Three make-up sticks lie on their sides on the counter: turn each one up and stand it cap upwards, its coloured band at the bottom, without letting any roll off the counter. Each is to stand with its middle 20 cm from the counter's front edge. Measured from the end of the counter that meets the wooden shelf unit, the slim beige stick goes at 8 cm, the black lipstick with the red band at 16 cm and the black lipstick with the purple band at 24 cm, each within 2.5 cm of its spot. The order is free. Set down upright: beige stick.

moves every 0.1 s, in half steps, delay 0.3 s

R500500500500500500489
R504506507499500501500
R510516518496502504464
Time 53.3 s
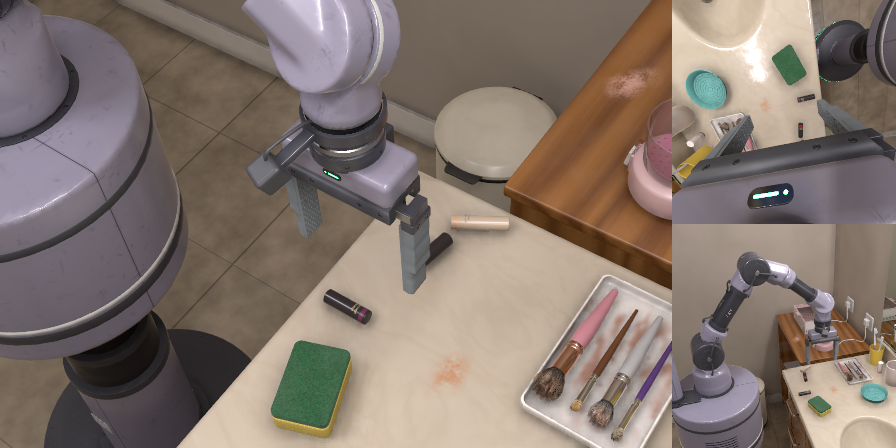C551 R491684388500600500419500559110e435571422

R521534538489504509500
R533552558483506514460
R540564573480508517473
R543568579480508517480
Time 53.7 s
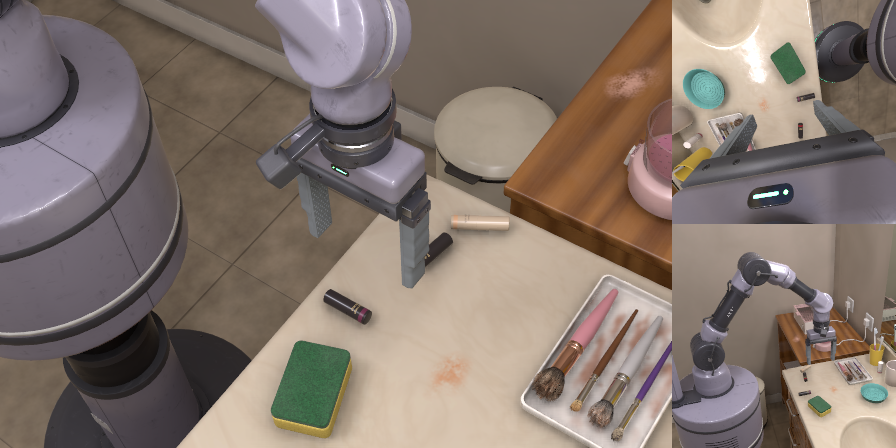C551 R494688392496600496420500560076e439573424

R543568579477508517500
R544568580477508517500
R544568578480508517500
R540566573482508516500
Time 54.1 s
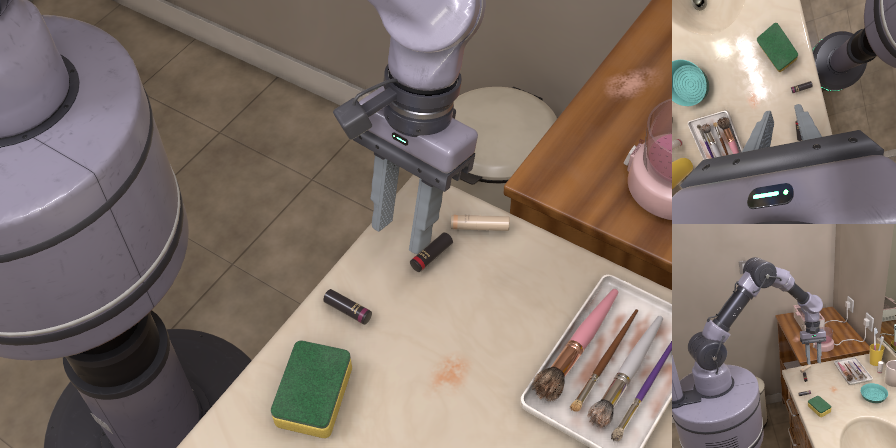C551 R503703409482596481424499565038e456585435

R534558562485506513500
R527544549487504510500
R519530532492502506500
R510516516496502501500
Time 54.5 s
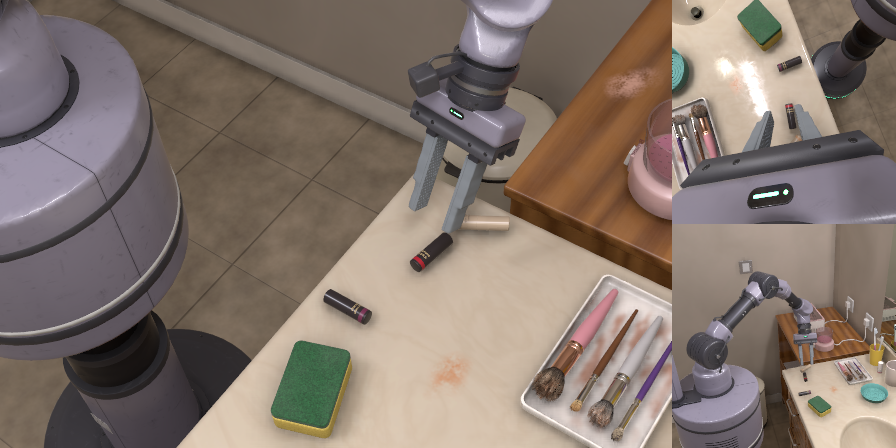C551 R512717425468589468429499570038e471606447

R504506507
hold
hold
hold
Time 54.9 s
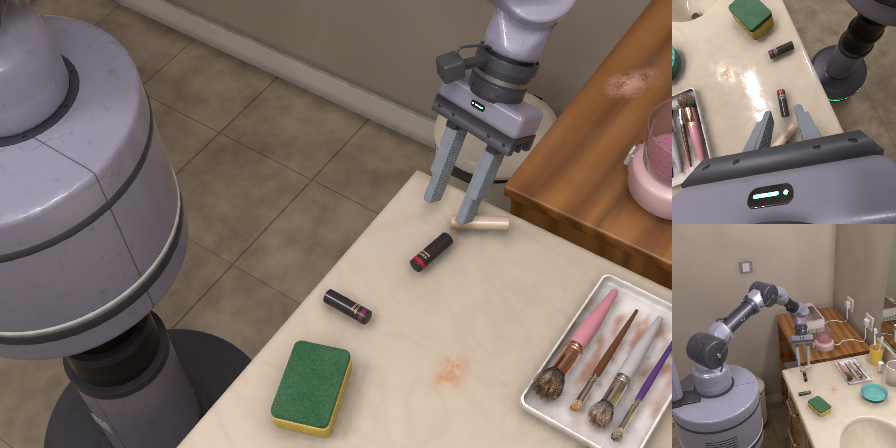C551 R514721430464587465430500571038e474615452

hold
R494512492
R487526485
R484534482
R484538482499502501500
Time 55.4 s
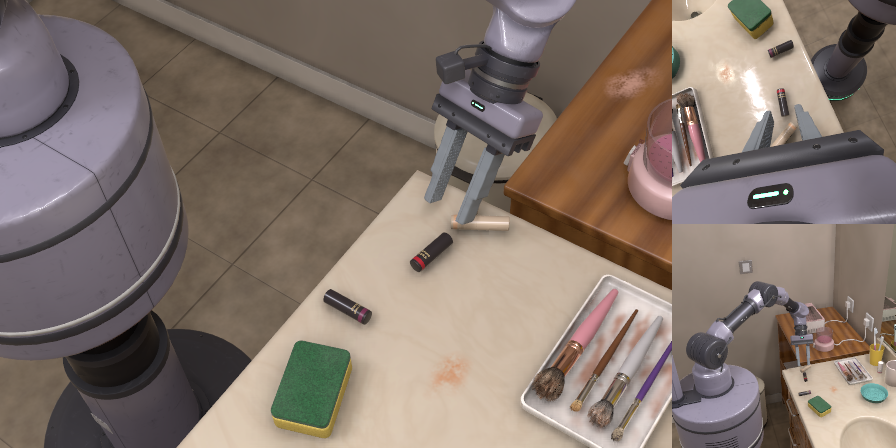C551 R514721430465587465430500571038e474615451

R484538482
R487532485
R490522490
R494514494501500499472
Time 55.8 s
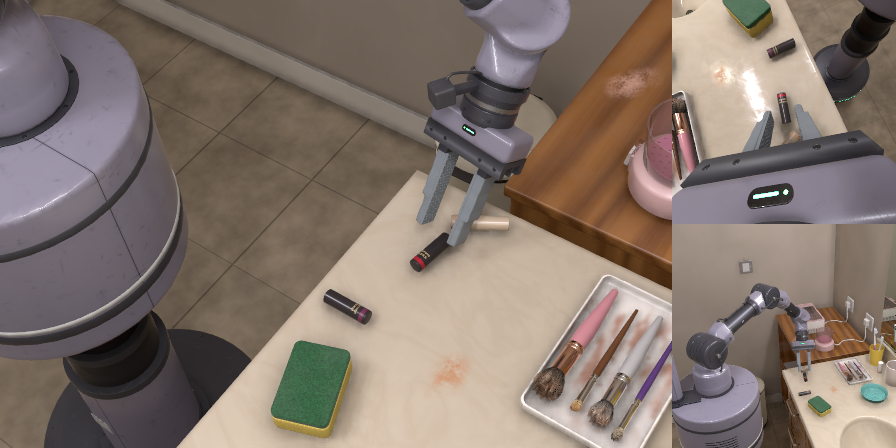C551 R511729426464586465430500572038e475619449

R497506497
hold
R500500500
hold
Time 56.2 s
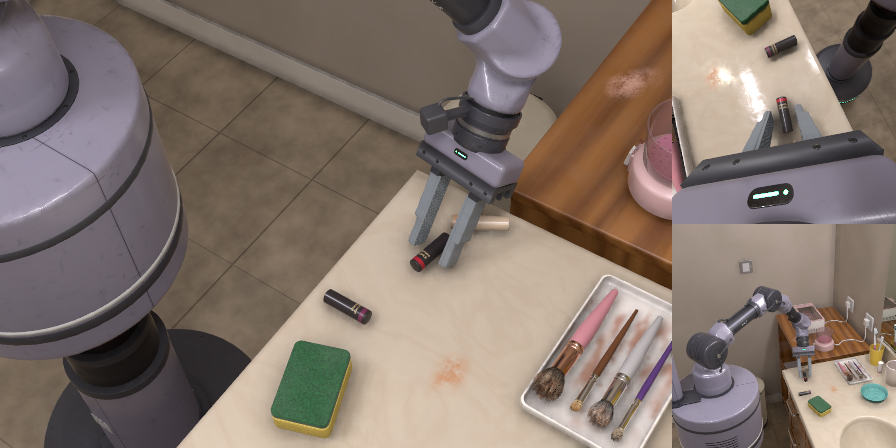C551 R509734424464587465431500572038e475620448

hold
hold
hold
R500492500
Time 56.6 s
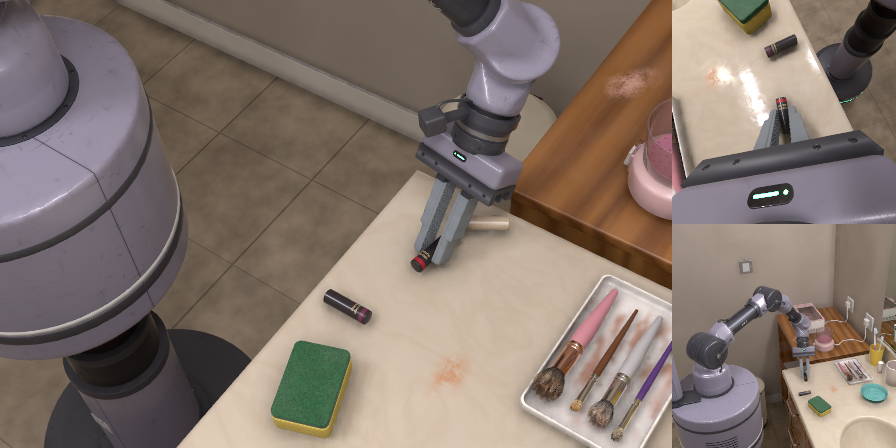C551 R509734424464587465431500572017e475619448

R501482499501500499500
R503472494507502487500
R504466490513506476500
R507464484518512465500
R511468480522518455500
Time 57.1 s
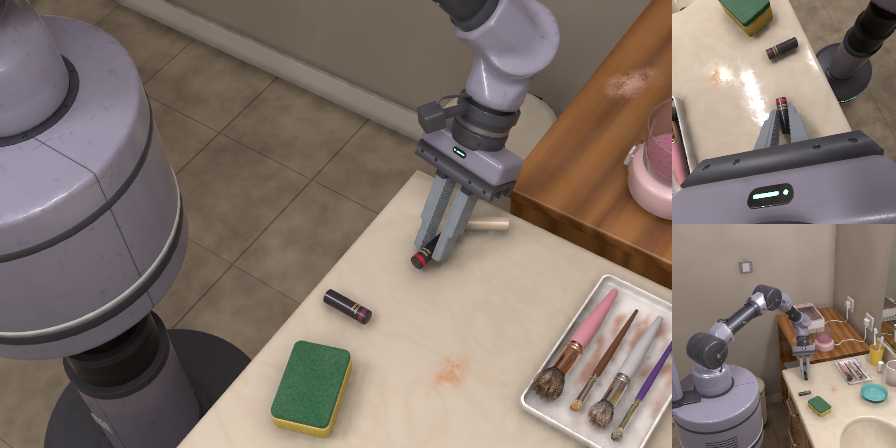C551 R509730423468589467431501572017e474614446

R511478480522524452500
R511488480520528452500
R513496479517530452500
R513500479514532452500
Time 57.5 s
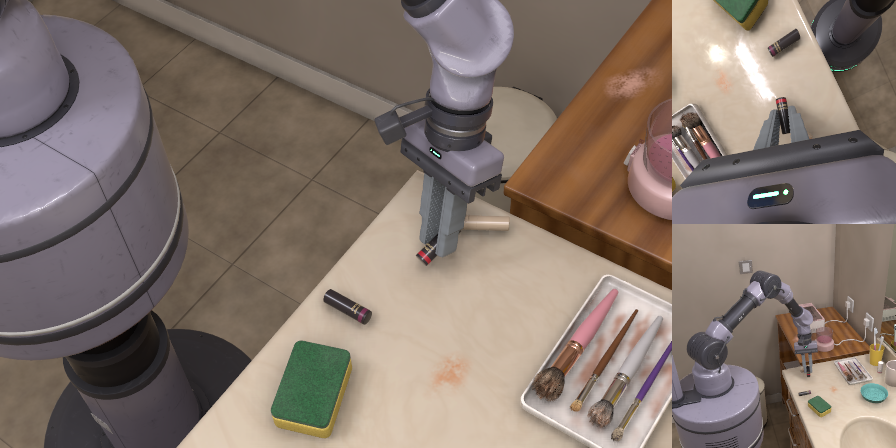C551 R511724419494598483443511581017e464595438

R513500479511536455500
R514500477510536456500
R514502477512536456500
R513502479517538457500
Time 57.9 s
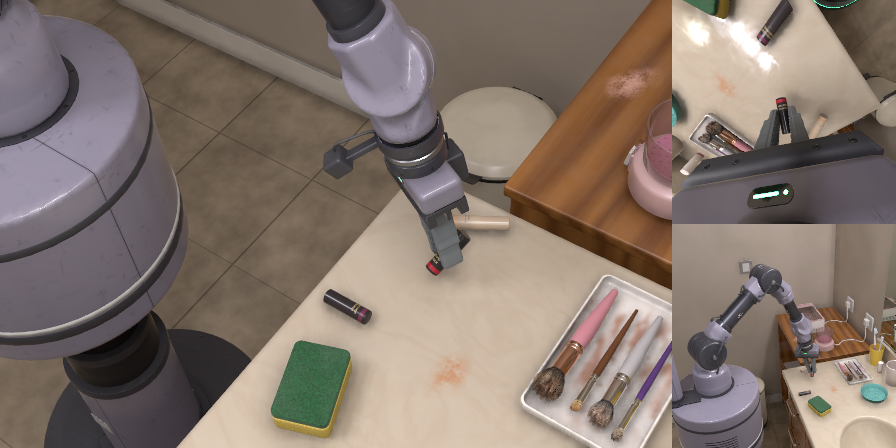C551 R514723415526596491470517594017e458588431

R514502480515538459500
R515502476511540458500
R518504470505540458500
R520504469501540456500
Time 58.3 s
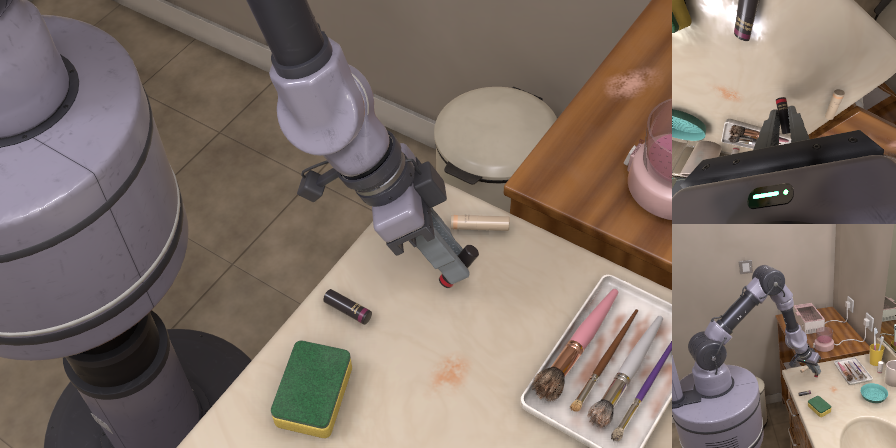C551 R517723410552585489503511599017e458590426

R520508469496538456500
R518512467491534458500
R514518474490526468500
R508520483491518477500
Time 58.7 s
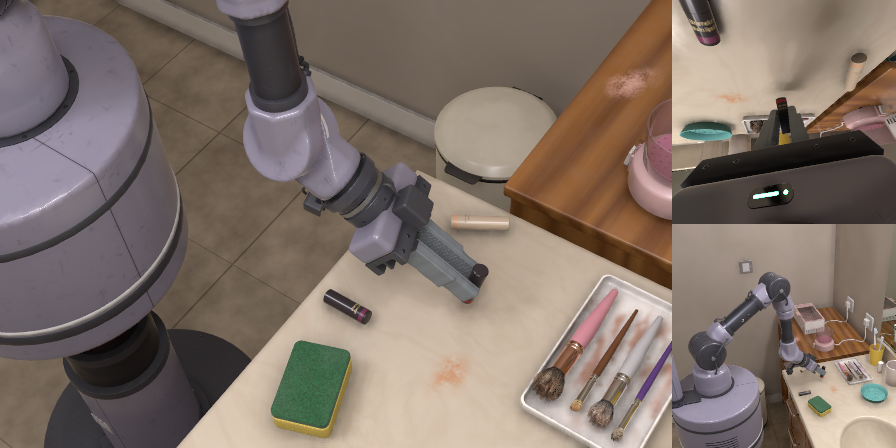C551 R521724403571565473534502594017e464600425

R504518493494510489500
R503516497
R501514499
hold
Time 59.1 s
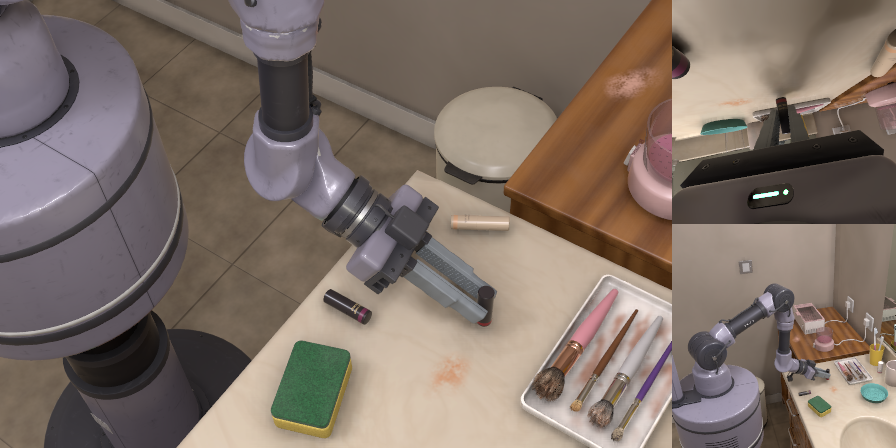C551 R523727399576551459548500588017e471613427

R500506503
hold
hold
R500500500500500500500
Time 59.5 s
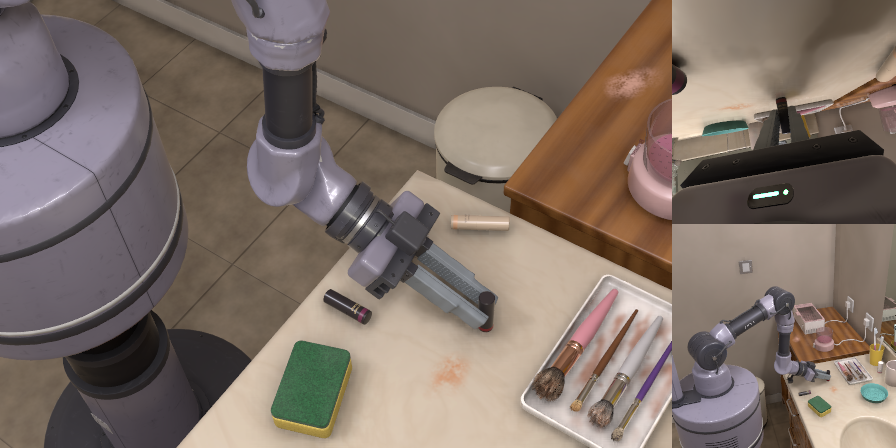C551 R523729399576550458548500588017e471615427

hold
hold
hold
R500500500500500500521
hold
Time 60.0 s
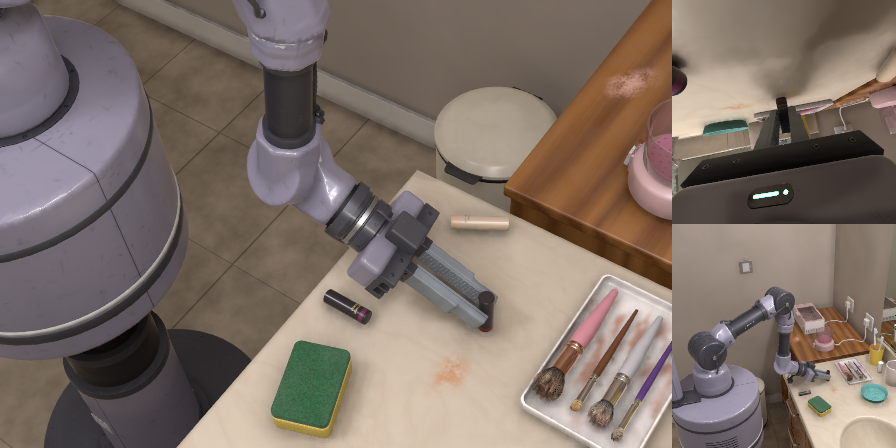C551 R523729399576550458548500588017e471615427

hold
hold
hold
hold
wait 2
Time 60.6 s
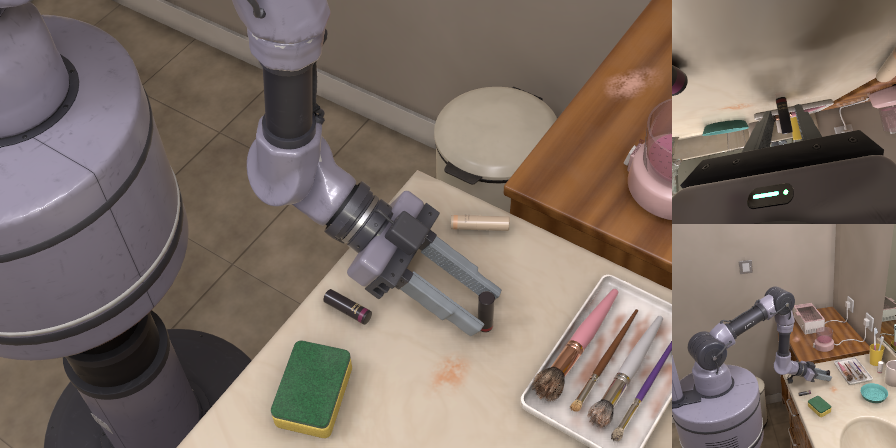C551 R523729399576549458548500588038e471615427

R496496504
R489492509501500501500
R475482511504500504500
R459476513507502510500
R435476517513504521500
R412480523520506534500
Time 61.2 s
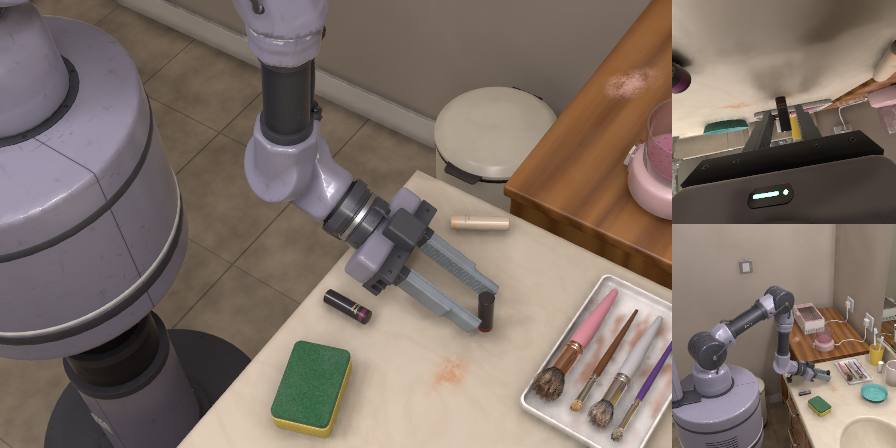C551 R521727400576551459548500588038e470612428

R403488522526508539500
R403498519527508544500
R407506515527508544500
R415506515526508542500
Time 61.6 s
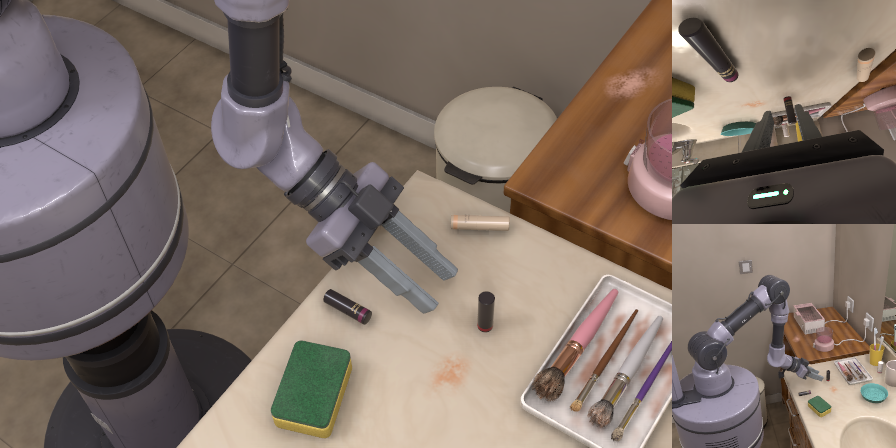C551 R505722404564568463551499586038e462594429

R429506512523506537500
R448504510517504528500
R467502504510502518500
R483502503507502510500
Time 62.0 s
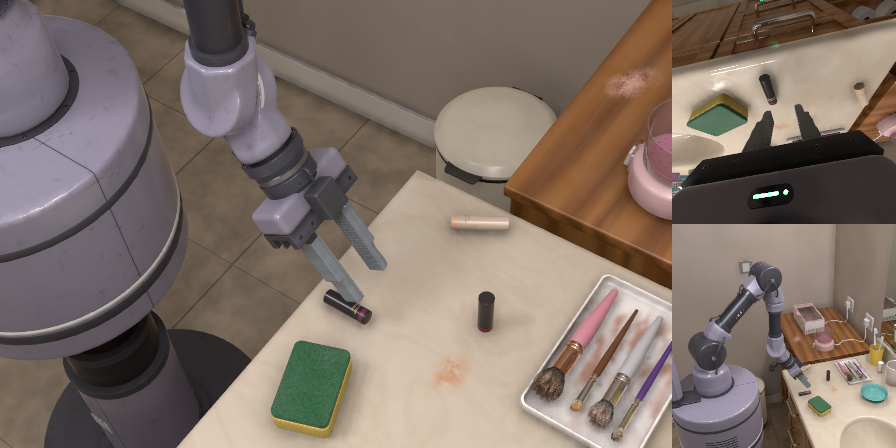C551 R486723408538589475556499583038e451582427

hold
hold
hold
R500512497
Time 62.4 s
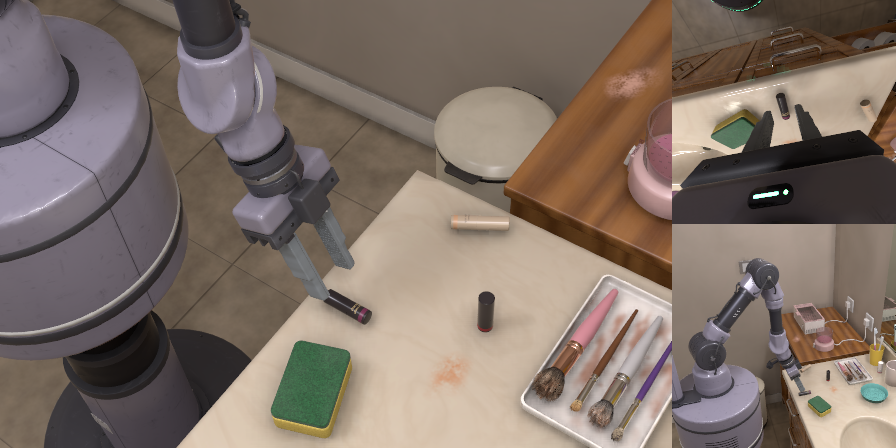C551 R480723409528594481558499582038e449580426

R503522494
R507530493499500501500
R507534493
R507532493
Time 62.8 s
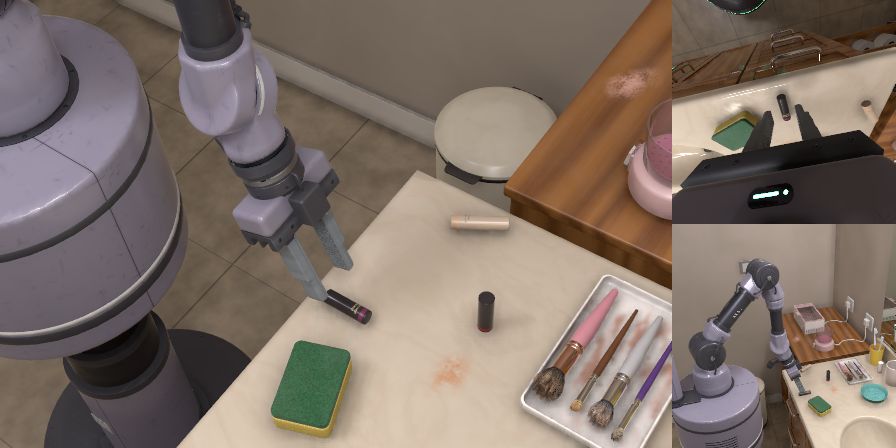C551 R480725408528594481558499581038e451583425

R506526494
R506518497499498499500
R504512499499498499471
R501506499
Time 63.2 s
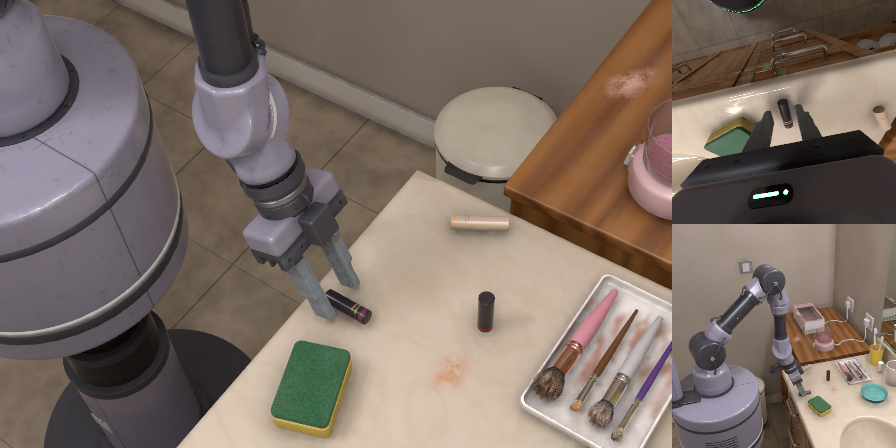C551 R482732407527594481558500581038e456589423

hold
hold
hold
hold
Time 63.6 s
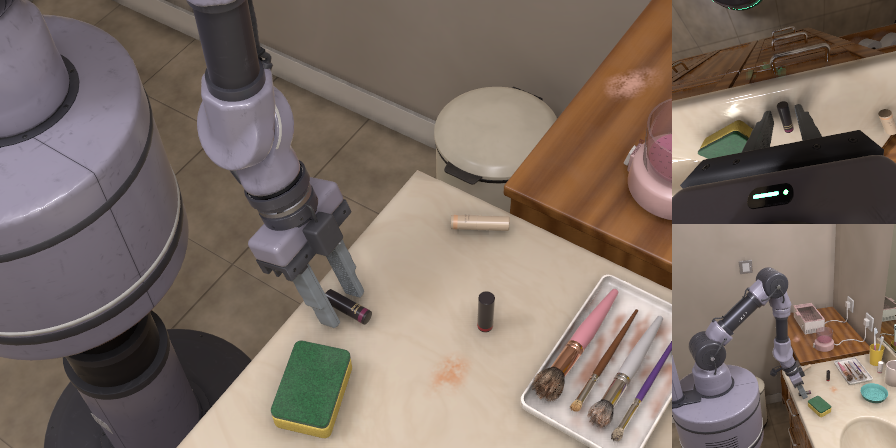C551 R482734406528594480557500582038e457591422

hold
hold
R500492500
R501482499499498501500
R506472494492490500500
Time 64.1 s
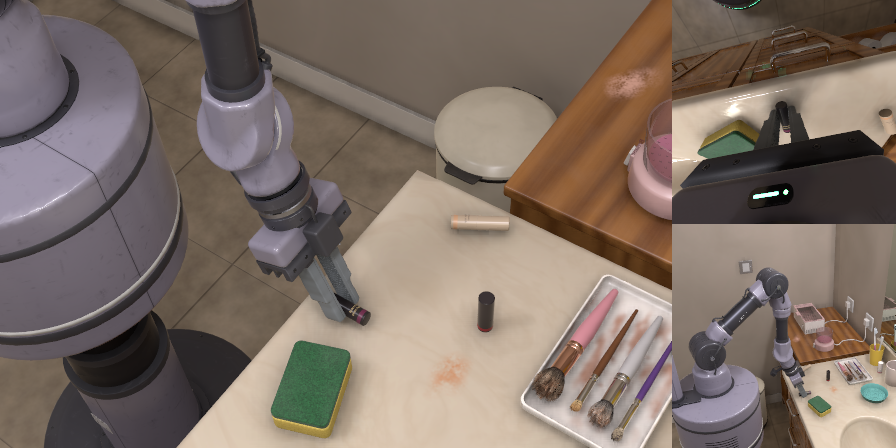C551 R482734406528594480557500582017e457591422

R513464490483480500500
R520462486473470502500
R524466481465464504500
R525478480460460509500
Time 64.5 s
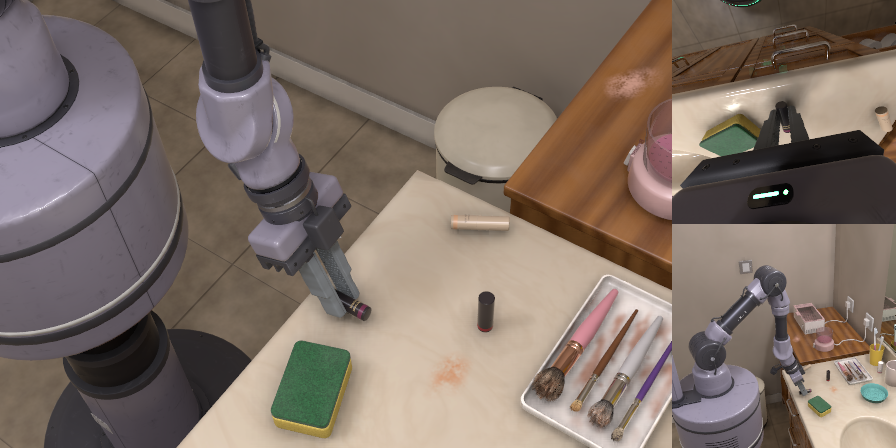C551 R483729405529593478552504585017e454586425

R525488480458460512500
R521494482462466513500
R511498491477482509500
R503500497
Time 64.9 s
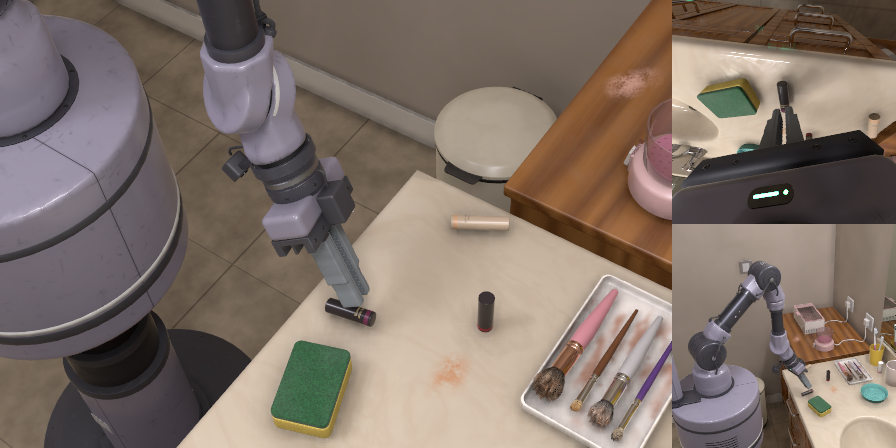C551 R489723401533587463526529592008e455585430

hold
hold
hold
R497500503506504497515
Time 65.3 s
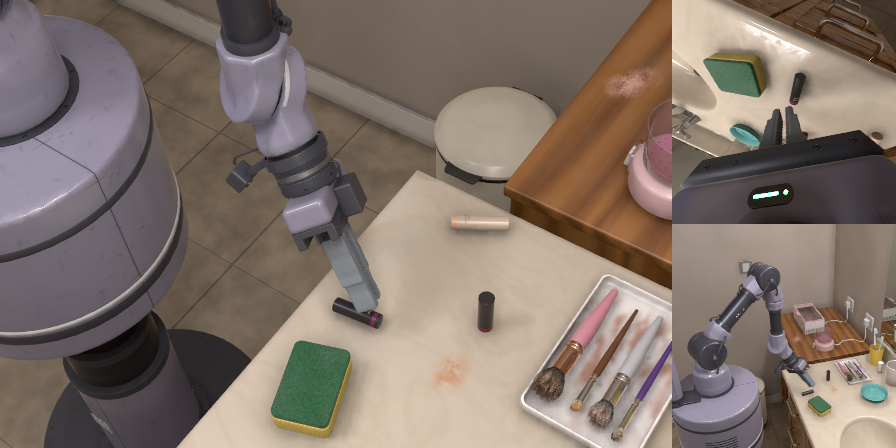C551 R491723400533583456513543590008e457587432

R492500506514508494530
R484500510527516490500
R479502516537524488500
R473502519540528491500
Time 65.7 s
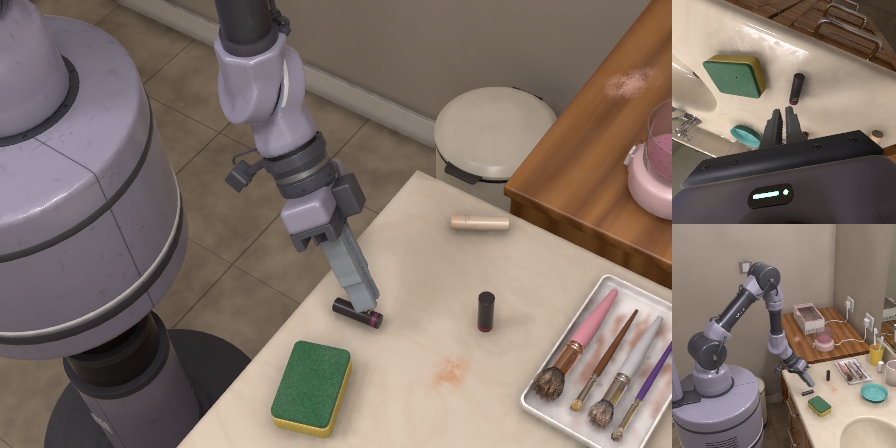C551 R490723400534584459517538591013e456586431

R475500517538530496500
R477500514531526500500
R482502510524520501500
R490502507516514501500
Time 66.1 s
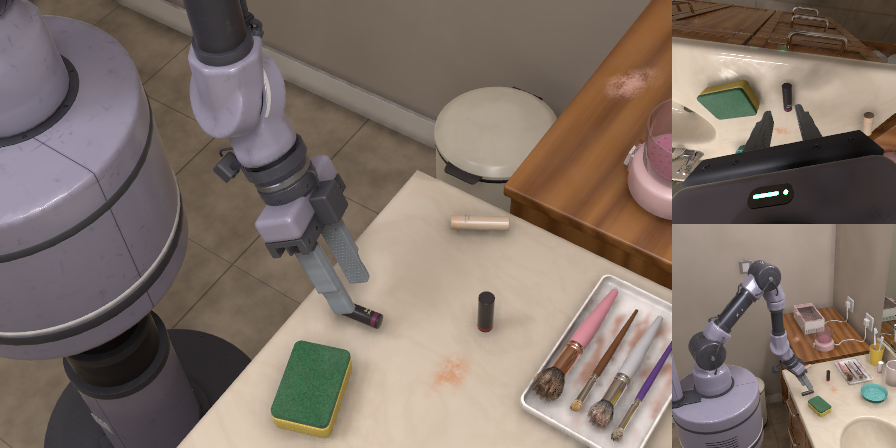C551 R485723404533591476538511592038e450582425

R496500504507506501500
hold
hold
hold
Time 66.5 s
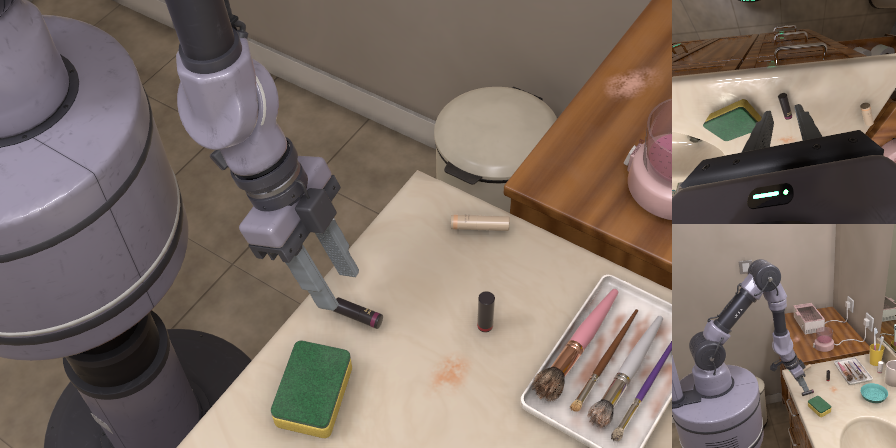C551 R482723406530594483548500588038e448581423

R504510499
R508522497
R513532496501498501500
R513534496
R510532496500498500500
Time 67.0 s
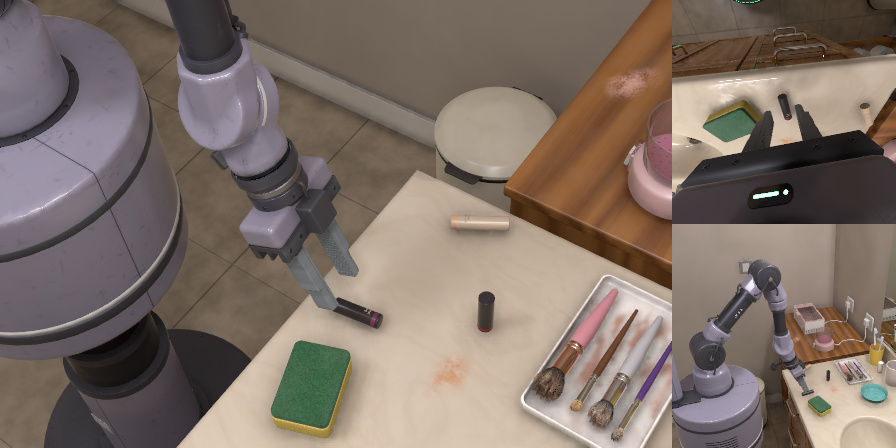C551 R483725405530594483547500588038e450583422

R507528496
R506518497
R504510499501498499471
R501506499
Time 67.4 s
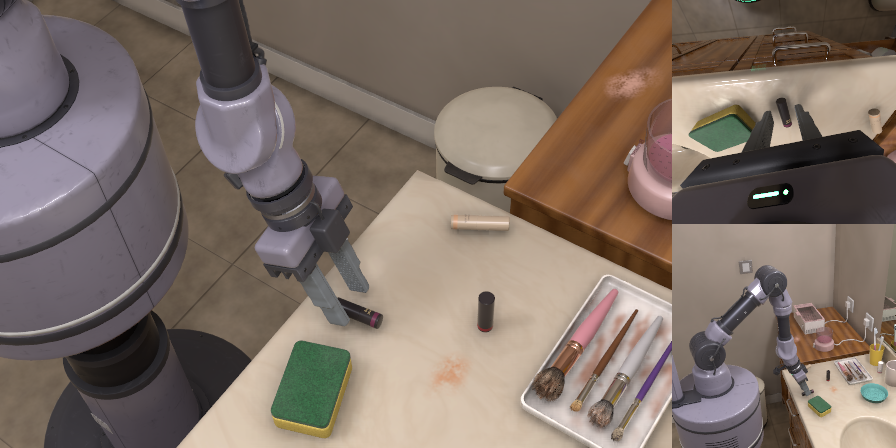C551 R485732404530594484546500589038e455589420

hold
hold
hold
hold
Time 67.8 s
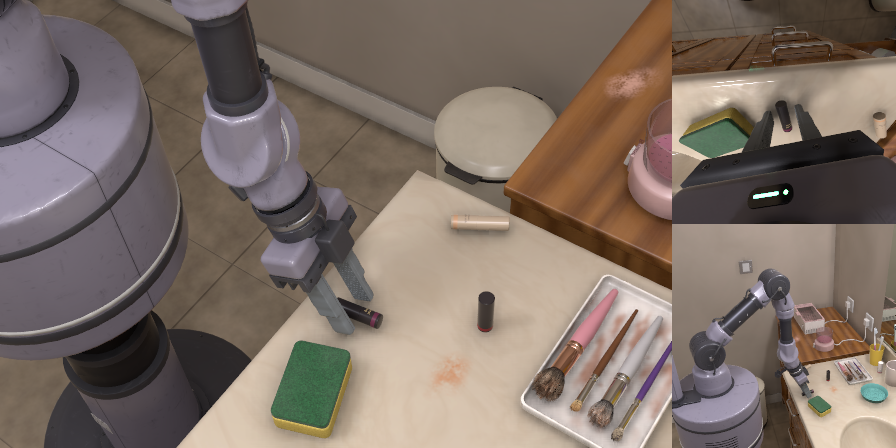C551 R486734404530594485545499589019e456591418

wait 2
R500492500
R501482499497498500500
R507472496490490499500
R511464491483482497500
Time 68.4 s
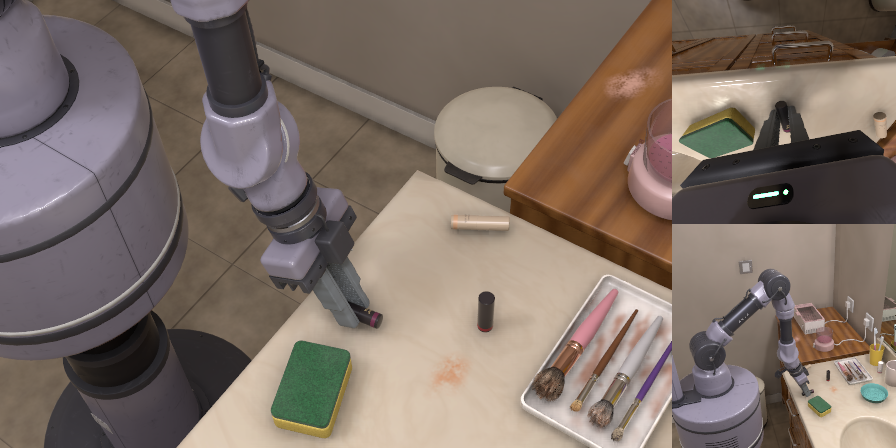C551 R486734404530594485545499589017e455590419

R517462486473472499500
R523466483463464500500
R523476483458464503500
R523486483456464504500
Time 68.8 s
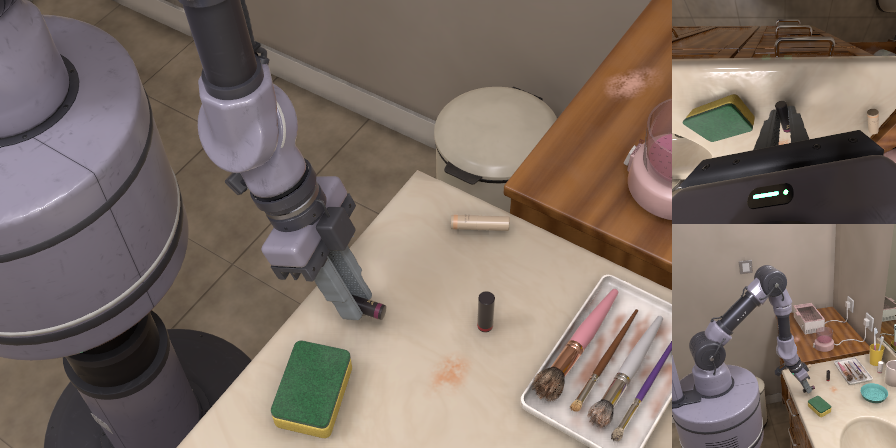C551 R488727403533592480536507593017e452585422

R521496482456464510500
R521500482455464514500
R521500484455466517500
R520500486458468520500
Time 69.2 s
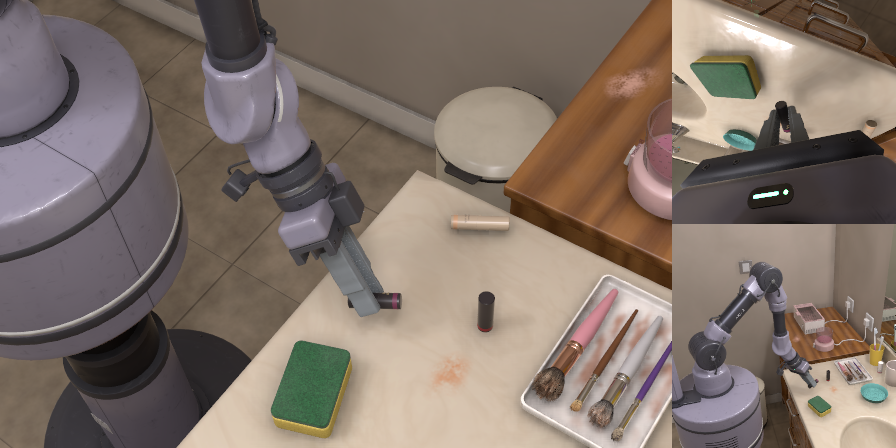C551 R493722399539584463508537593017e456587428

R518500484458468523500
R518500484459468524500
R518500484461468526500
R518500487459468527500
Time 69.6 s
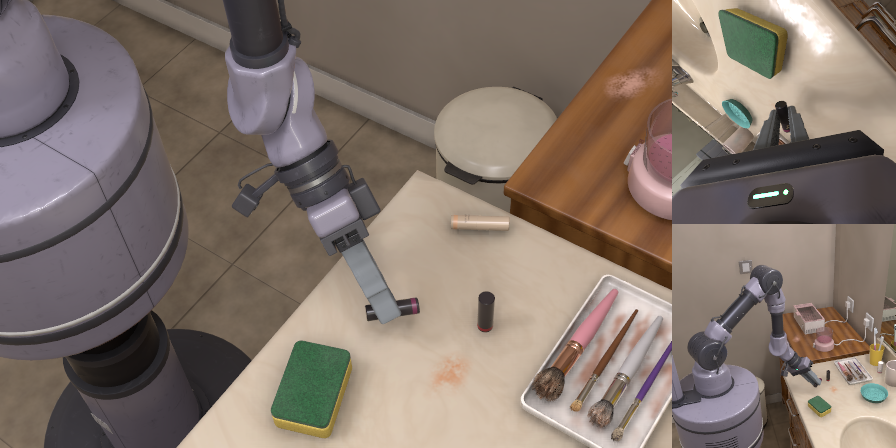C551 R497722395539576448478563574017e462592433

R517500486461470528500
R517500486462470530500
R515502487462470530500
R515502487463470531500
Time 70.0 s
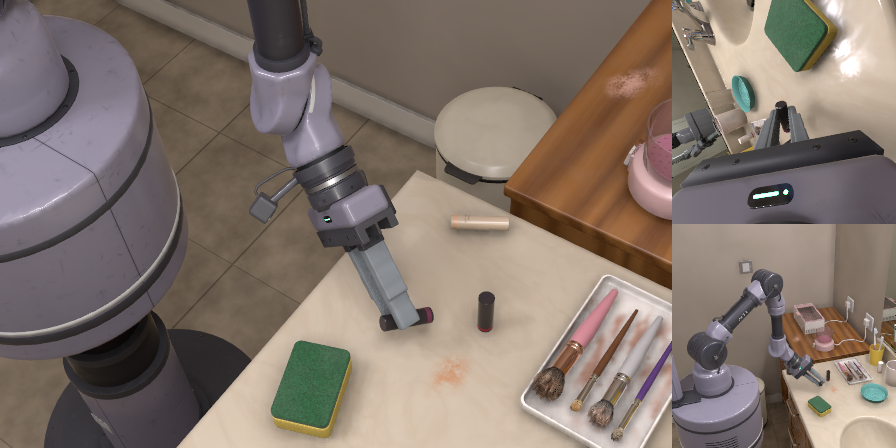C551 R501722392539566436448573544017e466599437

R517500489462470533500
R515500487462472533500
R515500487463472534500
R515500487463474534500
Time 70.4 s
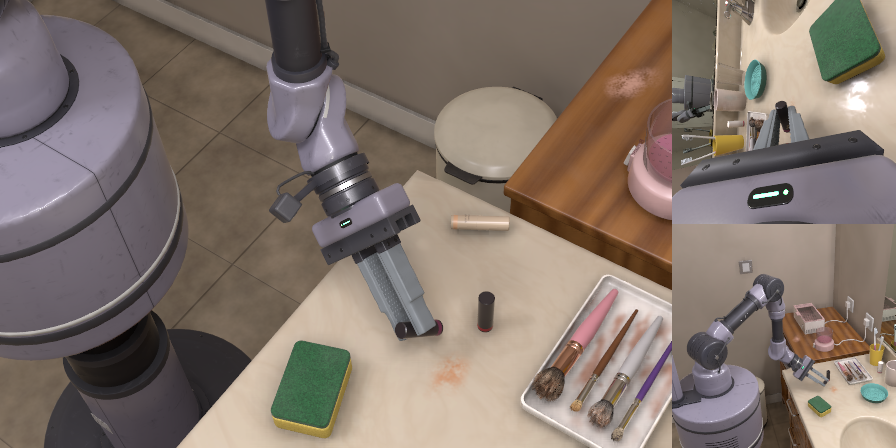C551 R505722389540557428425565509017e470605439

R515500487463474534500
R515500487463474534500
R513504487463476534500
R513510487468478533500
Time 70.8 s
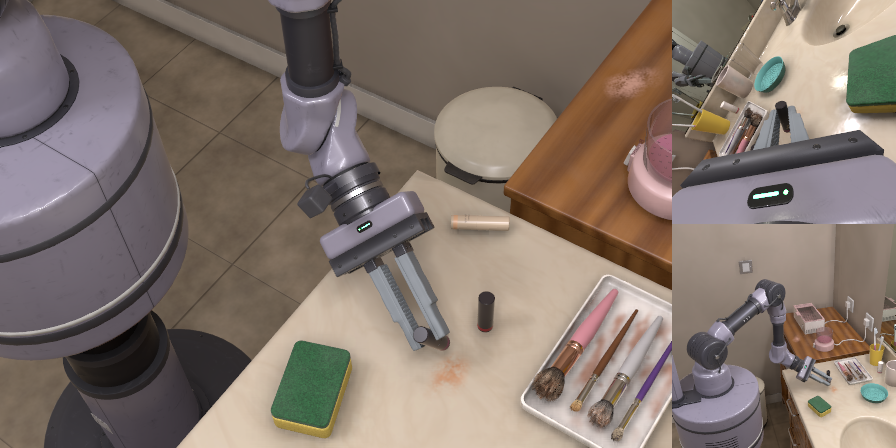C551 R508722386542546422412541477017e473612440

R511514491475482526500
R506516494482488516500
R501516499490494507500
R500514500497498503500
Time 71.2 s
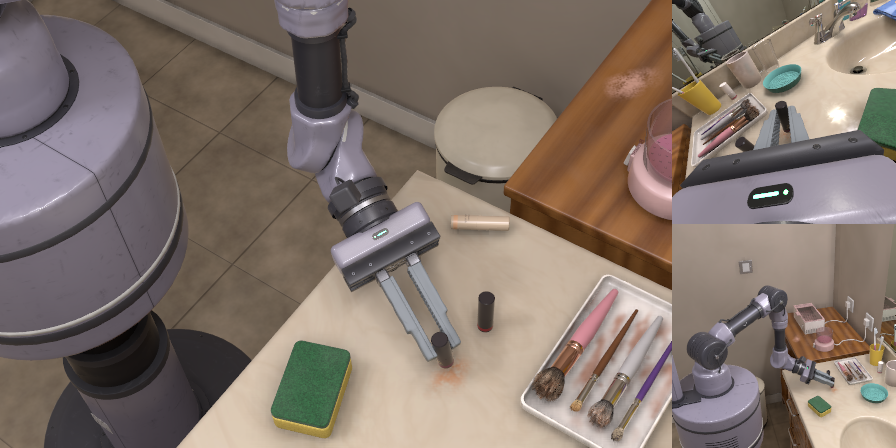C551 R511724383545537419411508455017e475620439

R500510500
R500506500
R500504500
hold
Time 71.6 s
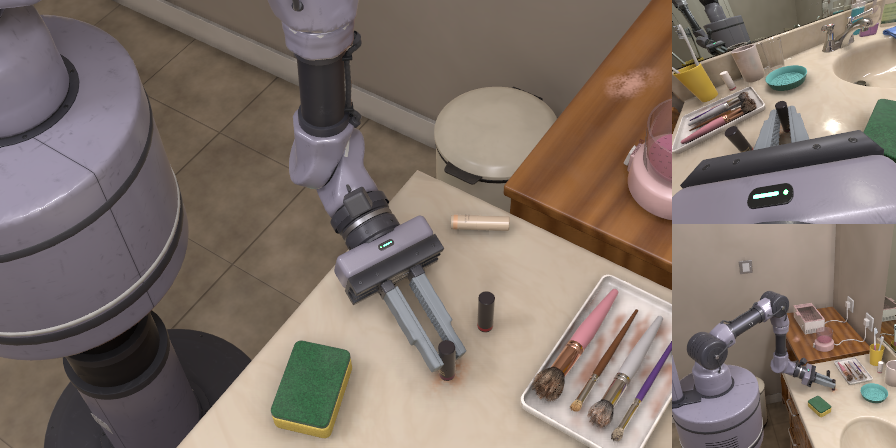C551 R512727382546534418413500451017e476624439

hold
R500500500500500500500
hold
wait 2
R500500500500500500521
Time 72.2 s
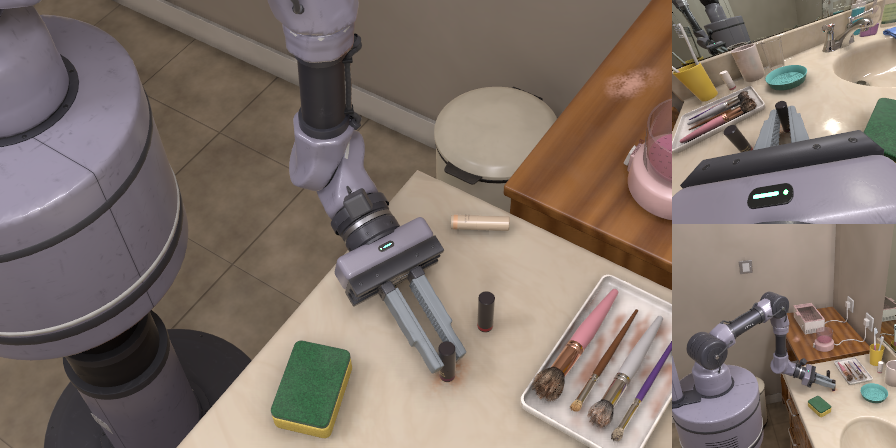C551 R512727382547534418413500451017e476624439

hold
hold
hold
hold
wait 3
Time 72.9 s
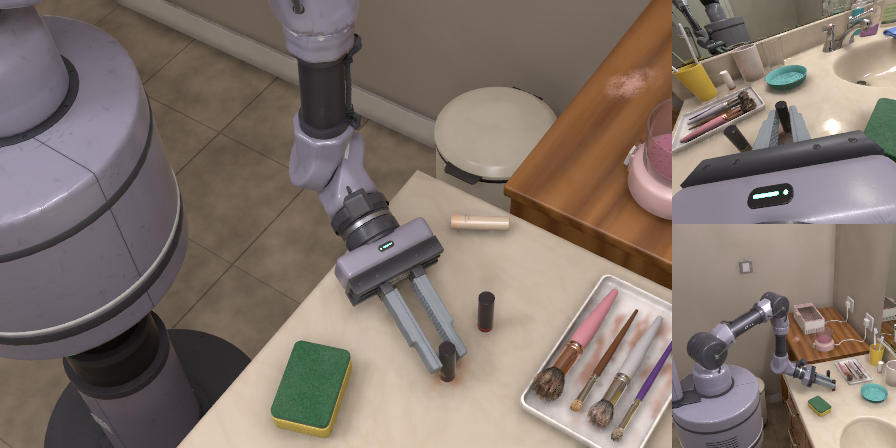C551 R512727382546534418413500451038e476624439

R497498506
R494492511503500500500
R490484521506500500500
R490478530511496500500
R495476540527492501500
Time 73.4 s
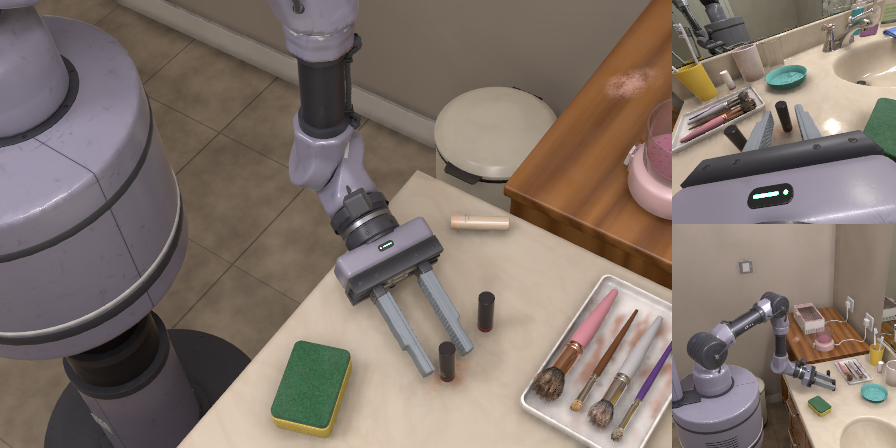C551 R511727383546534418413500451038e476623440

R499480544542488500500
R504488544549482498500
R512496540552476498500
R513500535549474498500
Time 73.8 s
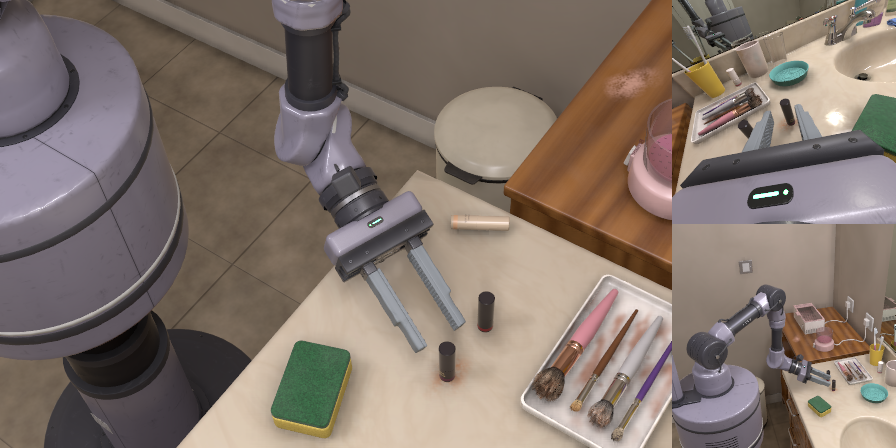C551 R510722391550546426415508447038e472609441

R513500532545472500500
R513502532542470500500
R511502531538468501500
R511502531534466503500
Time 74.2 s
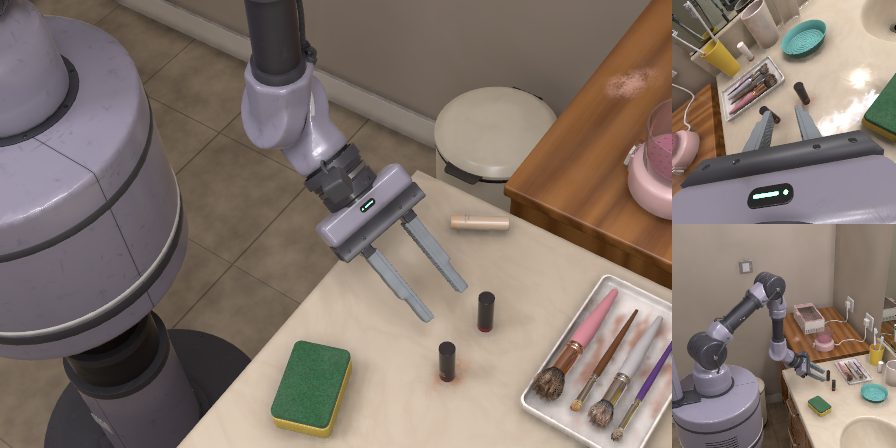C551 R512721399561566456425530441038e463596429

R513502532530466504500
R513502532525464506500
R513502532521464507500
R513502532514464511500
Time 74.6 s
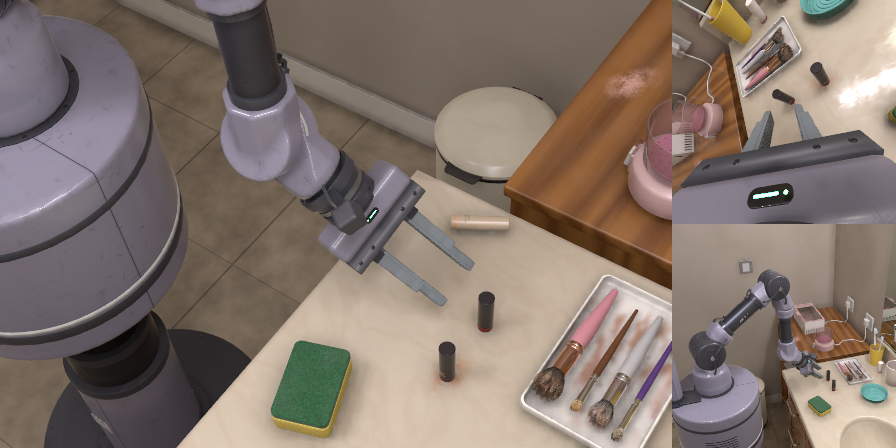C551 R515722407567574489439545435038e457592419

R513502532509464514500
R511502531506466517500
R510502527502470518500
R510502524497474520500
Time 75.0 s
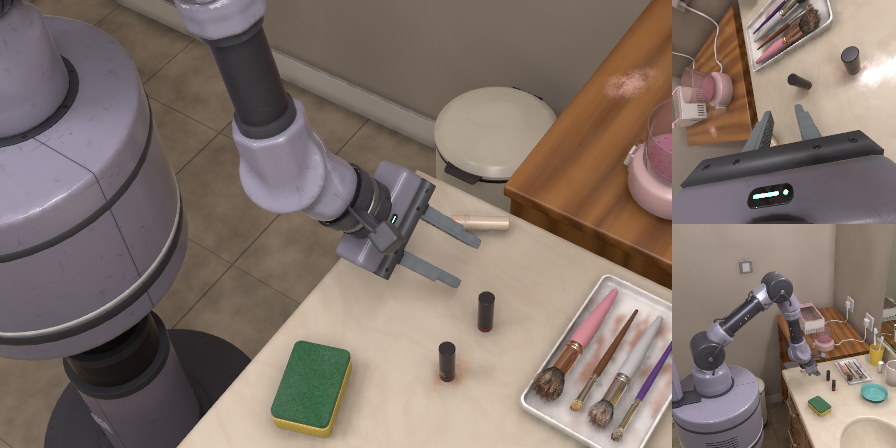C551 R518722414561578515454550427038e455593415

R510502521494476520500
R509502520494478520500
R509502520493480521500
R509502520490480524500
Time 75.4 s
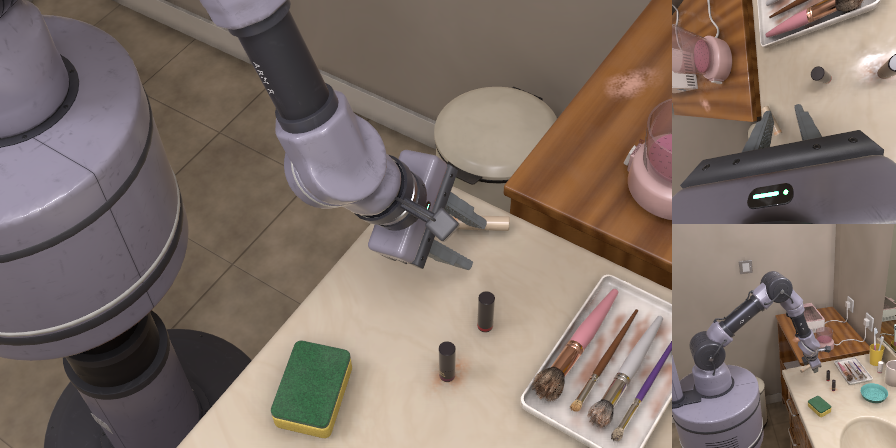C551 R521722420545586526464544418038e457593418

R507502521490480527500
R509502523489480531500
R510502524485480535500
R510504527482478541500
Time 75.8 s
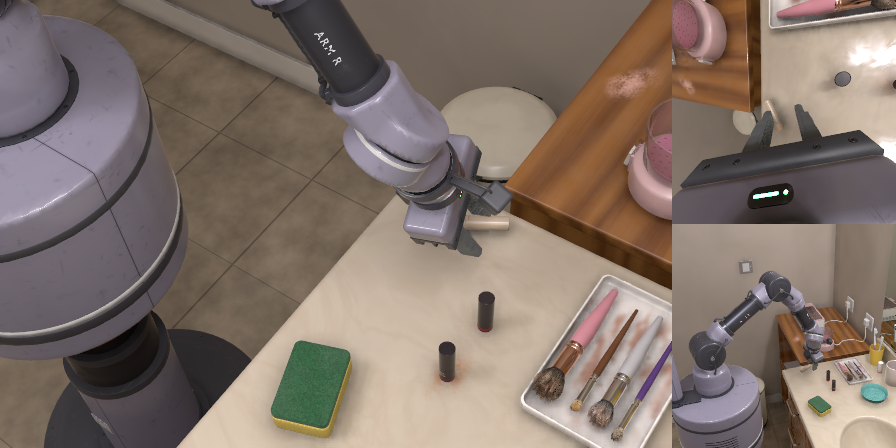C551 R523723424526593526471533410038e461596424

R510504527482478544500
R509504523483482543500
R507502521485488538500
R504502518489492528500
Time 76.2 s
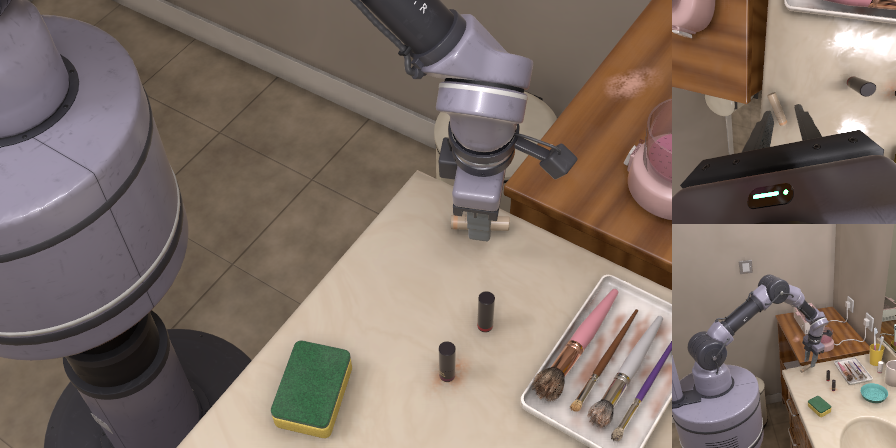C551 R525723430495598517480516403038e470607432

R501504513493494521500
R499502507496496513500
R499502504
hold
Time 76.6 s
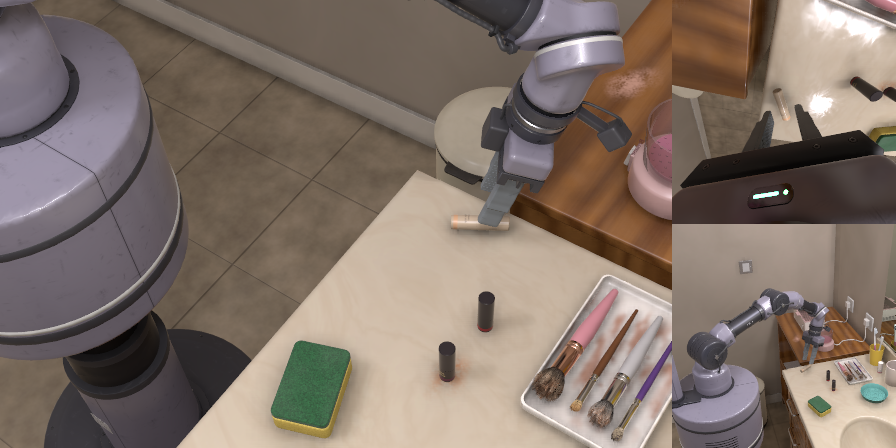C551 R527723434470595506486501401038e476626439

R499500501501500501500
hold
hold
R499512501500498500500
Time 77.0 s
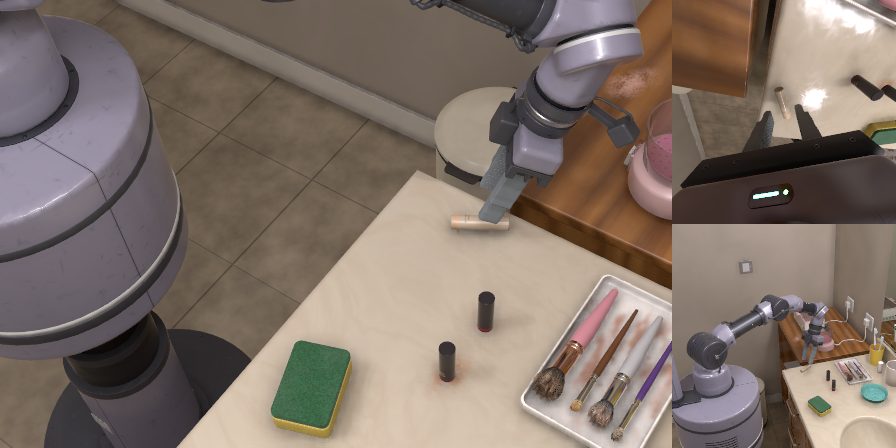C551 R527723434466594504487499401038e477629439

R496522501
R494530503501496499500
R494534503
R494532503
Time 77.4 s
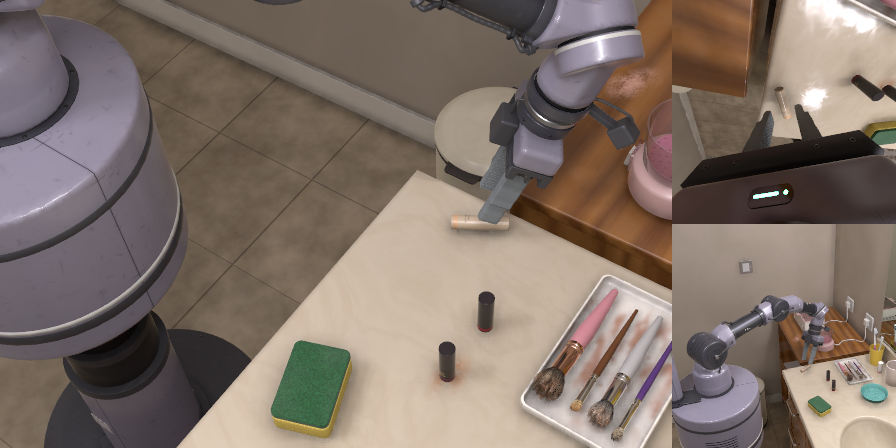C551 R526725434465594504488499401038e477630439

R496526501
R497518500500498500500
R499512499501498499472
R500506500
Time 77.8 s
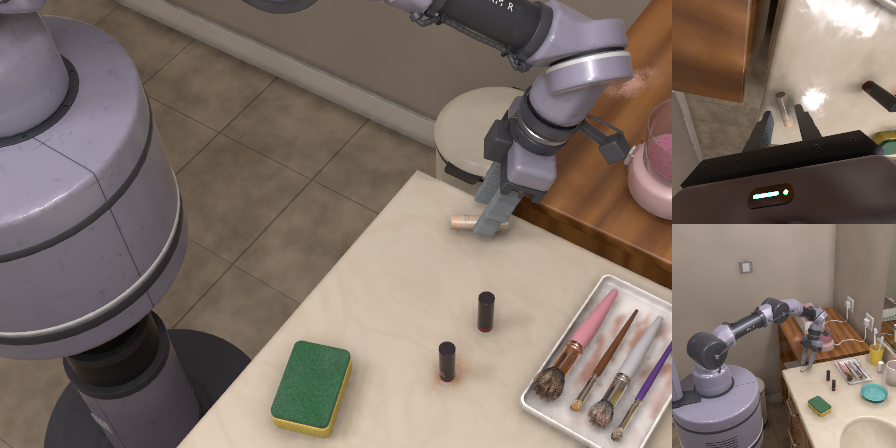C551 R525732435466594504489500401038e477633440

hold
hold
hold
hold
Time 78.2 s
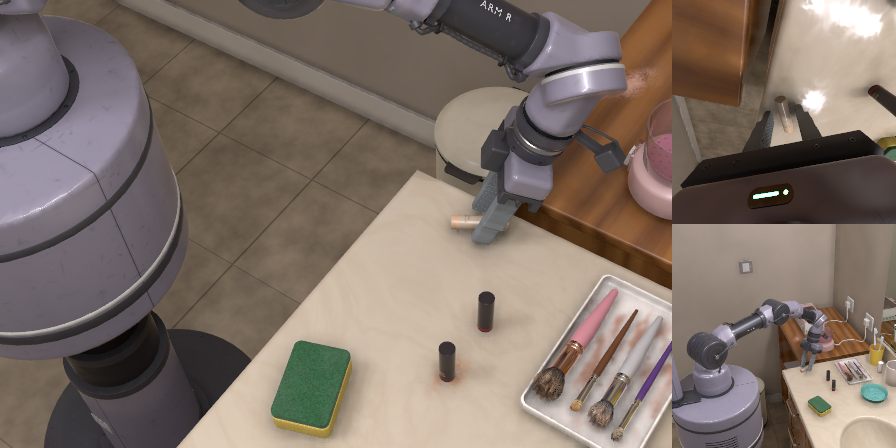C551 R524734435466594504490501400026e477633439

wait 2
R500492500
R500482500
R501472499504500493500
R503464497510502482500
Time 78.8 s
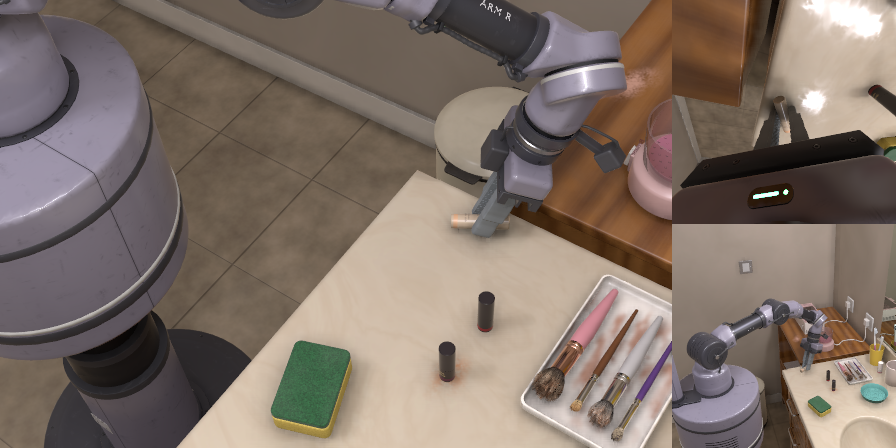C551 R525733435466594504490501400017e477632439

R503462494517502469500
R504464490522504460500
R506474489527506456500
R507484490527508456500
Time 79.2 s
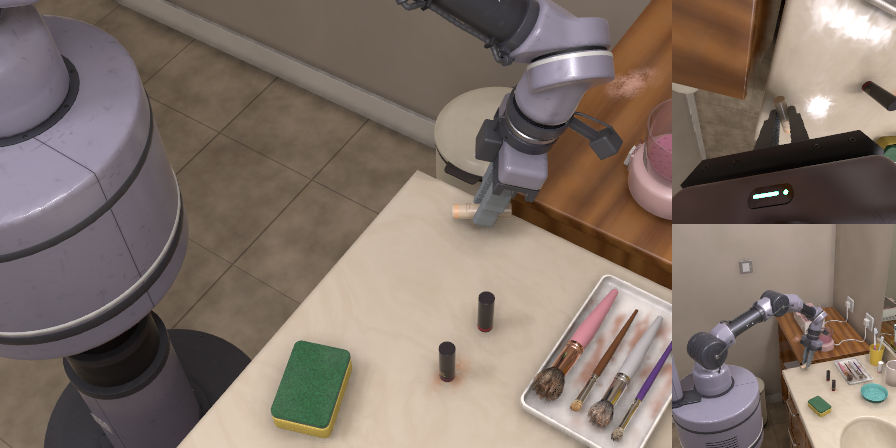C551 R525727434479597511490509401017e474616436

R507492490524508459500
R506498489520508463500
R506500489518510467500
R506498491518510467500
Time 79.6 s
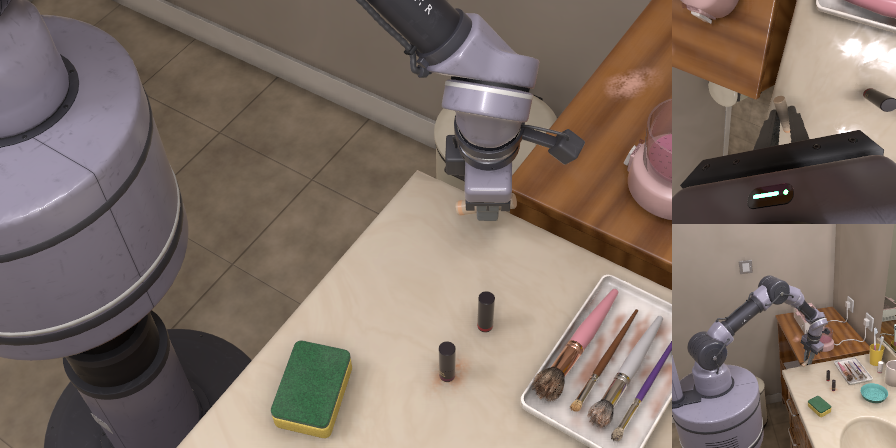C551 R526723432512595529492530405017e465600428

R507498493517510469500
R507500490517512469500
R508500489517514466500
R510498487517516463500
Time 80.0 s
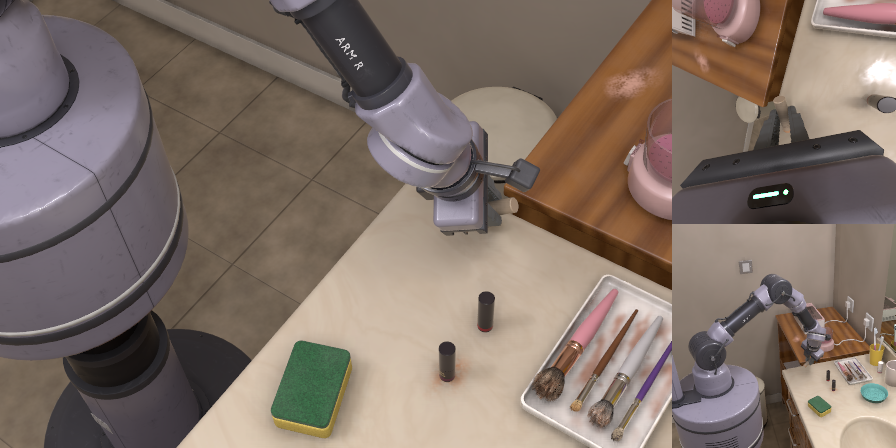C551 R527722430536585538493543410017e462598421

R511498486514520460500
R514498483511524458500
R514498480505528458500
R517496477497532460500
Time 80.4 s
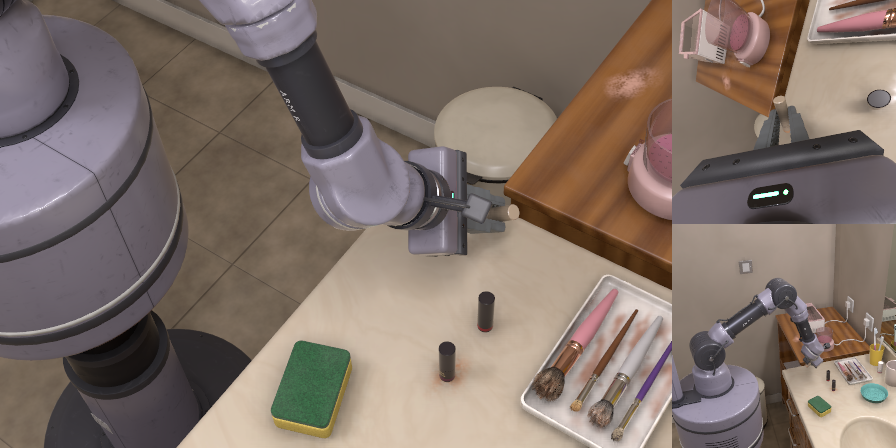C551 R529722428561568541496554416017e461602414

R517496474483534466500
R515498473469534472500
R513500473457530478500
R513500473449526483500
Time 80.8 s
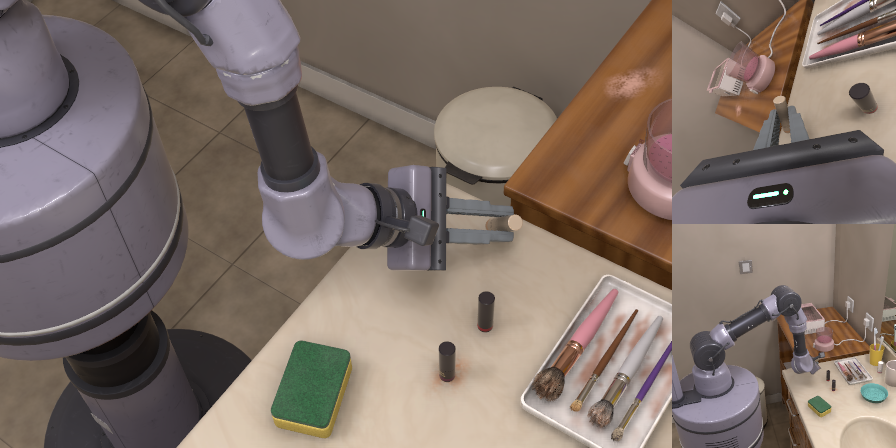C551 R532722423584549523492553416017e464609413

R513504476445520488500
R513508482448516490500
R510512484458510492500
R507514490469506495500
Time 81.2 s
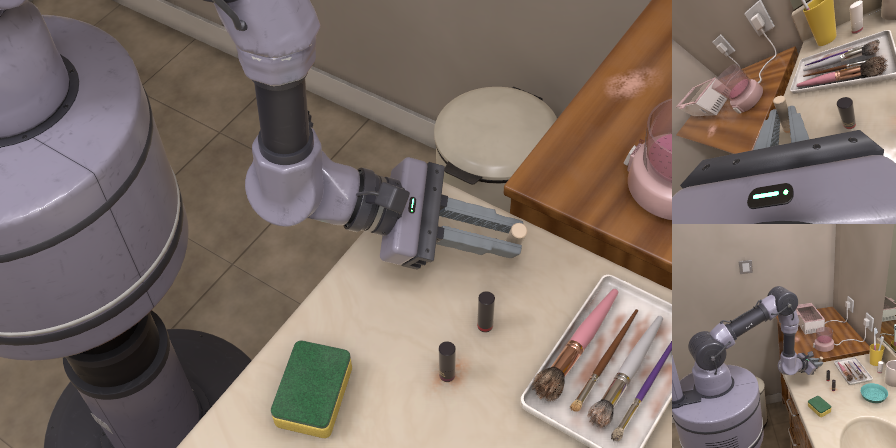C551 R534722417591541492481522404017e470614423

R504514496
R503514500496502499500
R503510500499500499500
R501506501
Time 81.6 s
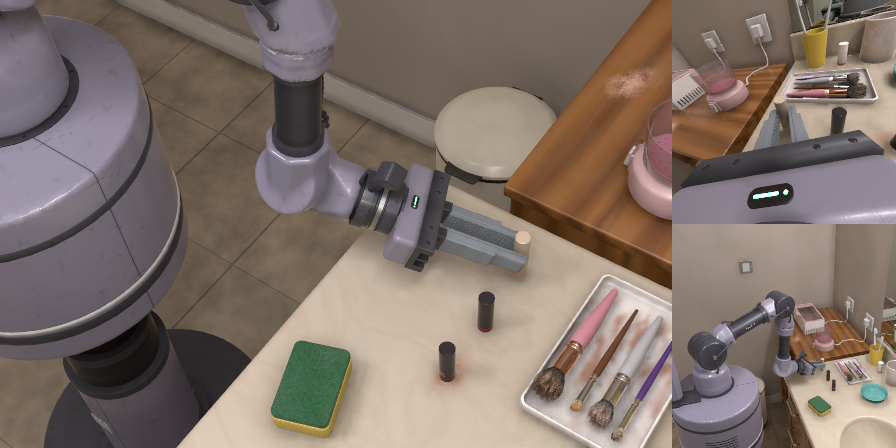C551 R535725415591535479477501403017e474621429

hold
hold
R500500500
hold
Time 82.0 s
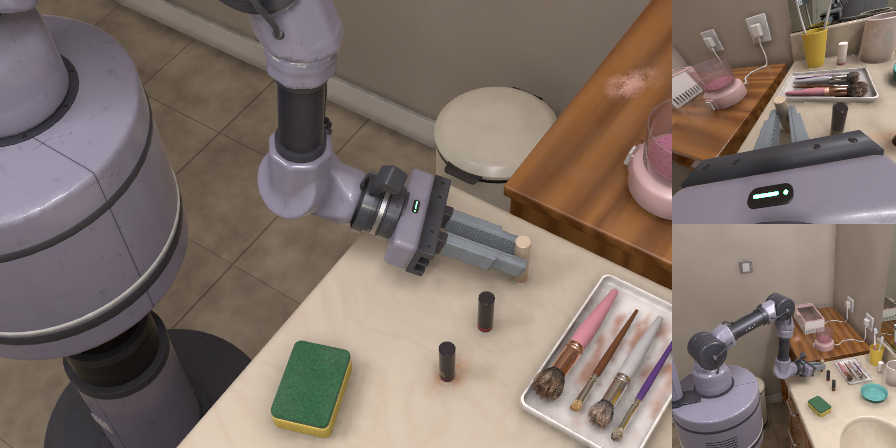C551 R535726415592534478477500403017e474623430

hold
hold
R500500500500500500521
hold
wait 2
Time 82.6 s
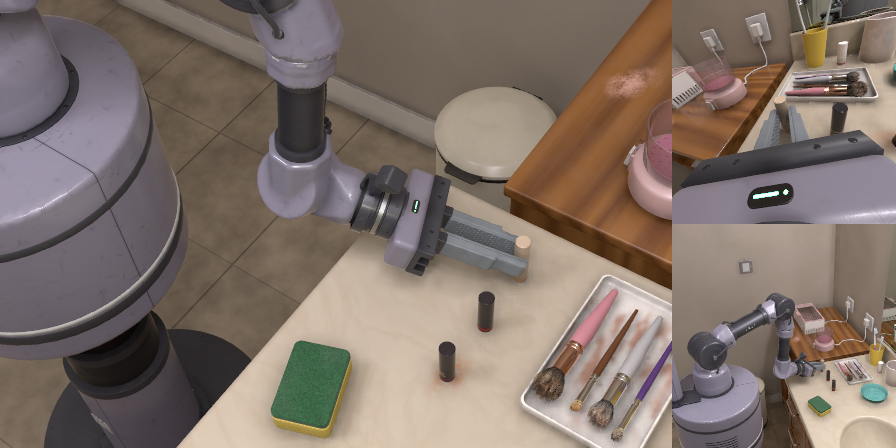C551 R535726415591534478477500403017e474623429

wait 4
R496496501
R487490504
R473476507
R458462509
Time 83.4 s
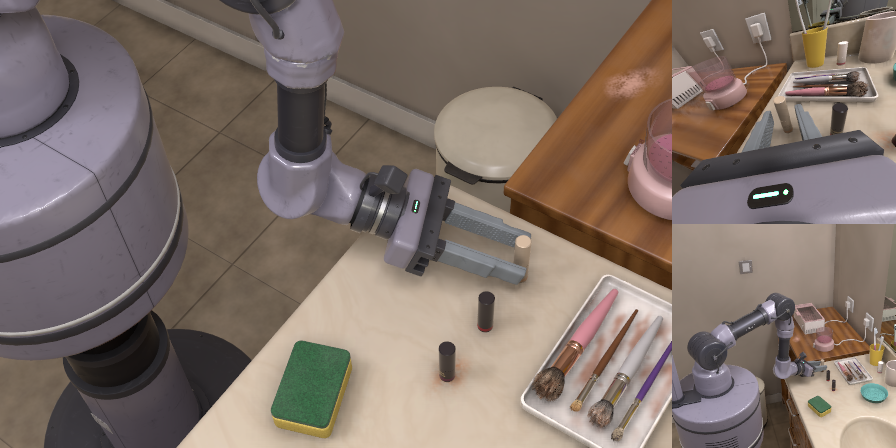C551 R535726415591534478477500403038e474623429

R439444513
R428434519
R436440516
R452454512
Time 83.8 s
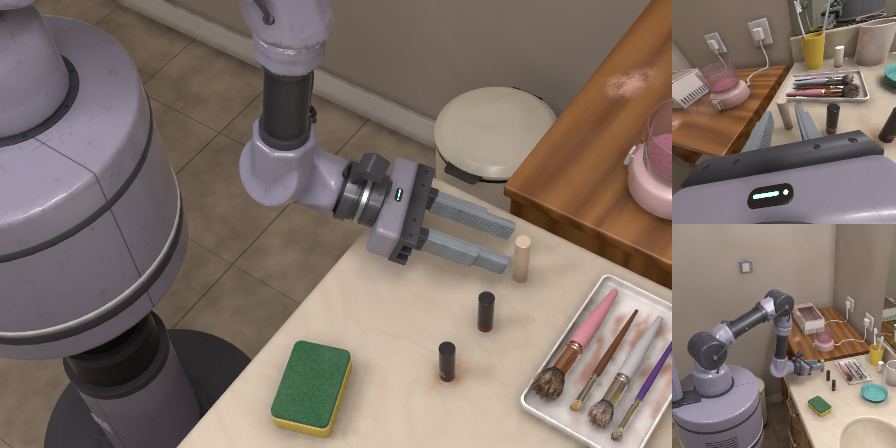C551 R527719417591535478477500403038e472615430

R472472506
R487486501
hold
hold
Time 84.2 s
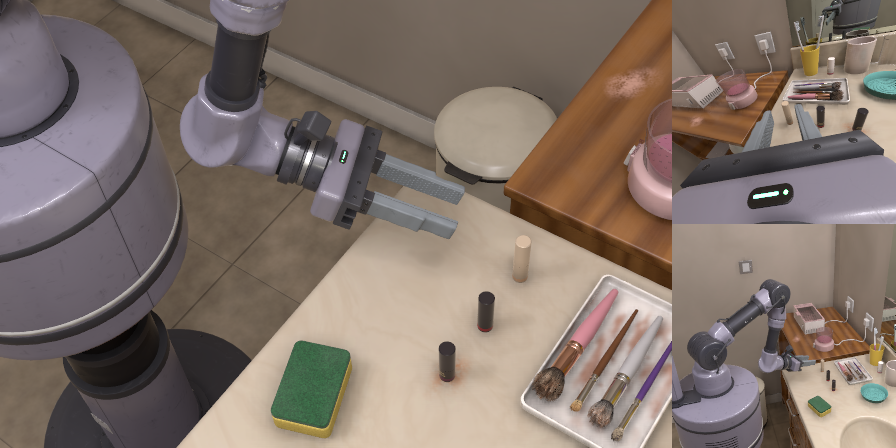C551 R514707420591535478477500403038e469606431

R500500500
hold
hold
hold
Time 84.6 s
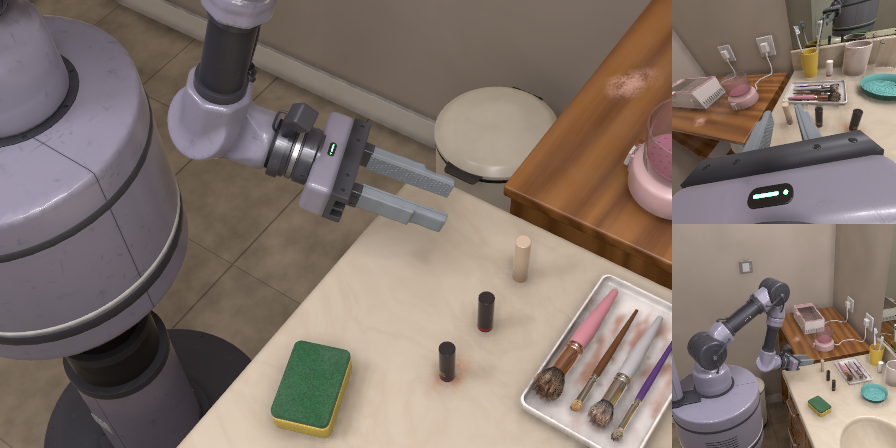C551 R514707420591534478477500403038e469605431

hold
hold
hold
hold
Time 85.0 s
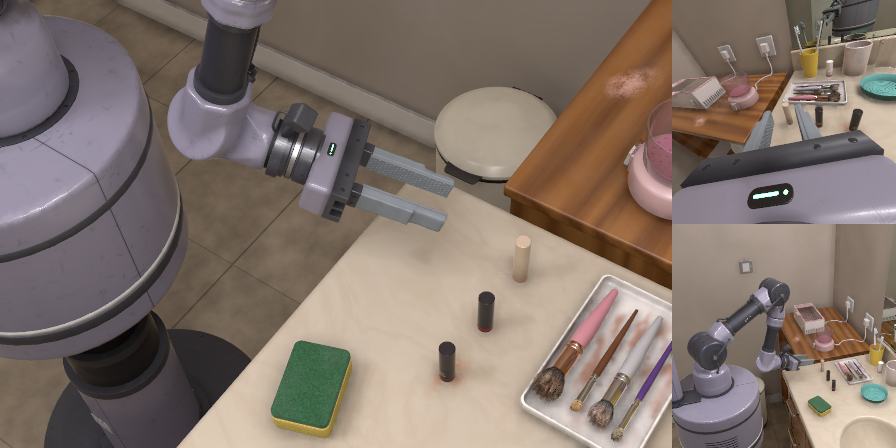C551 R514706420591534478477500403038e469606431

hold
hold
hold
hold
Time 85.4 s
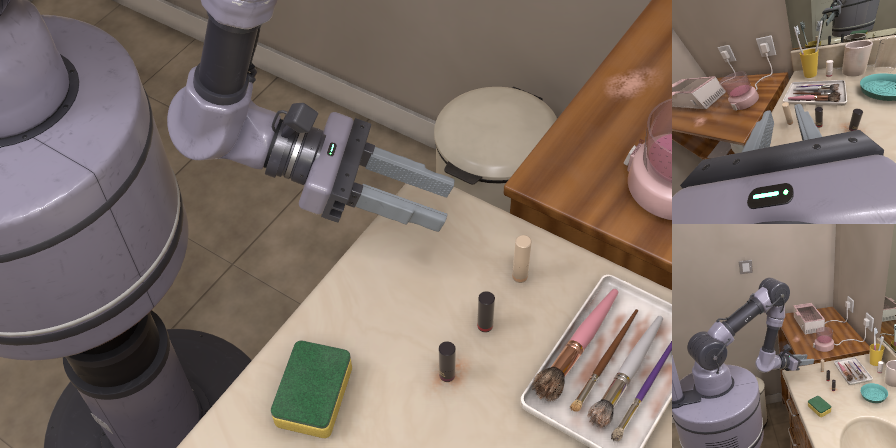C551 R514706420591534478477500403038e469606431

done
